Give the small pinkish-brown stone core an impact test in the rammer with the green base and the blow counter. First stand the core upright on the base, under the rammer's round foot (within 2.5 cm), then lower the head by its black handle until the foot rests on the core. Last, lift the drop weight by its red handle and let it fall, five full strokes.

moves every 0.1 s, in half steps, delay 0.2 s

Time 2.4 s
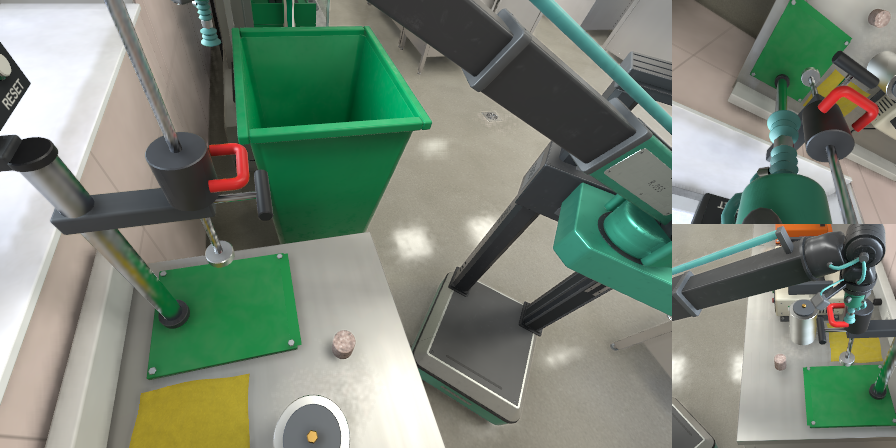C553 R462549358499600500585501448040e485511357

hold
R506508500501498502500
R514522497500494506500
R530546495501490515500
R546570491500484523500
R558588489502480527500
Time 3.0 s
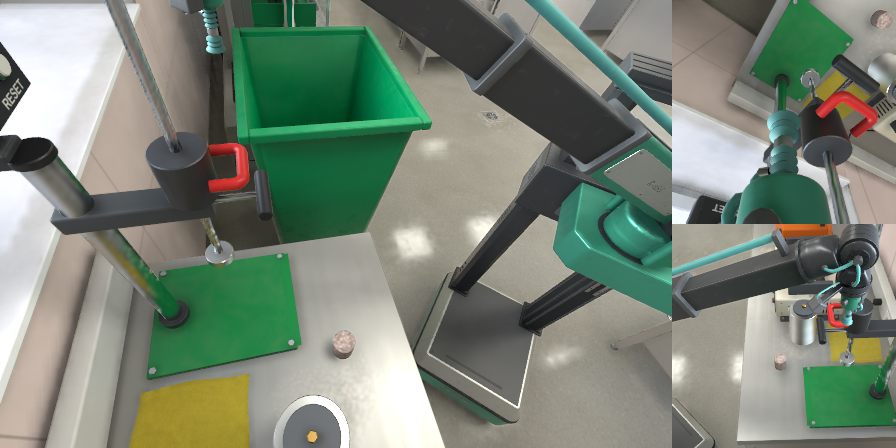C553 R464553357494600500587505451040e490516357

R561596486502478529500
R559596482505476530500
R556594479507476530500
R555596475506476528500
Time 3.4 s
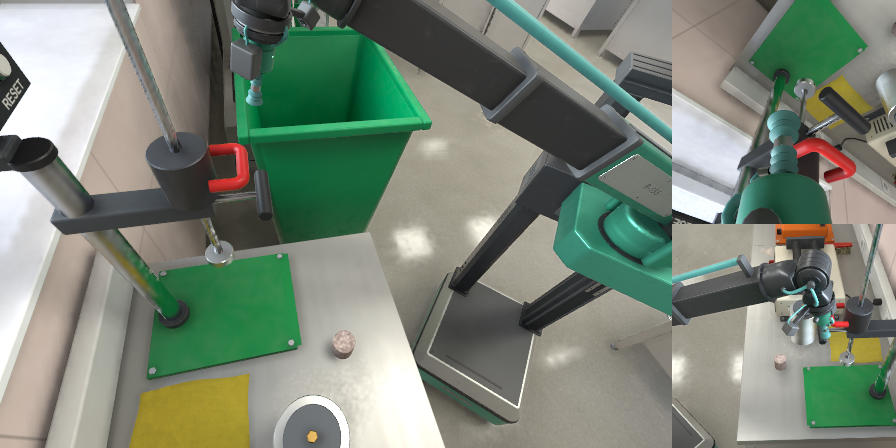C553 R476572354474597500590524465040e512535355

R552596474506476528500
R549596471508478527500
R548596467508478527500
R546596464510476526500
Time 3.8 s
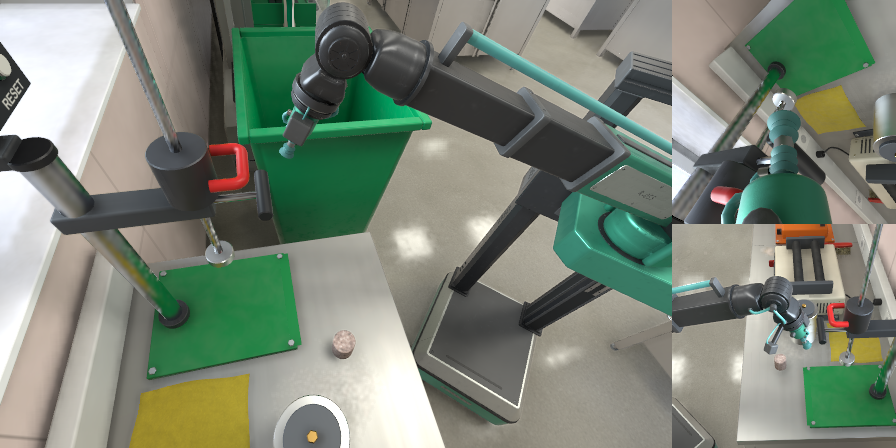C553 R487592349456590498588543482040e532557351

R545598462510474526500
R544598458510476526500
R541596455509476524500
R538596452511476524500
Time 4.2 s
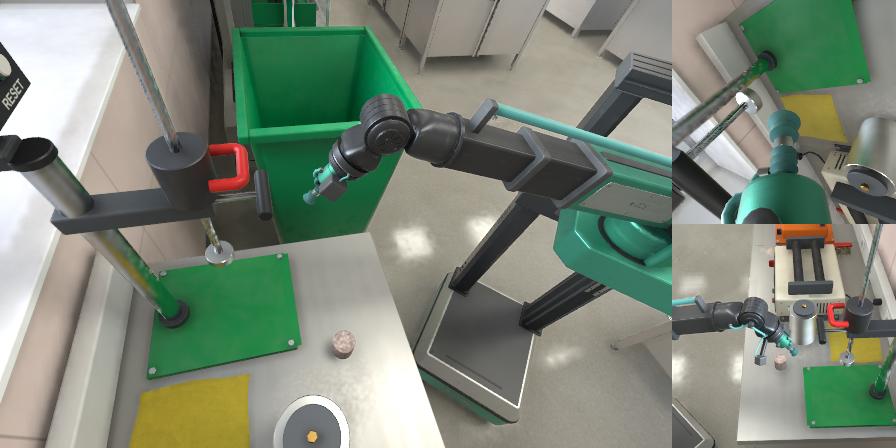C553 R496612341440580495580560500040e549579346

R535594451511478524500
R532594448511478524500
R530594444512476521500
R530592442512476521500
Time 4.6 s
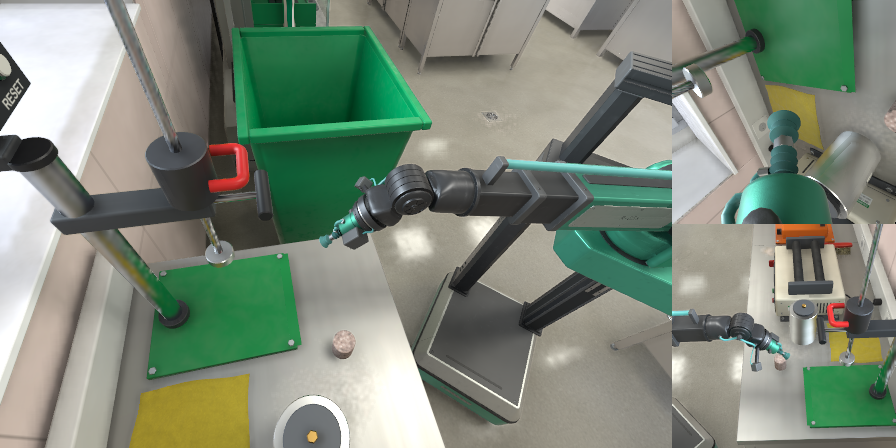C553 R504632331429569490567572517040e563600339

R526588443510478522500
R522574451509482518500
R515554467507488512500
R508528482504494505500
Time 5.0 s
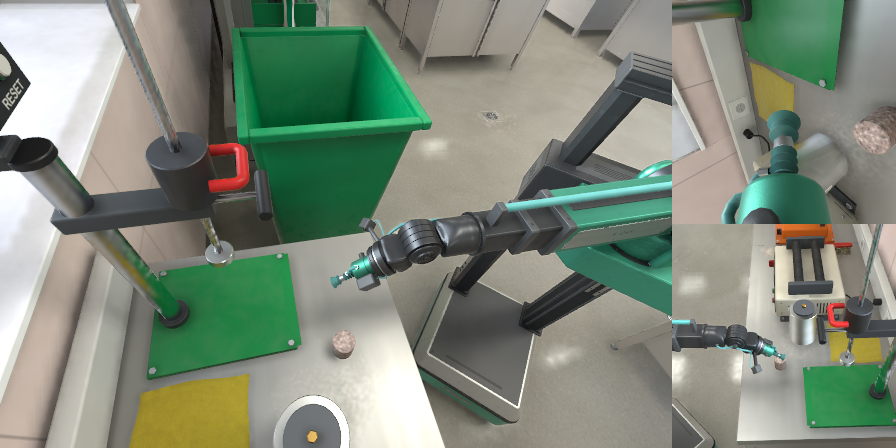C553 R509650320421559484552579533040e572620333

R504510492501498502500
hold
R500500500
hold
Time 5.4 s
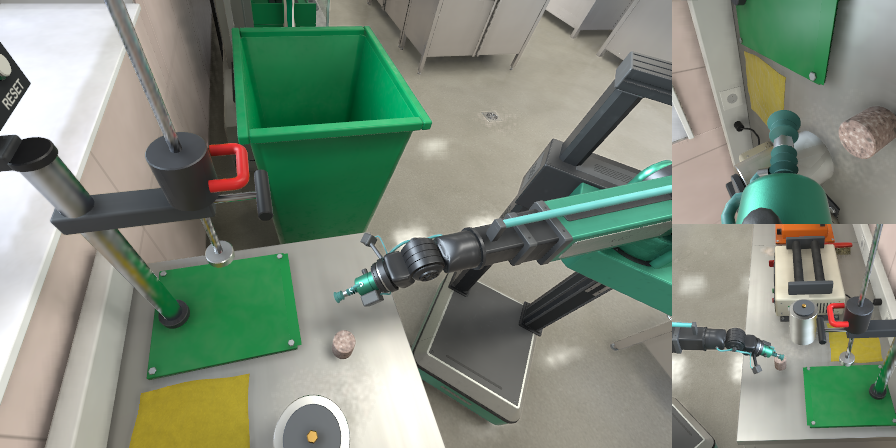C553 R510654317420557482549580535040e573623331

R502504499501498502500
R509510495498498507500
R519524489497498514500
R528540483495496521500
R537552478493496528500
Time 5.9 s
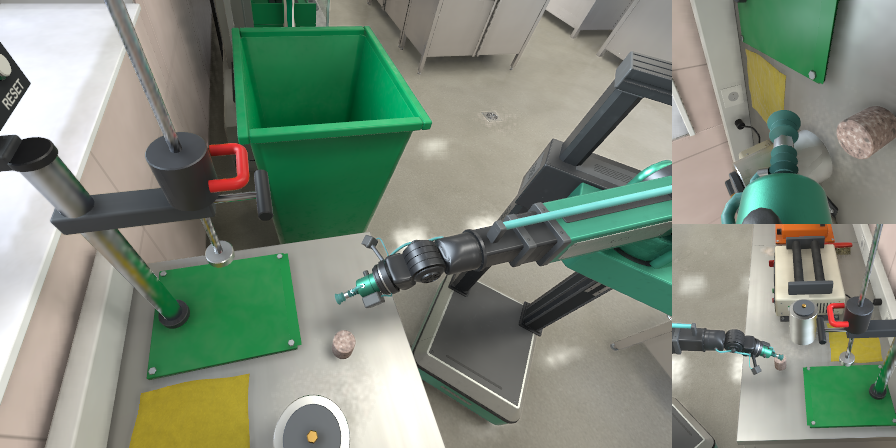C553 R512656316417553481545582535040e576627331

R540556476492496531500
R542556476492494531500
R542558476490494531500
R541556474490494531500
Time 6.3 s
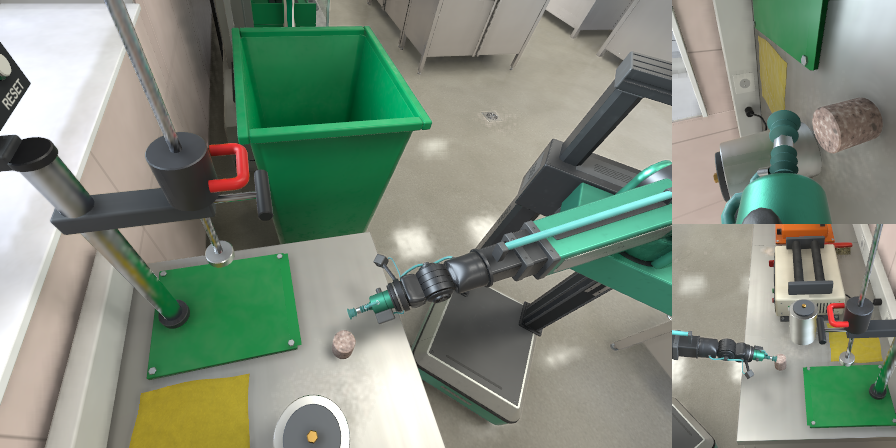C553 R520667312409533476525591532040e587644329

R538552475492494529500
R531542480494494524500
R521530488496496517500
R512516493497498510500
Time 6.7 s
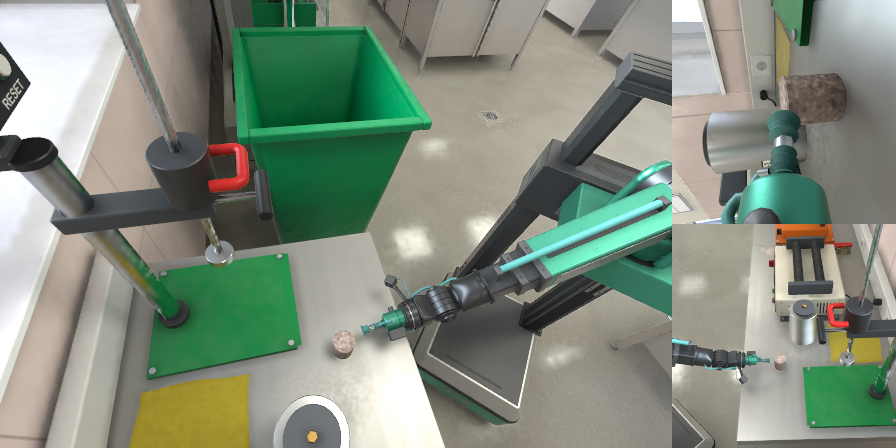C553 R528678307405513471505596527040e595660328

hold
hold
hold
hold
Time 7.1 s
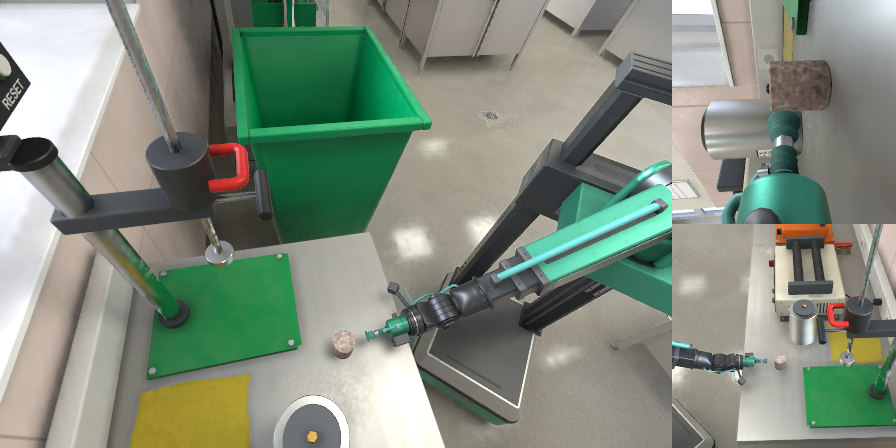C553 R529680306405509470500597526040e596664327

R488504496499500503460
R476510492500500504500
R467512491500500504500
R467508491499500503500
R473502491
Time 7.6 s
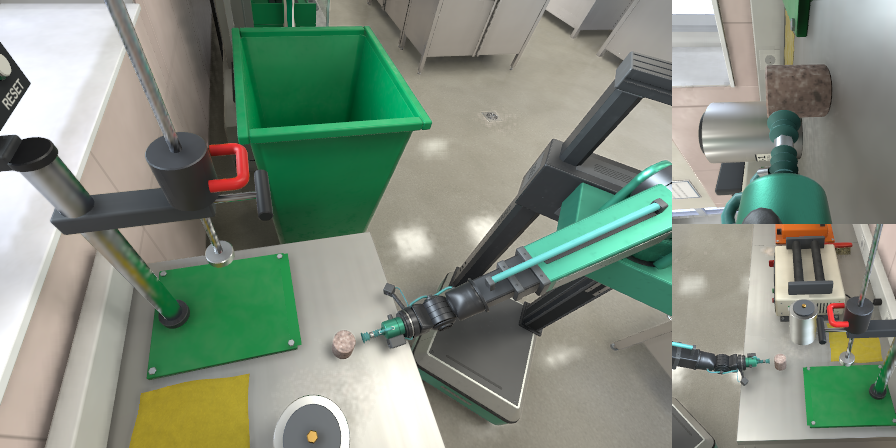C553 R525681305405506470498597525040e592666326

R478500493
R488500496
hold
hold
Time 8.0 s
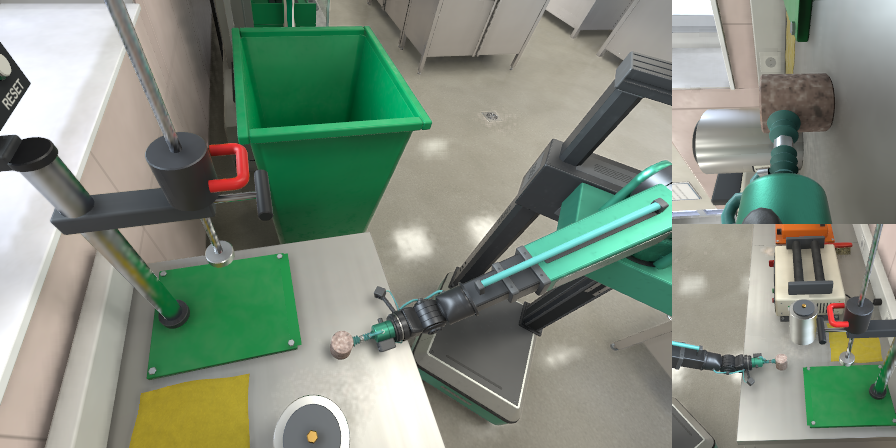C553 R521682303405506470498597525000e588667325

R499488503500502500500
R494474507
R487458518500504500500
R480452531499506503500
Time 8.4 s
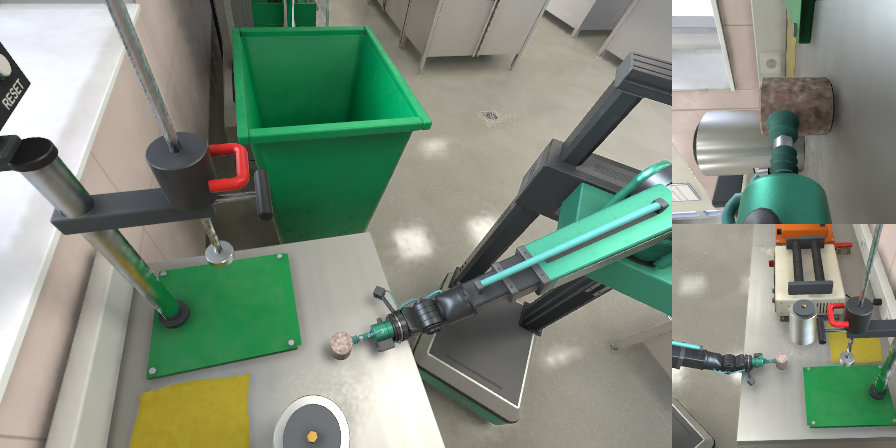C553 R520680304405506470498597525000e587665325

R468462551499508503500
R456482565500510500500
R448494577500512500500
R446498578500514500500
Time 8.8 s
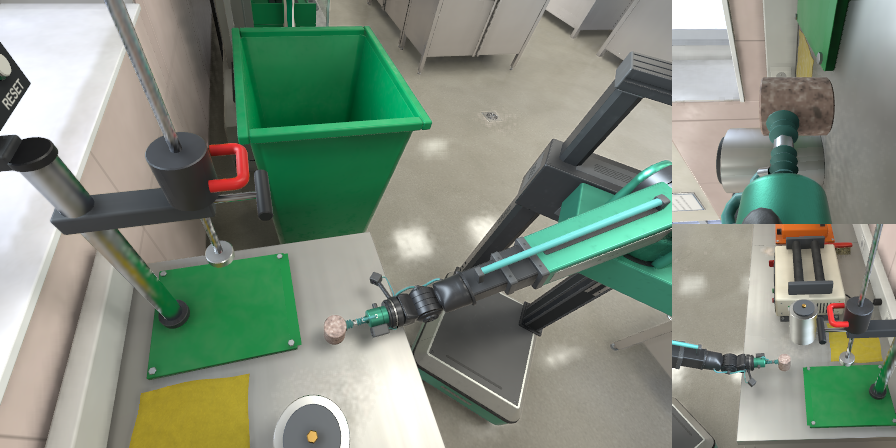C553 R514673313403505475499597525000e583660331

R446498578500514500500
R452498571500512500500
R465498554501508502500
R477498534501506502500
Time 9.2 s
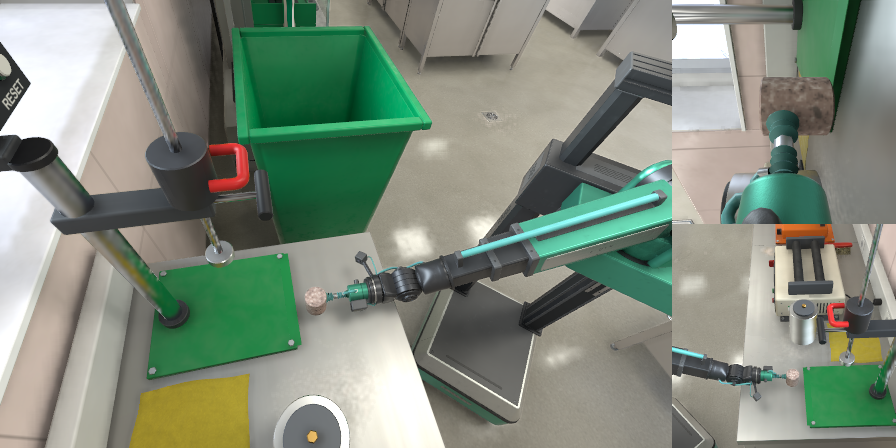C553 R503672329401506484502597525000e573660340

R489498517
hold
hold
hold
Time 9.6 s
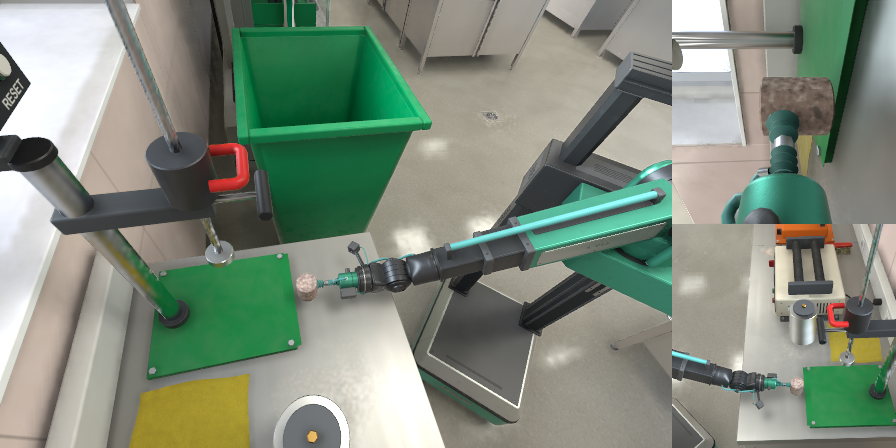C553 R500672334401505487502597525000e570660343

R484500497
R463500492
R433502487
R411502484
R395504482
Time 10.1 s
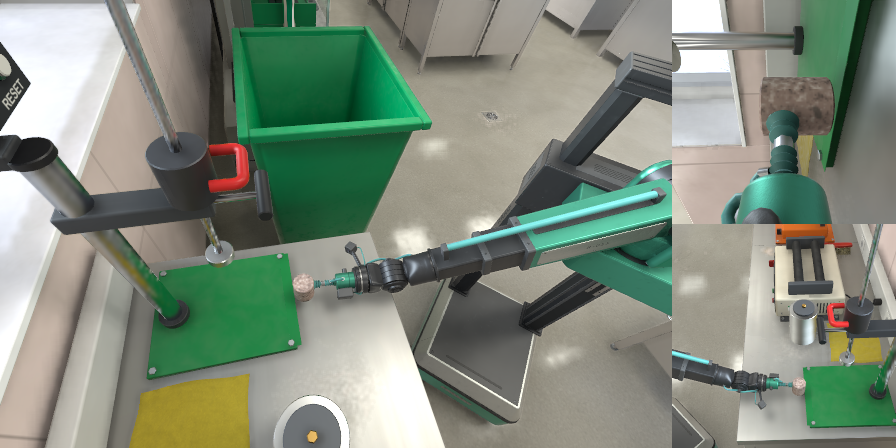C553 R495672333401505487502597525000e563661342

R389502482
R392502480
R402504483
R429510486
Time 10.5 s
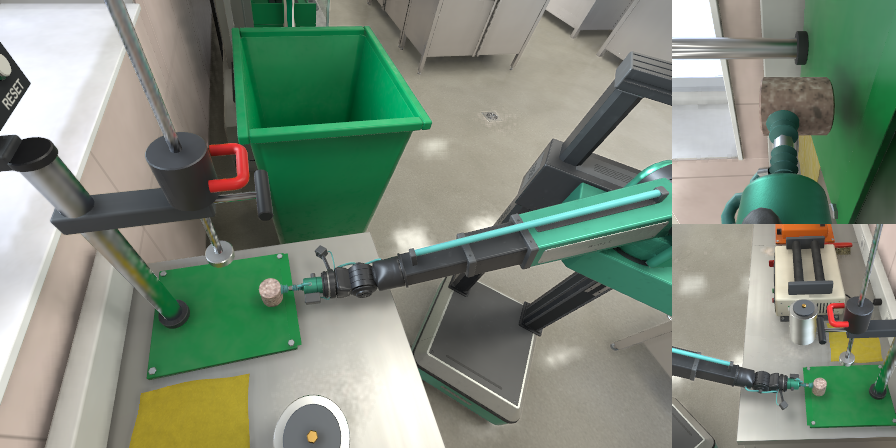C553 R473673329401505487502597525000e542663338

R457516493
R483518496
R496518500500500500530
hold
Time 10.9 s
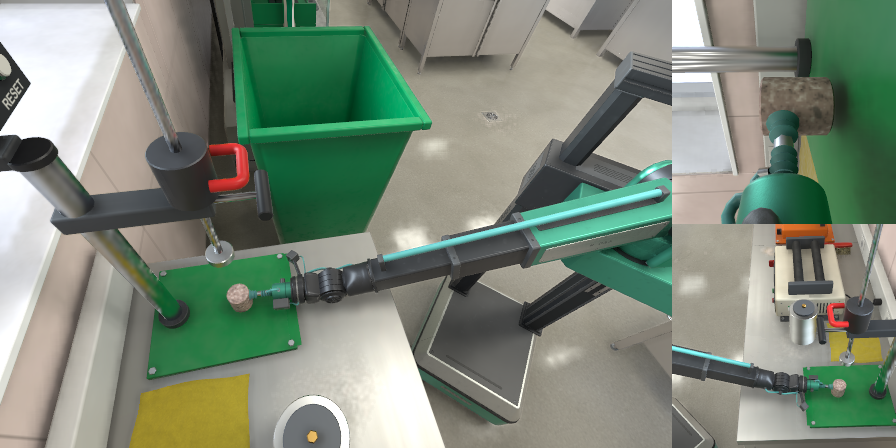C553 R459676327401505487502597525000e531666336

hold
R500502500
hold
hold
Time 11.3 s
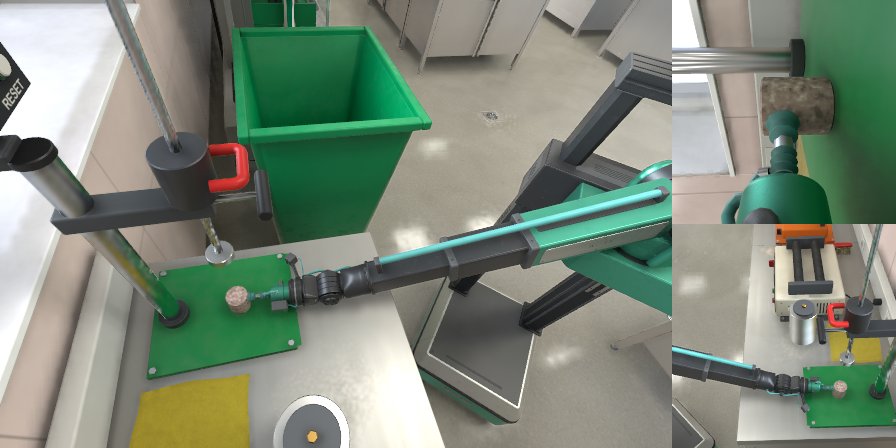C553 R460678327401505487501597525040e531667336

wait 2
R513498501
R532494505
R554478508499502498500
R564460512500502494500
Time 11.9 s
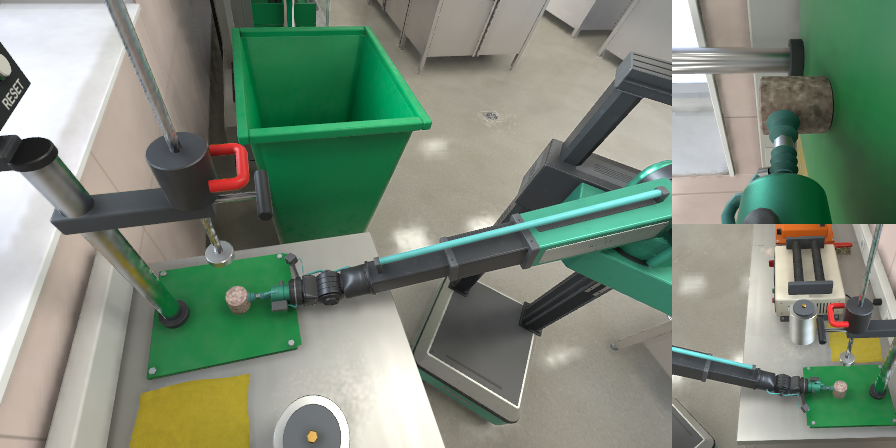C553 R461678327401505487502597525040e534667337

R554432514501500487500
R538410516503500484500
R527396515502502482500
R525396514502502482500
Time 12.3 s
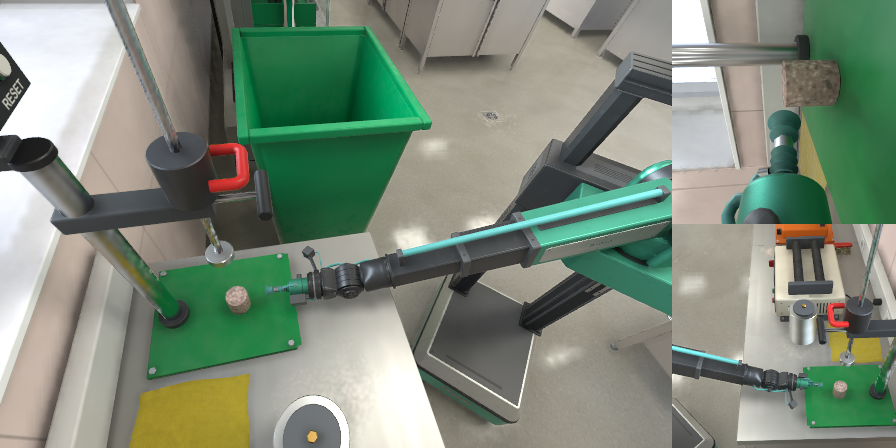C553 R472667329401511487508596526040e545652339

R523394515501502480500
R523396515501502480500
R523394515502502482500
R525394514504502482500
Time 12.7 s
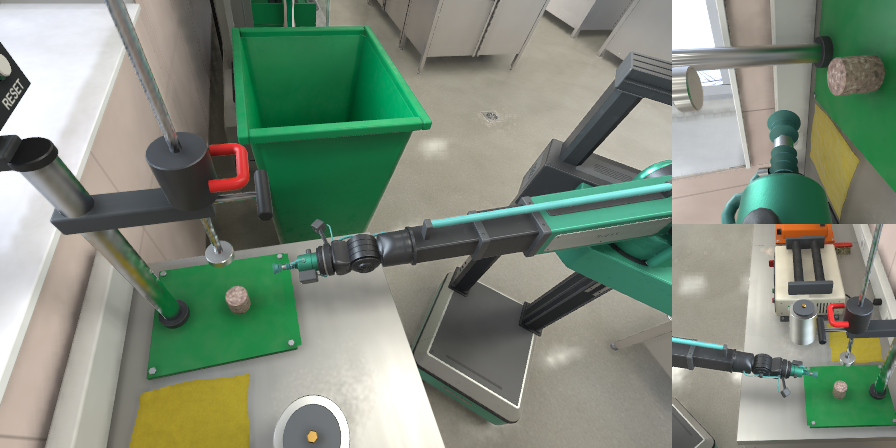C553 R477646332404525489521594526040e549627341

R523394515504502482500
R523392515501502480500
R523394515502502482500
R522396513502500482500
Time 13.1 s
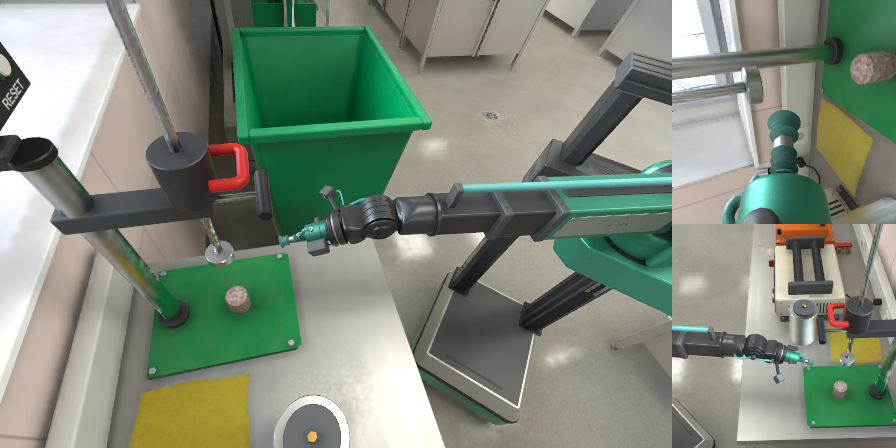C553 R482624336408538491534590528040e552603343

R514392510501496485500
R502394506500492489500
R493394503500488496500
R487400499501486497500
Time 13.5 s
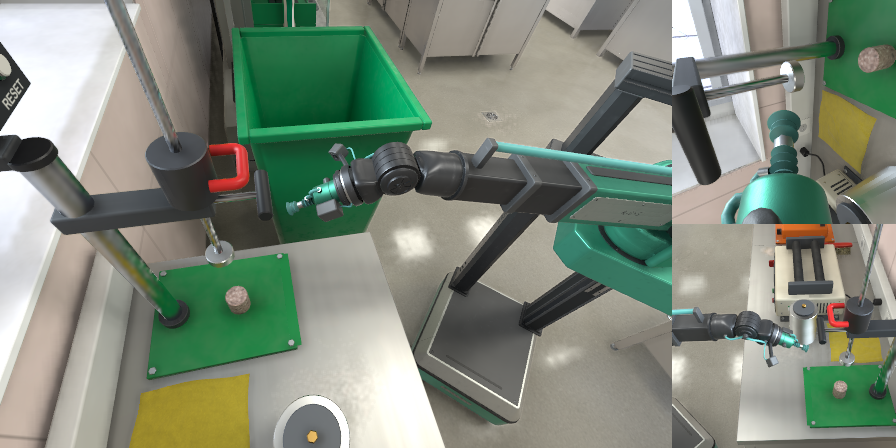C553 R486602338413548490544585529040e552581345

R486422497500488500500
R489450498500490500500
R495478498
hold
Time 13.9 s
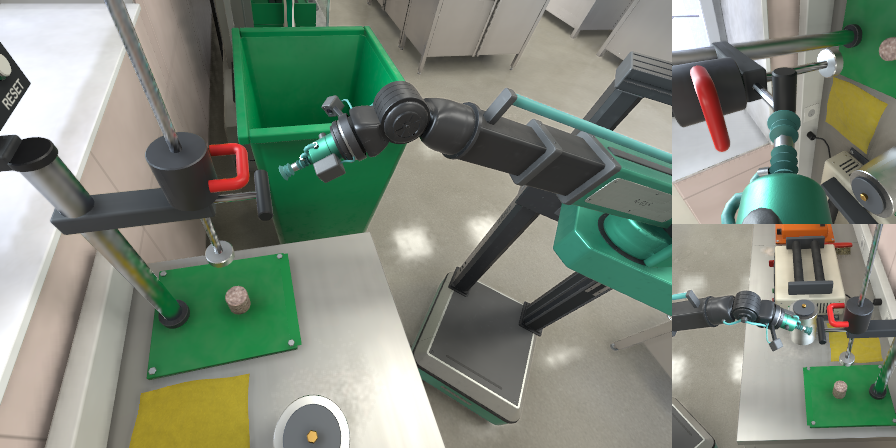C553 R484584338415550483543584533040e548566348

R500500500
hold
hold
hold
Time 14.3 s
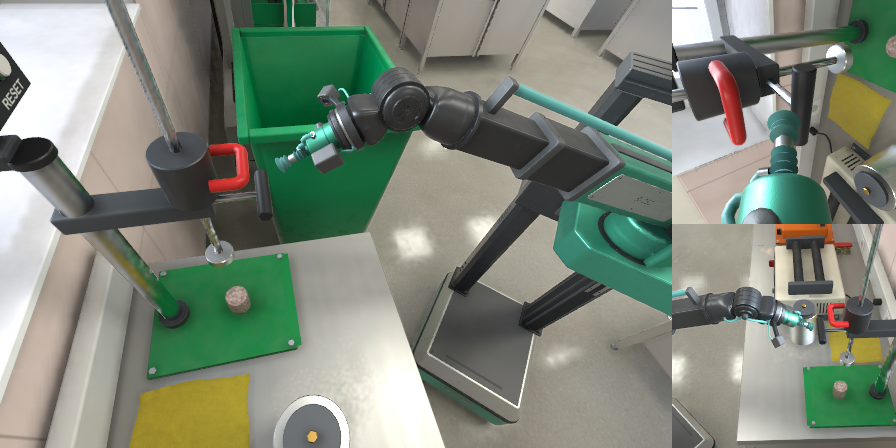C553 R483582338416550481542584534040e548565348

R486506497
R470514494
R449524489
R435530486
R435534486
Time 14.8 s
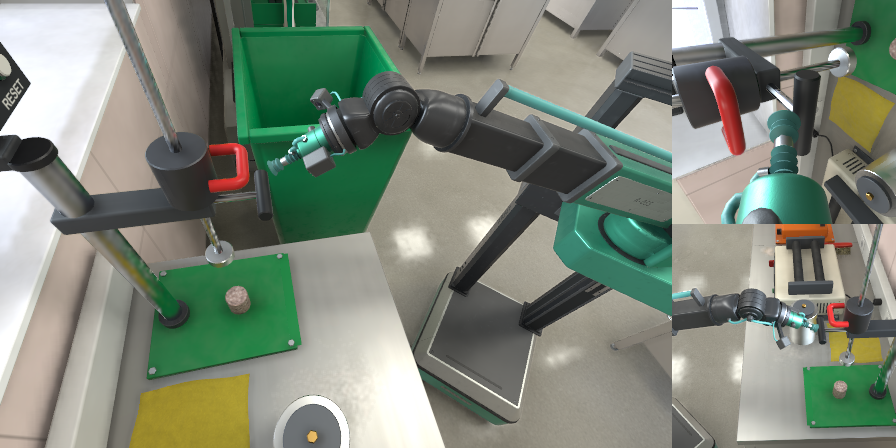C553 R478585337416550481542584534040e543568347

R446538488
R465544492
R485550495
R500568500
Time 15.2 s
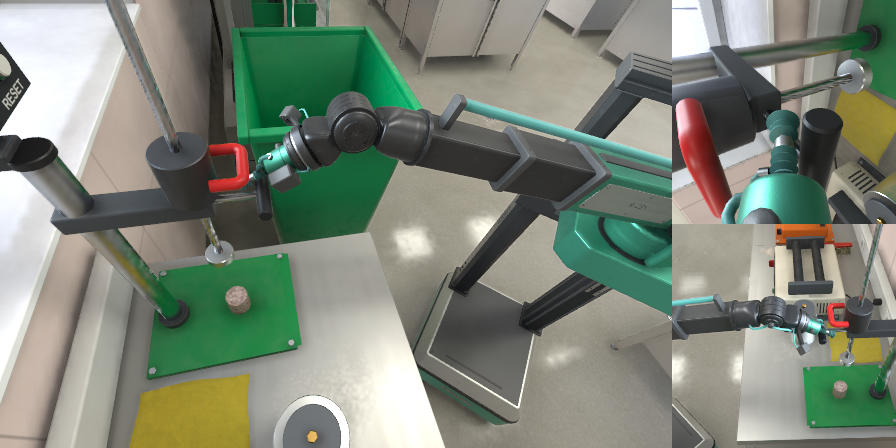C553 R466592334415550481542584534040e532574345

R502594499
R502608499
R502608499
R502606499
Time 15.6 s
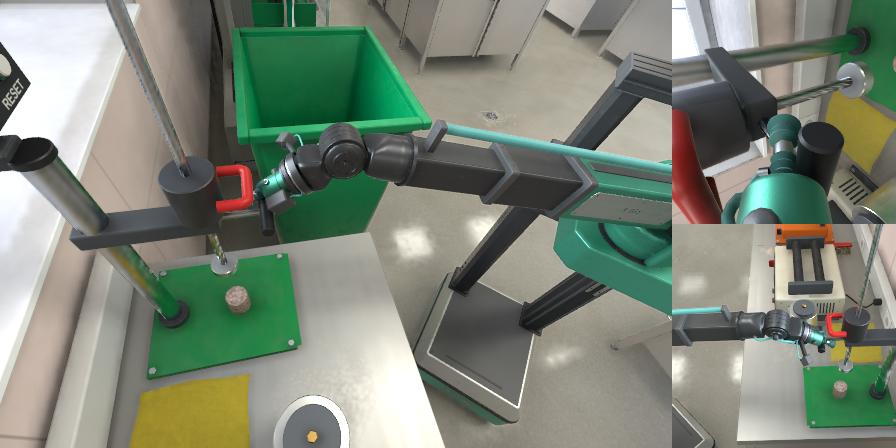C553 R466608334416551482543584534040e531587345

R502606499
R502588499
R502570499
R502548499
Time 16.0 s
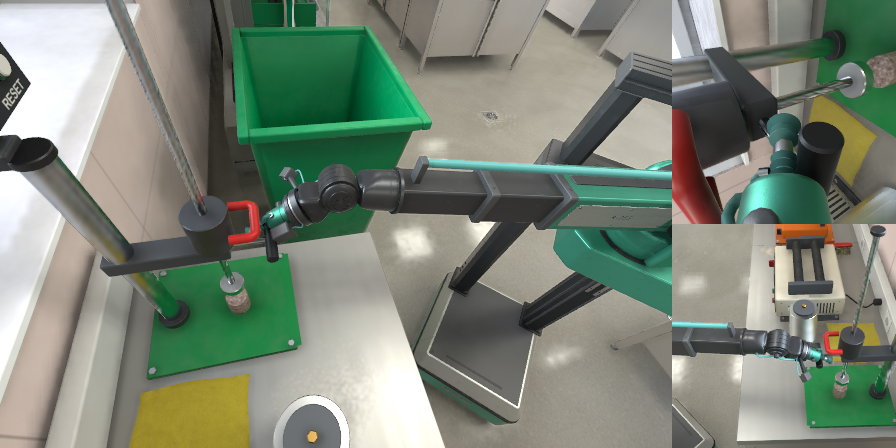C553 R466628334416551482543584534040e532604345

R502536499
R502526499
R502522499
hold
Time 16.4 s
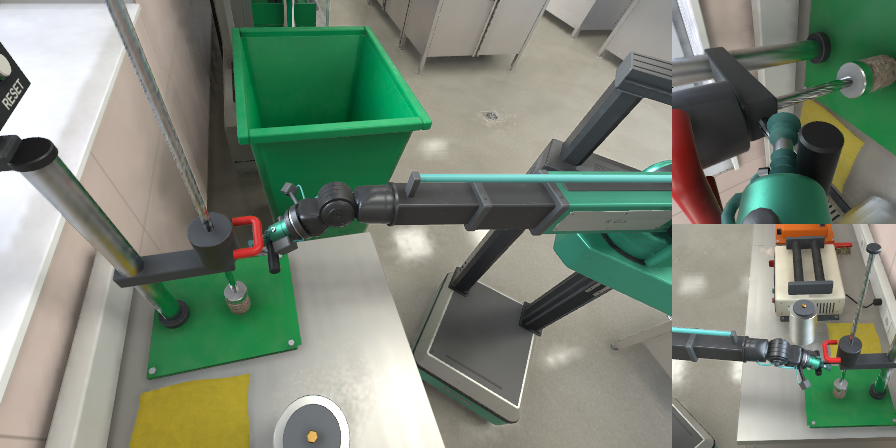C553 R466635334416550482543584534040e532610345

hold
hold
R507490497501500497500
R513468495503500490500
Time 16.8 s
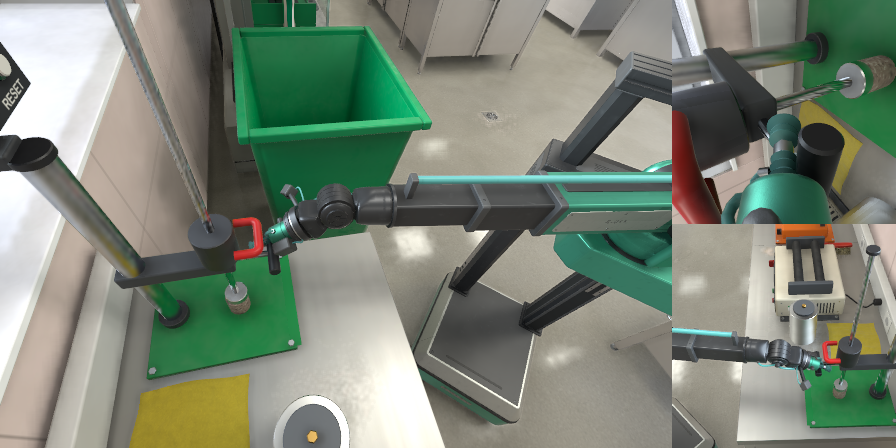C553 R466635334416551482543583534040e531611345

R519458489503500484500
R527466486504500477500
R528474483507500472500
R524474485507500474500
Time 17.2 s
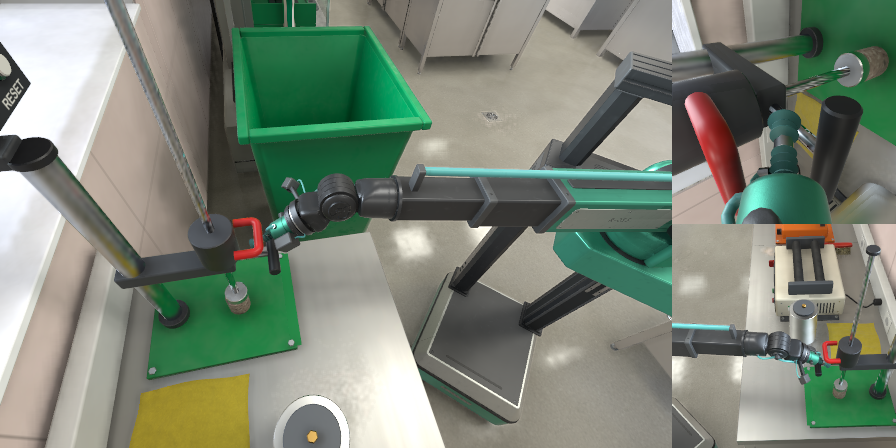C553 R470629332422561483552577536040e532601343

R517460489504500482500
R509444496
R502420499
R500392500
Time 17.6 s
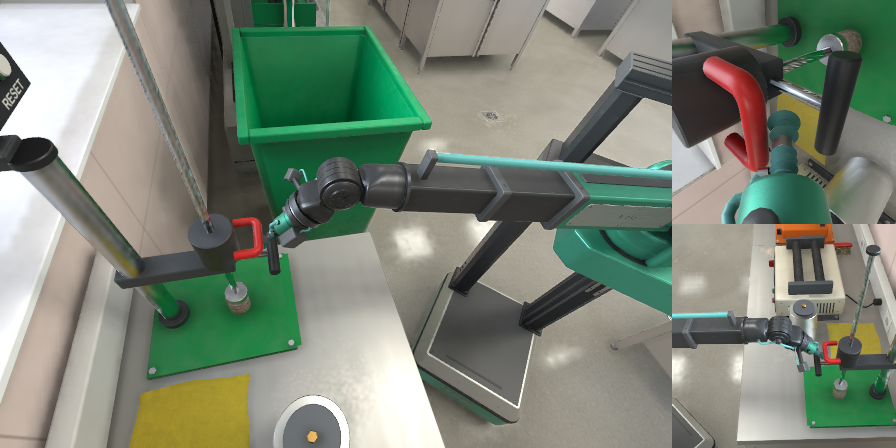C553 R473622330432571485563568539040e531590340

R502360499
R501360497
R502364499
R502364499
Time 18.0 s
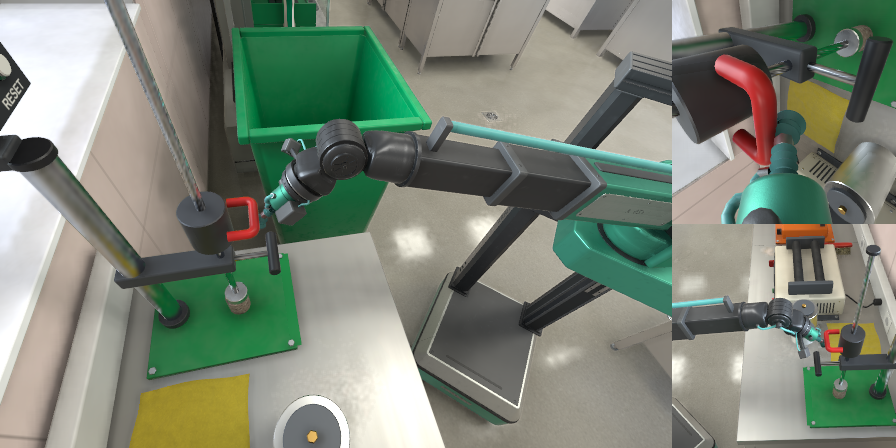C553 R473602330432572485563567539040e530572340

R502362499
R502362499
R502358499
R502362499
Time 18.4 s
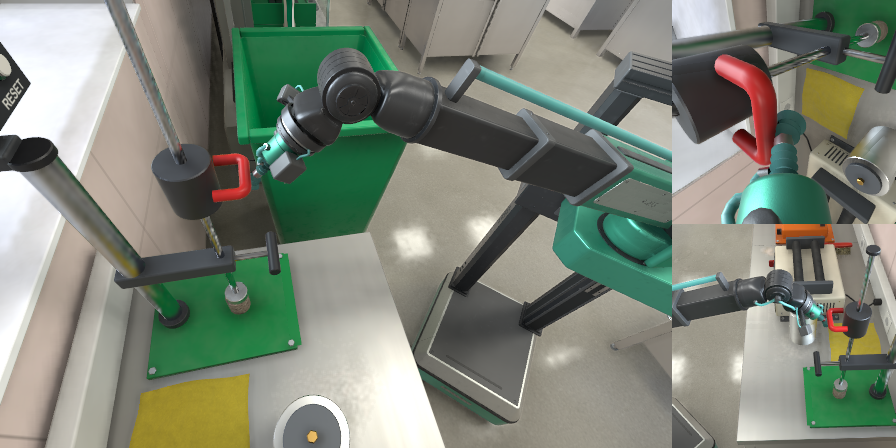C553 R473578330432572485563567539040e530551340

R502362499
R502364499
R502390499
R502418499
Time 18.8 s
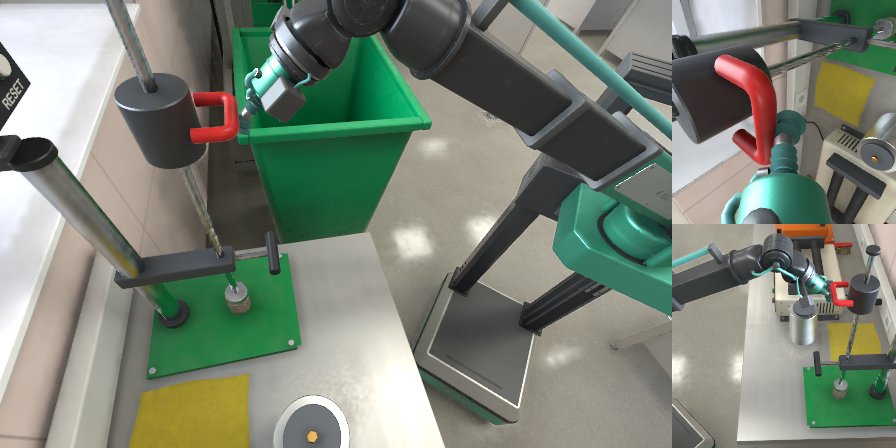C553 R473554330432572485563567539040e529530340

R502454499
hold
hold
hold
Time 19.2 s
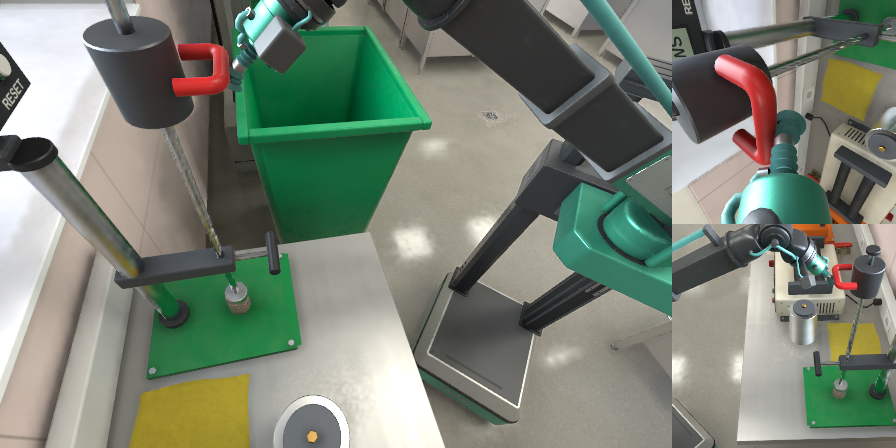C553 R473546330432572485563567539040e528523340

R518480502
R534482506
R548488510
R556496513
R533544507
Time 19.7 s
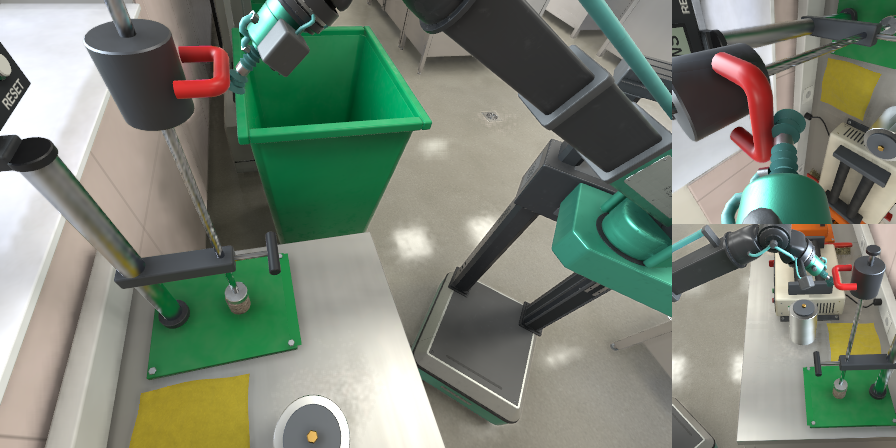C553 R477545331431571485562568539040e533523340

R502596499
R496614500
R504616500
R503618501
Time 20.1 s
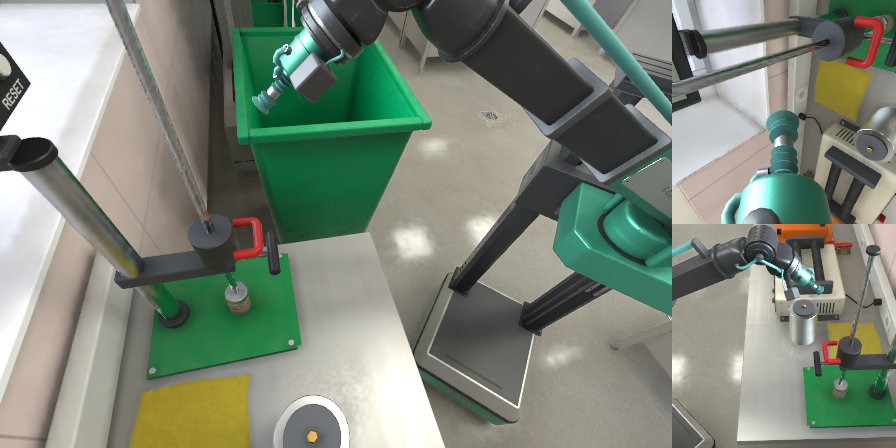C553 R481560332431571485562568538040e537536341

R497622499
R500618500
R502616499
R500620500
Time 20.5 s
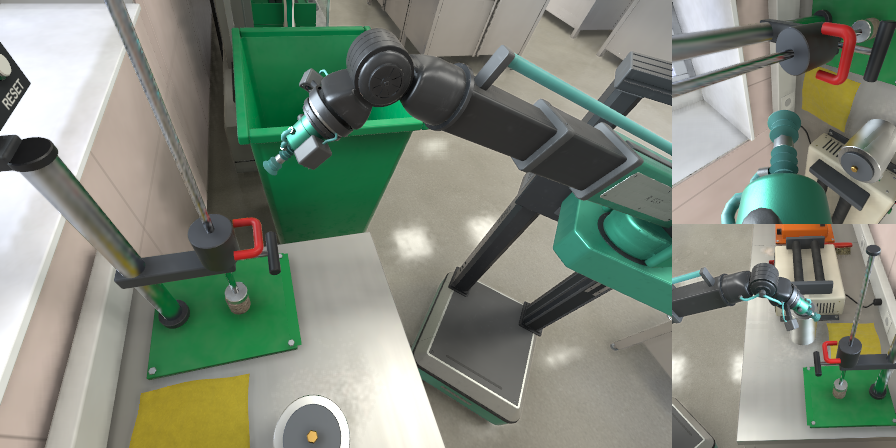C553 R481584332431571485562569538040e538558341

R498616501
R500618500
R500614500
R488606496
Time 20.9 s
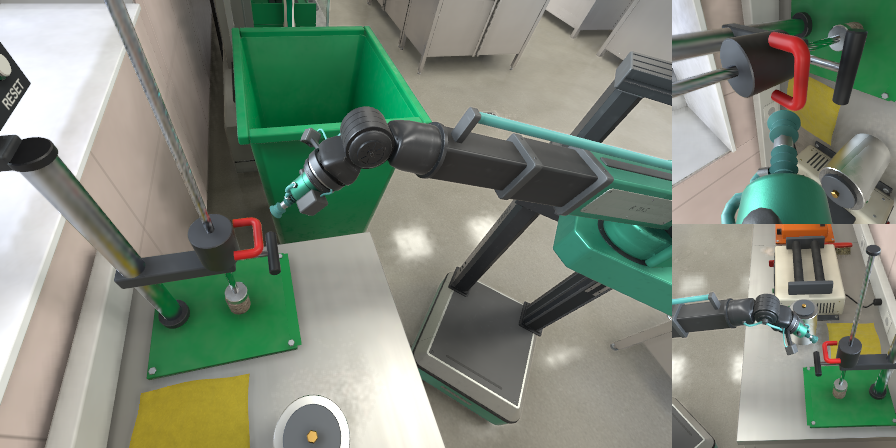C553 R481609332431571485562569538040e539580342

R474586495
R460550491
R458512490
R472472493
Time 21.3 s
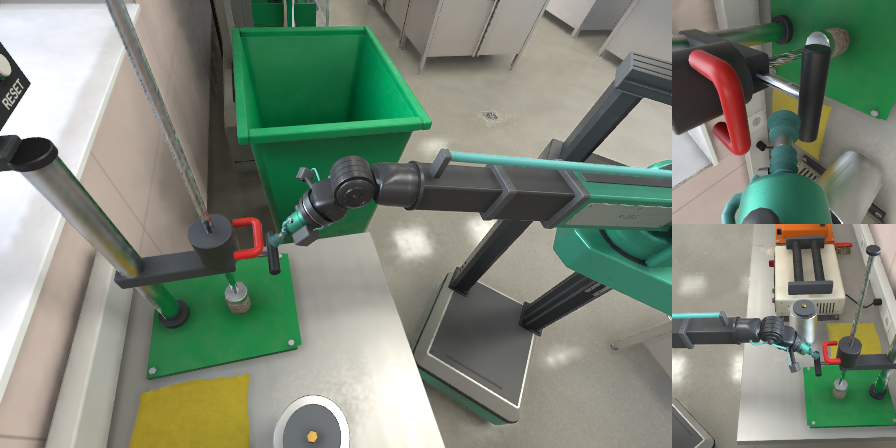C553 R476626331431571485562569538040e535595341

R491444499
R503416501
R503390501
R502362499
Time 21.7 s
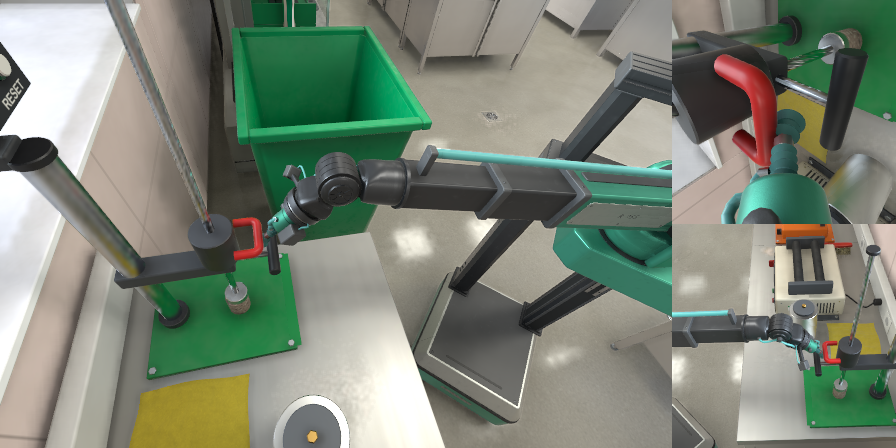C553 R473620330432572485563567539040e531588340

R502360499
R502362499
R502360499
R502358499
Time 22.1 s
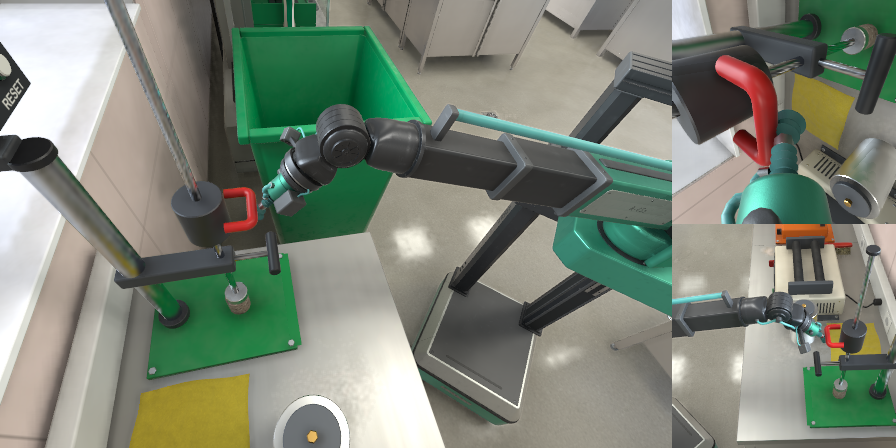C553 R473596330432572485563567539040e530568340

R502360499
R502364499
R502358499
R502360499
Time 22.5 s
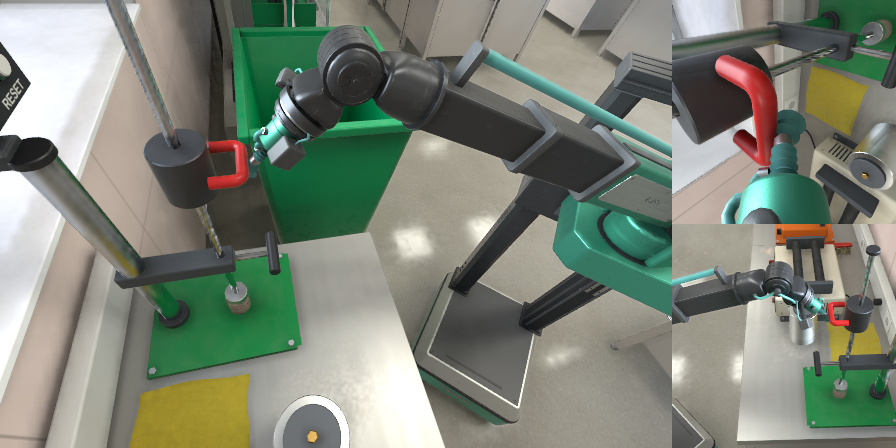C553 R473572330432572485563567539040e529546340

R502364499
R502390499
R506420500
R520452503
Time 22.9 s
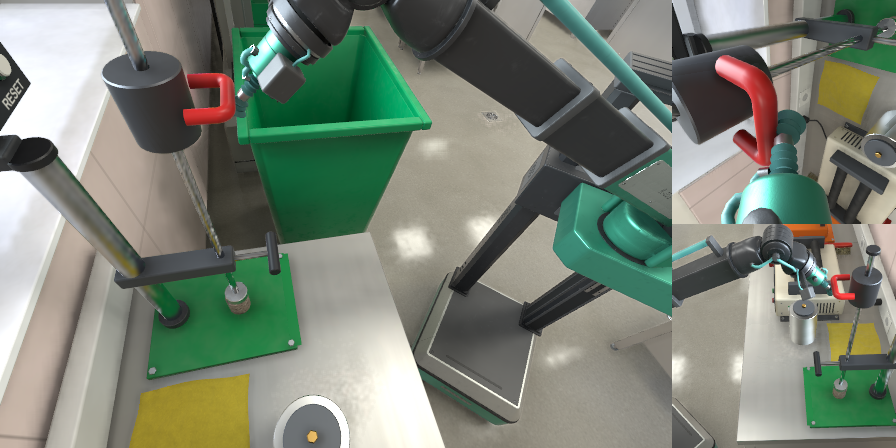C553 R473549330432572485563568539040e528526340

R536472506
R550486509
R558496512
R535544508
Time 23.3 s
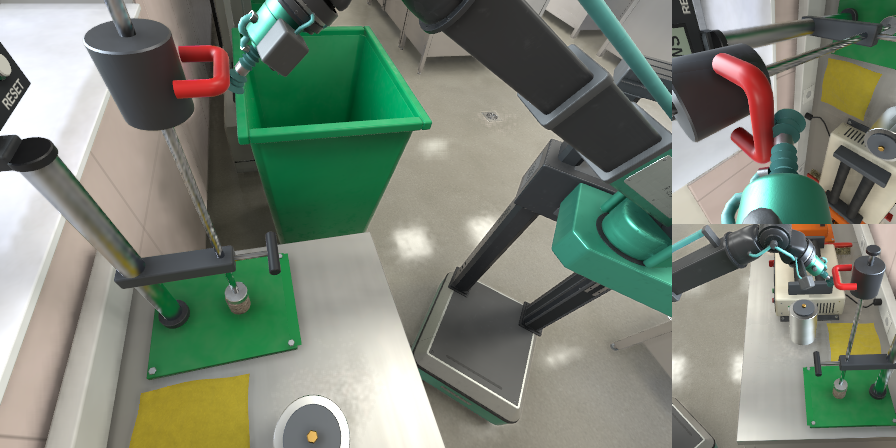C553 R477545331431571485562568539040e532523340

R503596501
R496616500
R504614500
R503618501
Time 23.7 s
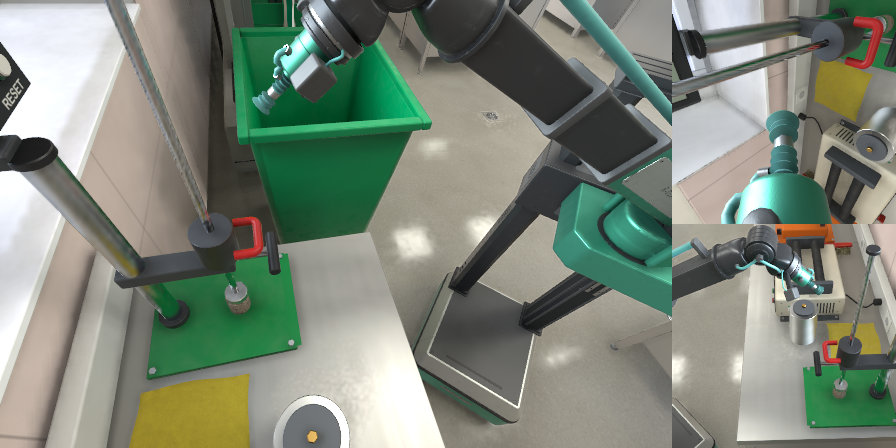C553 R481560332431571485562569538040e537536341

R497622499
R499620498
R502614499
R500620500
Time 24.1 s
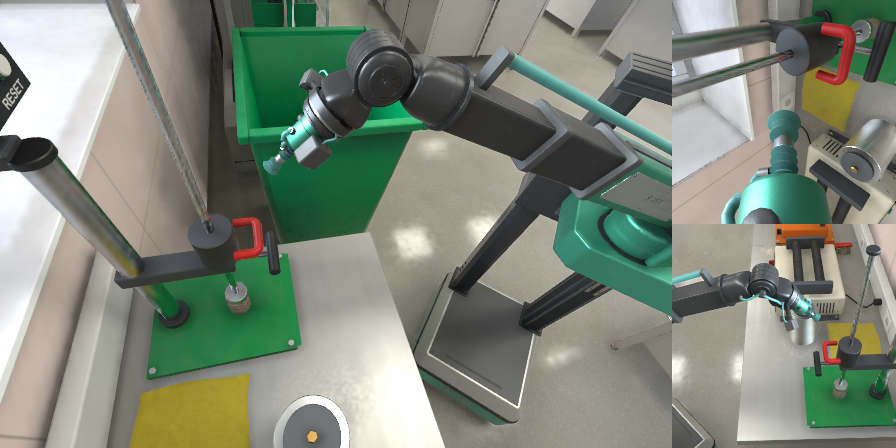C553 R481584332431571485562569538040e538558341

R498618501
R500620500
R500616500
R489606498
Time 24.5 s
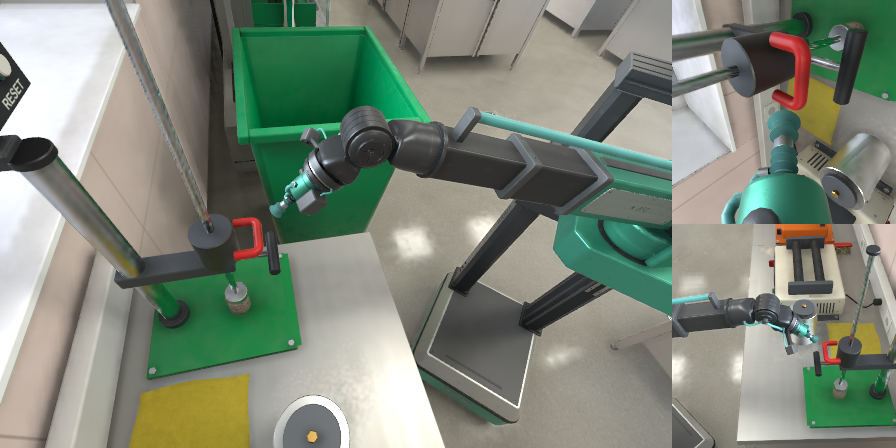C553 R481609332431571485562569538040e539579342

R474586495
R462548491
R458512490
R472472493
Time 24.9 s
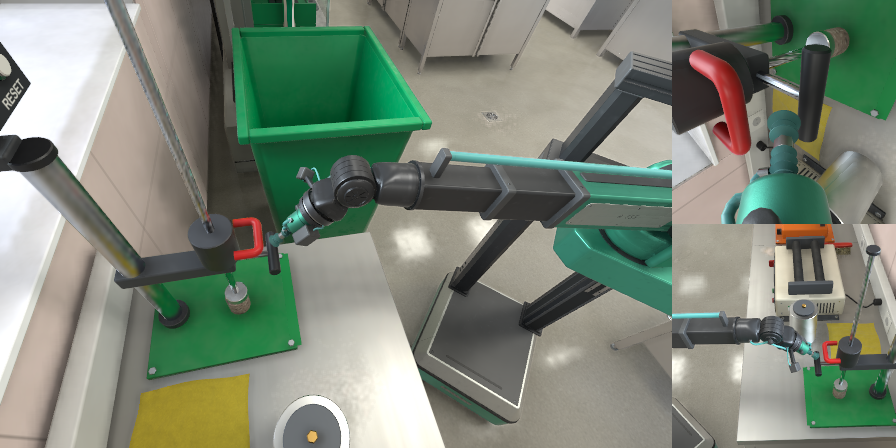C553 R477626331431571485562569538040e535595341

R490444497
R502416499
R503392501
R502364499
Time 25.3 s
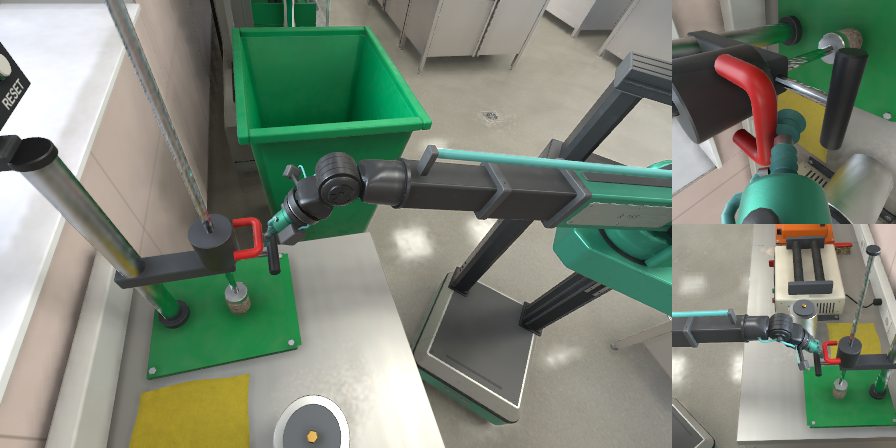C553 R473620330432572485563567539040e531588340

R502360499
R502362499
R502362499
R502362499
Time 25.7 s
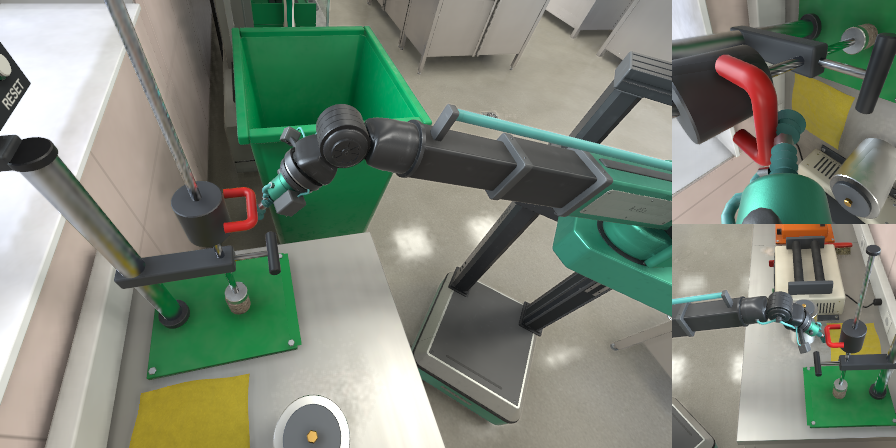C553 R473596330432572485563568539040e530567340

R502362499
R502358499
R502360499
R502360499
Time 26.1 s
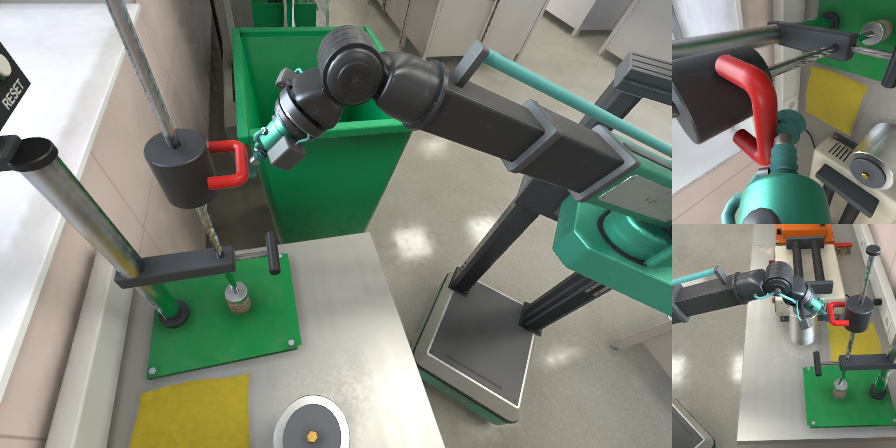C553 R473572330432572485563567539040e529546340

R502364499
R502388499
R502422499
R502454499
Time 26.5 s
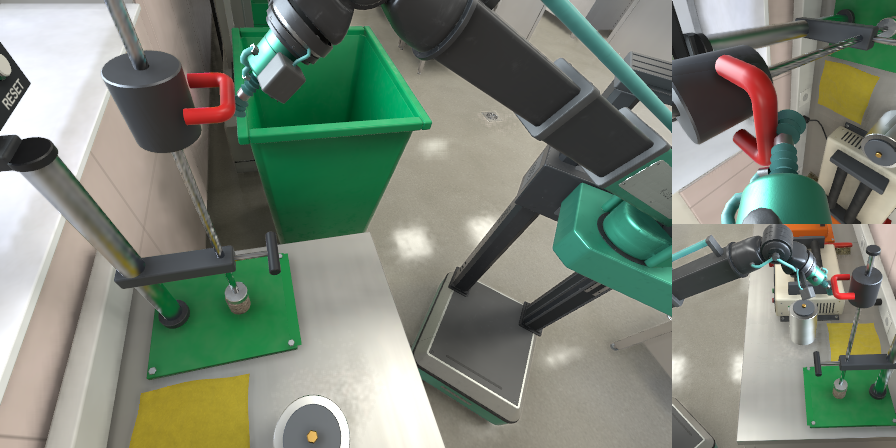C553 R473549330432572485563568539040e528526340

hold
hold
hold
R520480503
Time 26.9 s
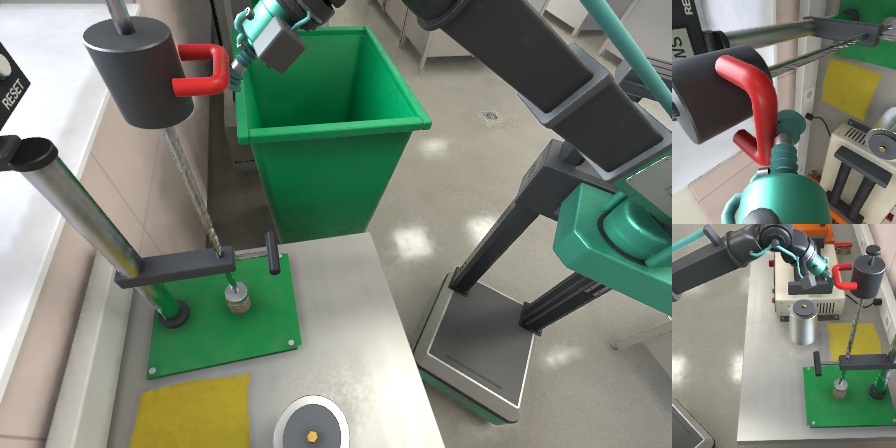C553 R473546330432572485563567539040e528523340

R536480506
R550486509
R558494512
R537540508
R503594501
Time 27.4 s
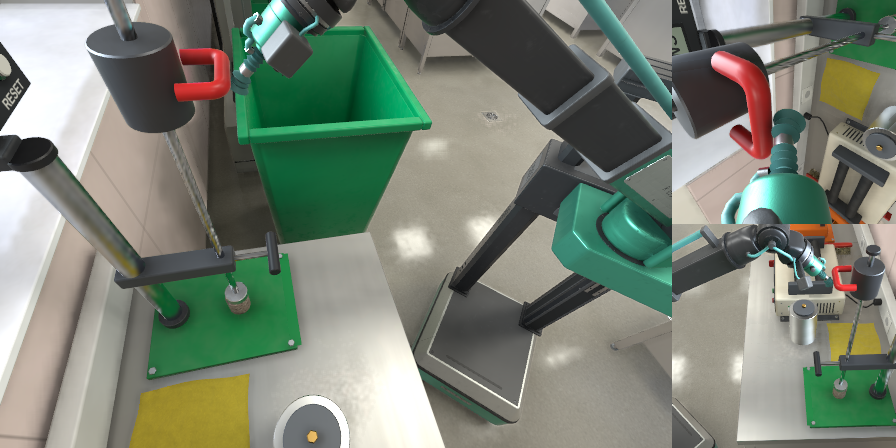C553 R479544331431571485562568538040e535523341

R494614500
R504614500
R504616500
R497622499
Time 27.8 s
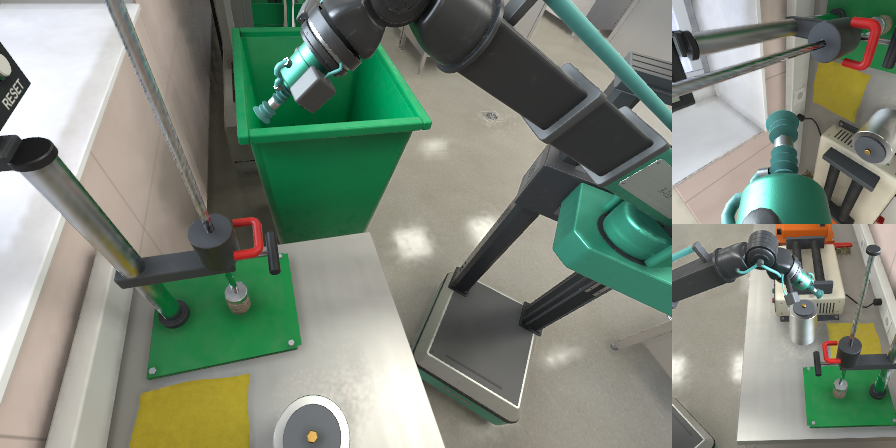C553 R481562332431571485562569538040e537542341

R497620499
R502616499
R502616499
R500618500
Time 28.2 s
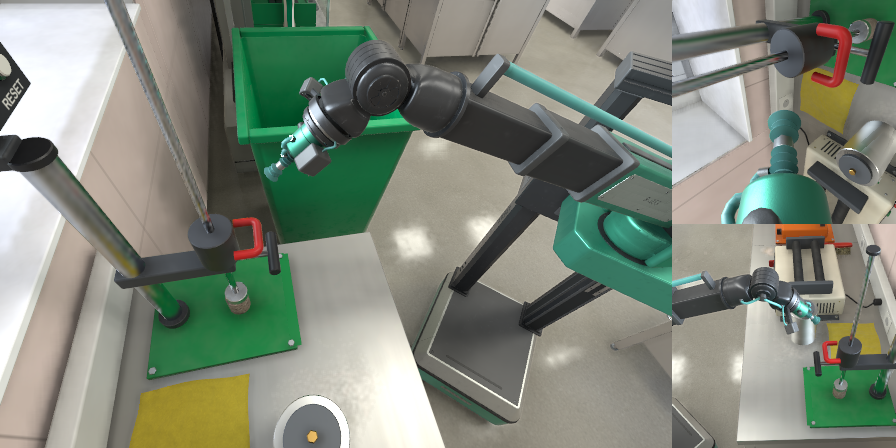C553 R481587332431571485562569538040e538564341

R500616500
R498614501
R487604499
R474584495
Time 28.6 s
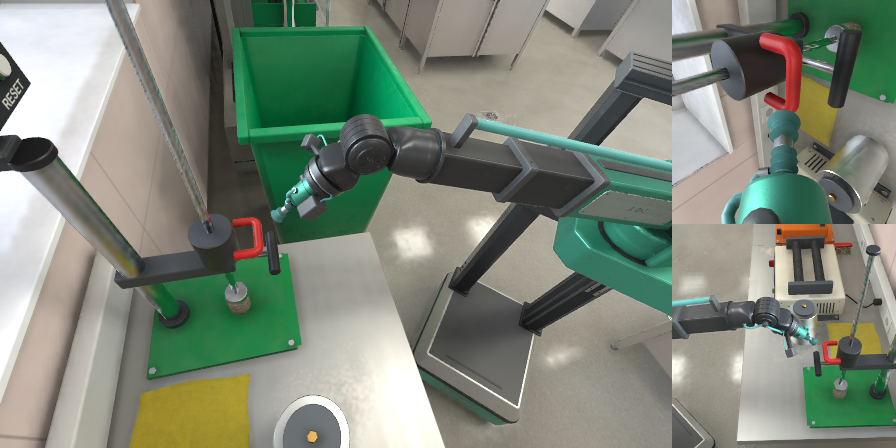C553 R481612332431571485562569538040e539585342

R462550491
R458512490
R472472493
R490444497
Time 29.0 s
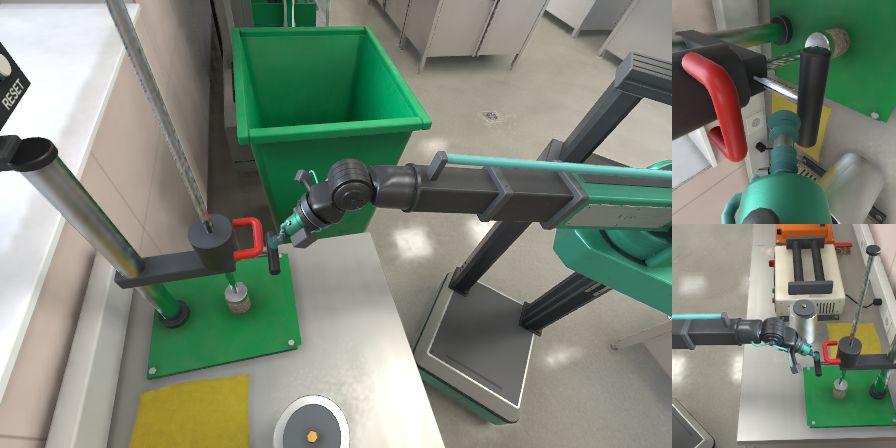C553 R475626331431571485562569538040e532595340

R502416499
R503390501
R502364499
R502360499
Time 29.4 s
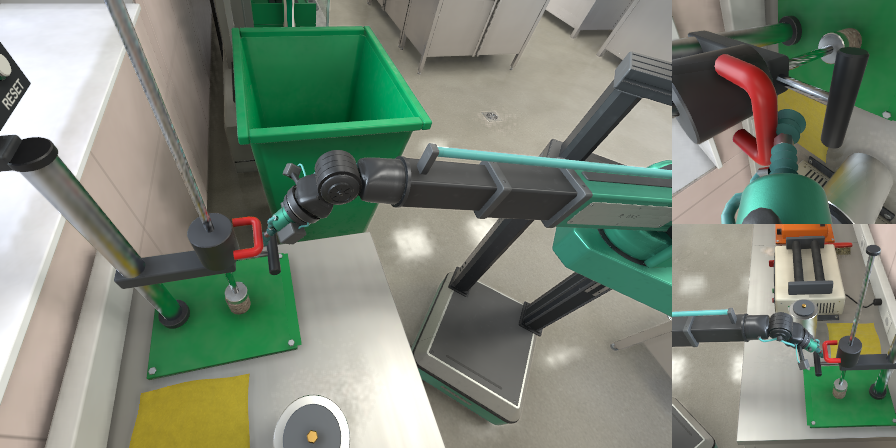C553 R473617330432572485563567539040e531583340

R502362499
R502360499
R502360499
R502360499
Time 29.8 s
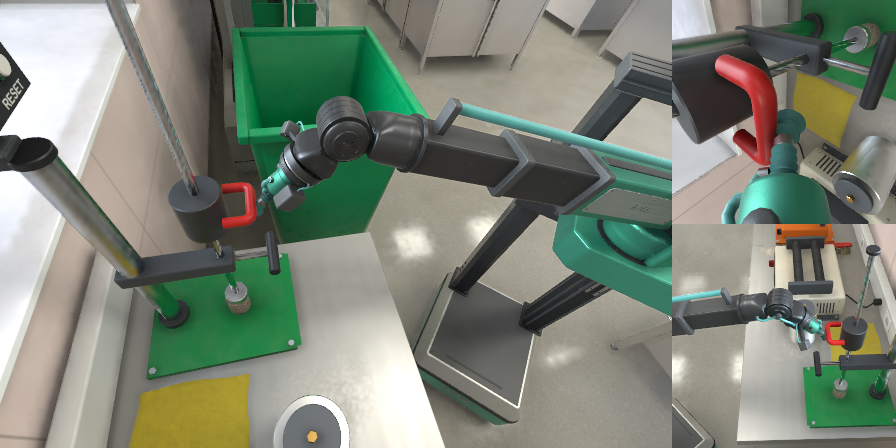C553 R473593330432572485563567539040e530562340

R502362499
R502360499
R502360499
R502364499
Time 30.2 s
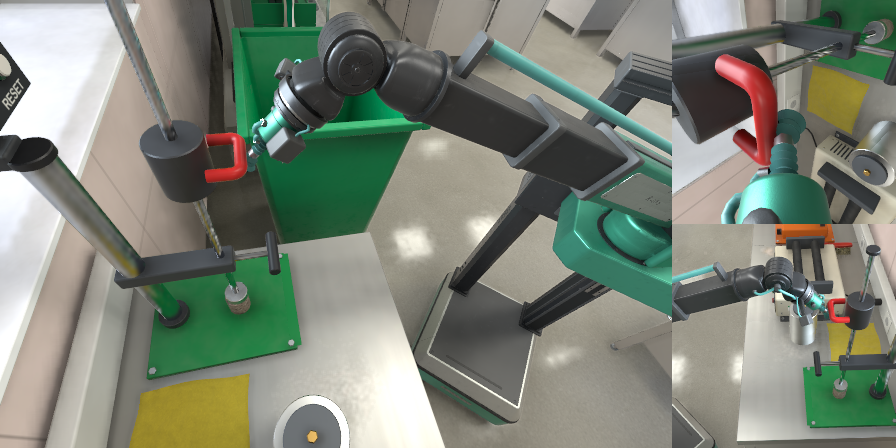C553 R473569330432572485563567539040e529541340

R502388499
R504420500
R520452503
R536470506
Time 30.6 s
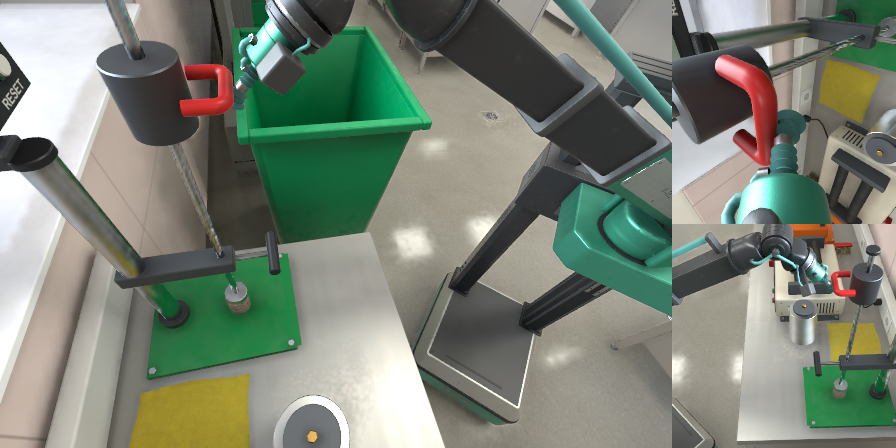C553 R473548330432572485563567539040e528524340

R550486509
R558494512
R538540509
R503594501
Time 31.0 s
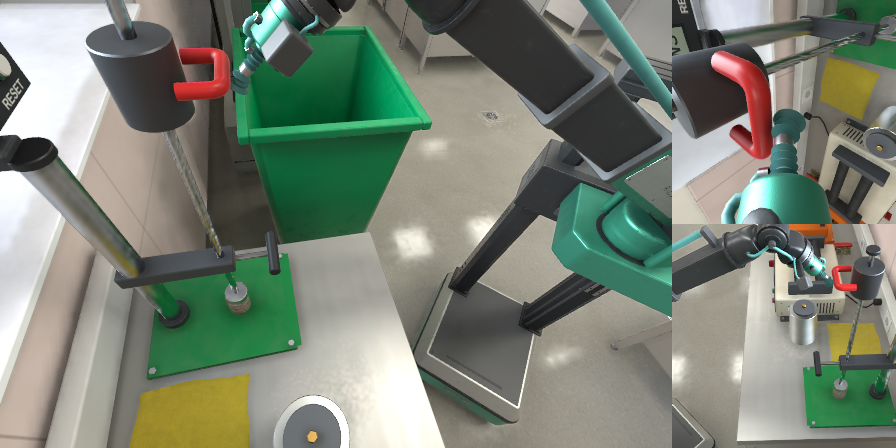C553 R479545331431571485562568538040e535523341

R496618500
R504616499
R504616500
R498618501
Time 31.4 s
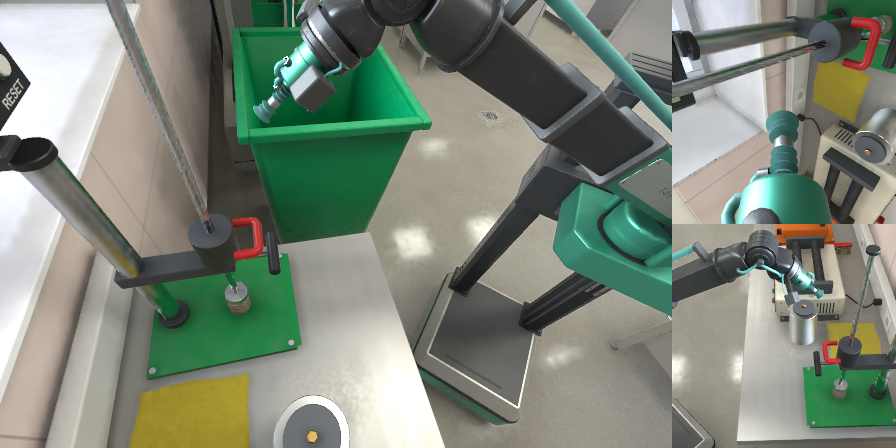C553 R481563332431571485562569538040e537542341

R498620501
R502618499
R502618499
R500618500
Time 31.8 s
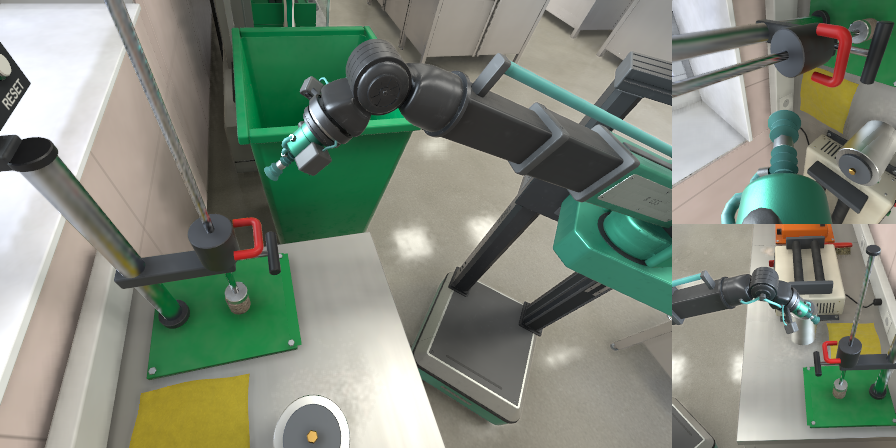C553 R481587332431571485562569538040e538564342

R500616500
R497616499
R486604497
R474588495
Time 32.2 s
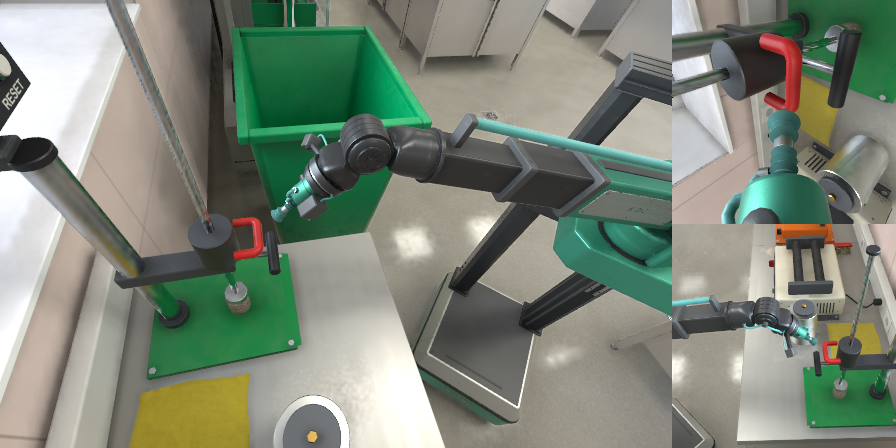C553 R481612332431571485562569538040e539585342

R463550492
R458514490
R472472493
R490444497
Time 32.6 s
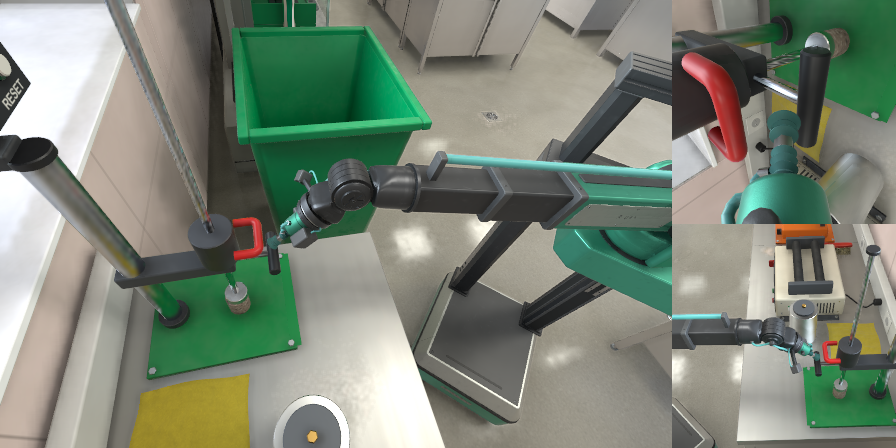C553 R475627331431571485562569538040e532595340

R503416501
R503390501
R502362499
R502362499
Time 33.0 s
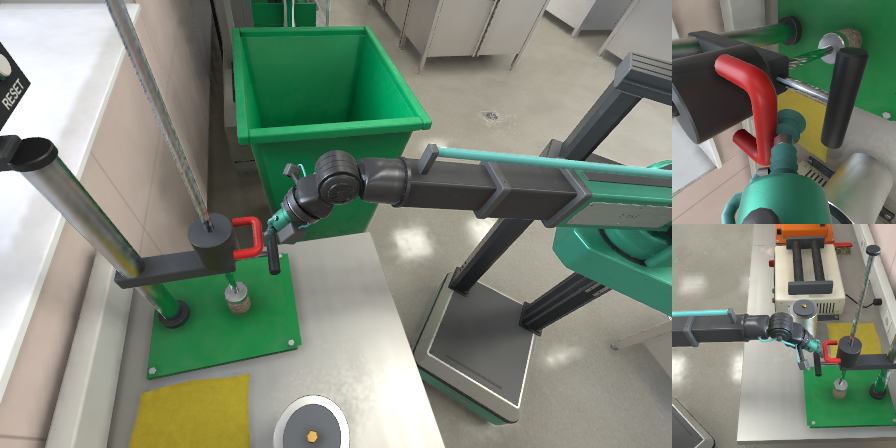C553 R473617330432572485563567539040e531583340

R502364499
R502360499
R502360499
R502364499
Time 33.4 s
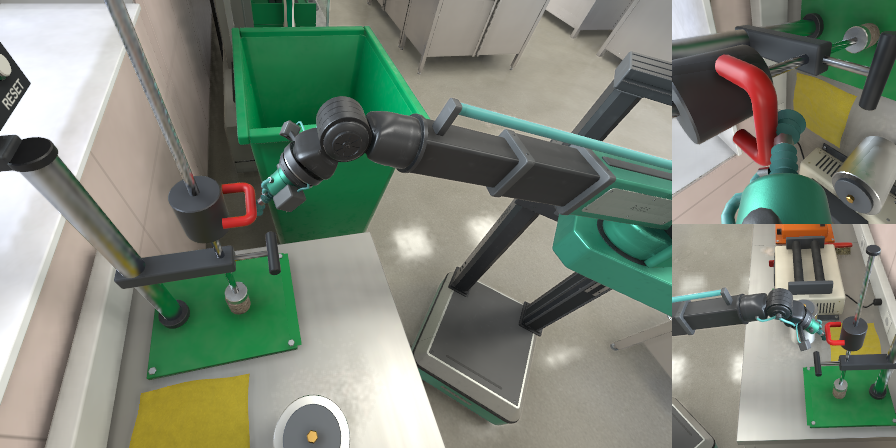C553 R473593330432572485563567539040e530562340

R502360499
R502362499
R502360499
R502364499
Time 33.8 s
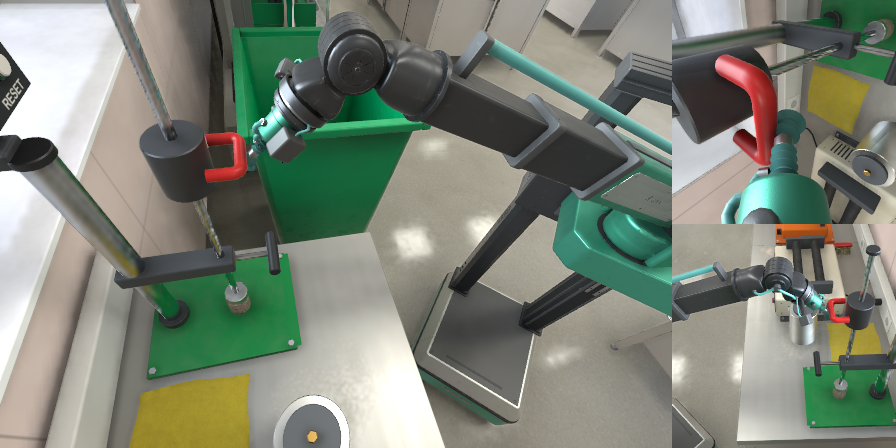C553 R473569330432572485563567539040e529541340

R502388499
R502422499
R502452499
hold
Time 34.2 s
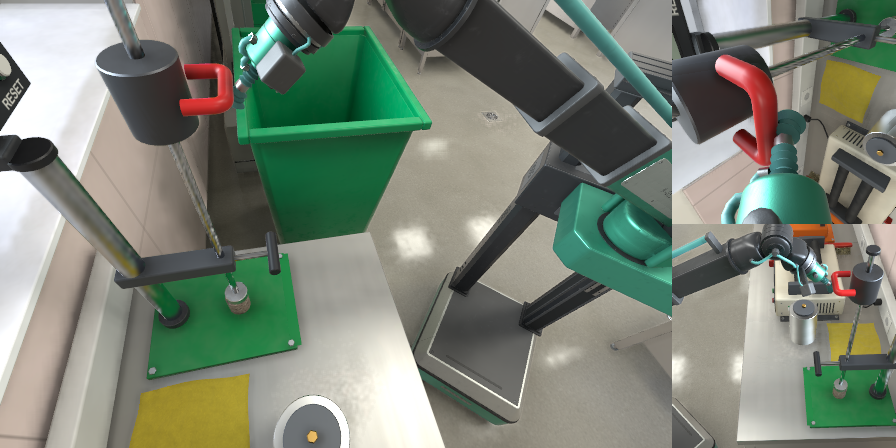C553 R473548330432572485563567539040e528524340

hold
hold
R520480503
R536482506
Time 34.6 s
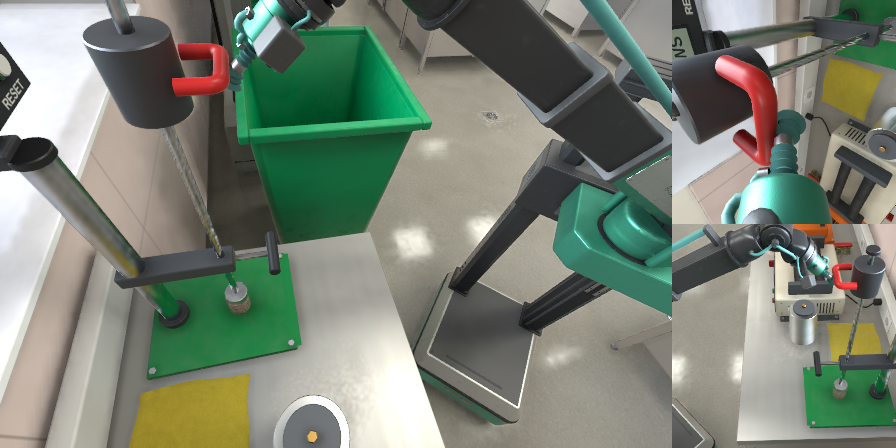C553 R473546330432572485563567539040e528523340

R550488509
R565488514
R577494516
R572510516
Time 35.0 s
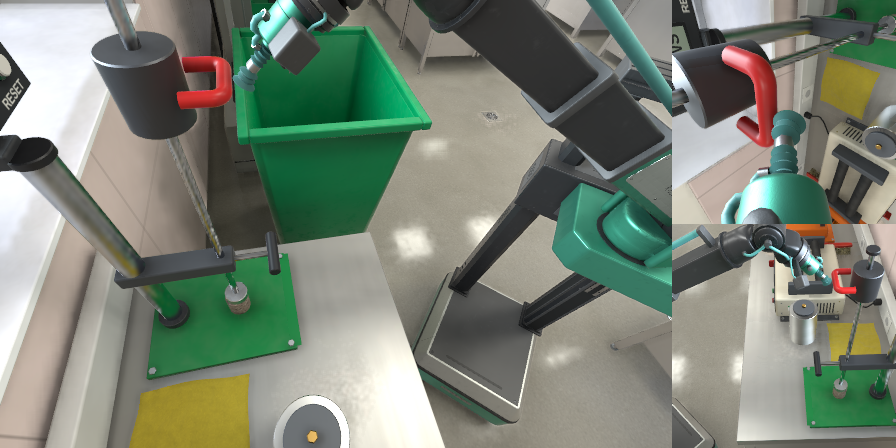C553 R481544332431571485562569538040e535523341

R577506516
R575498517
R549500512
R526502507
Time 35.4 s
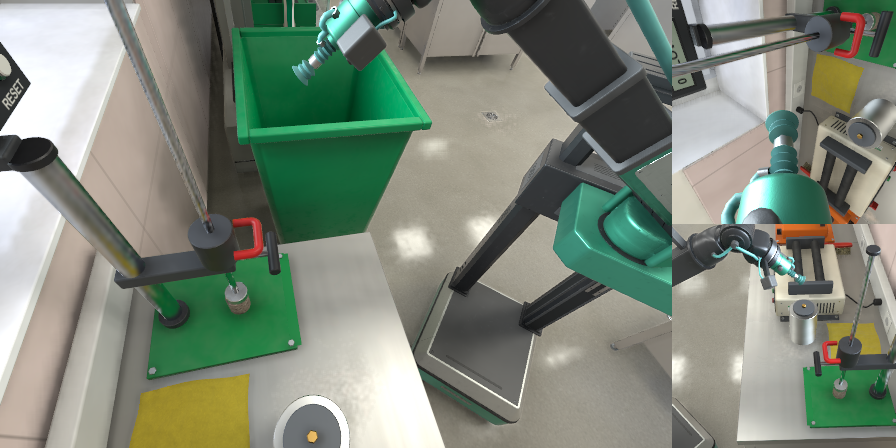C553 R496545335431571485562569538040e550524344

hold
R507498502
hold
hold
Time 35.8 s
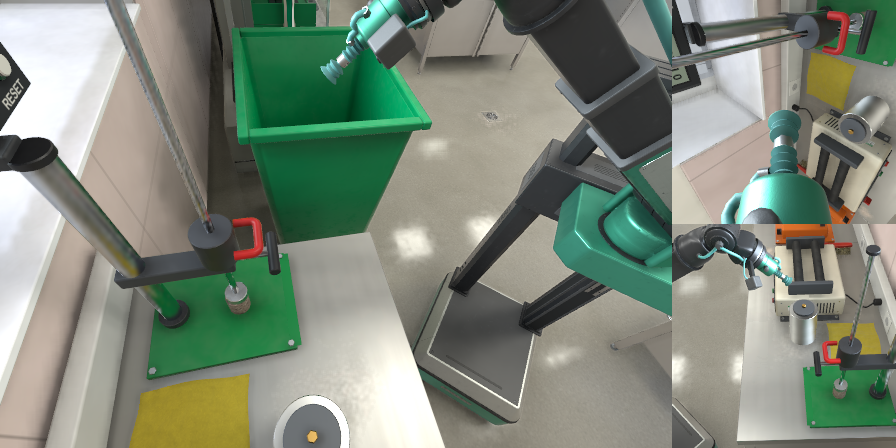C553 R500545336431571485562569538040e554525345

hold
hold
hold
hold
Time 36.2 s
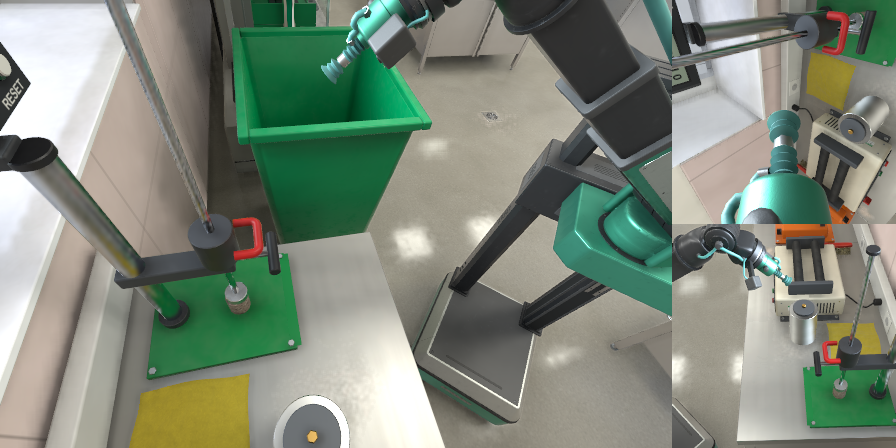C553 R500545336431571485562569538040e554525345

hold
hold
hold
hold
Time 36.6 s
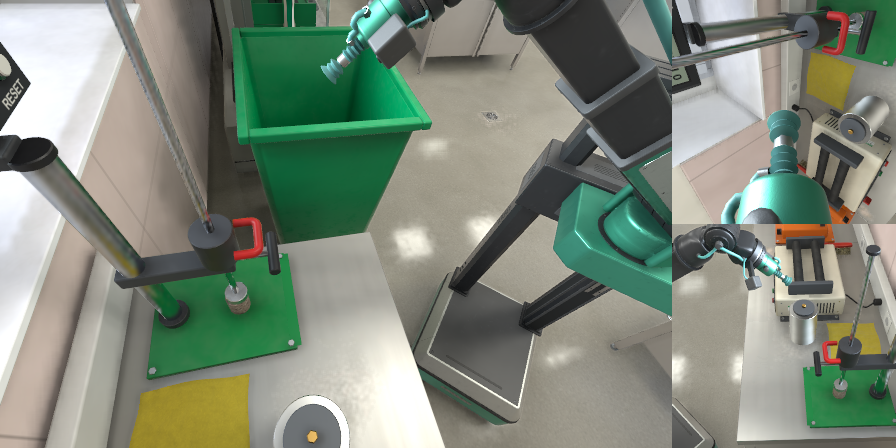C553 R500545336431571485562569538040e554525345

hold
hold
hold
hold
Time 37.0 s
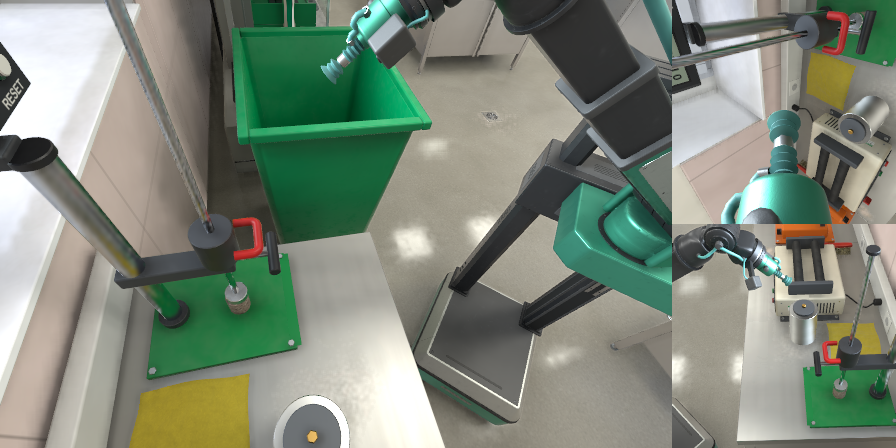C553 R500545336431571485562569538040e554525345

done
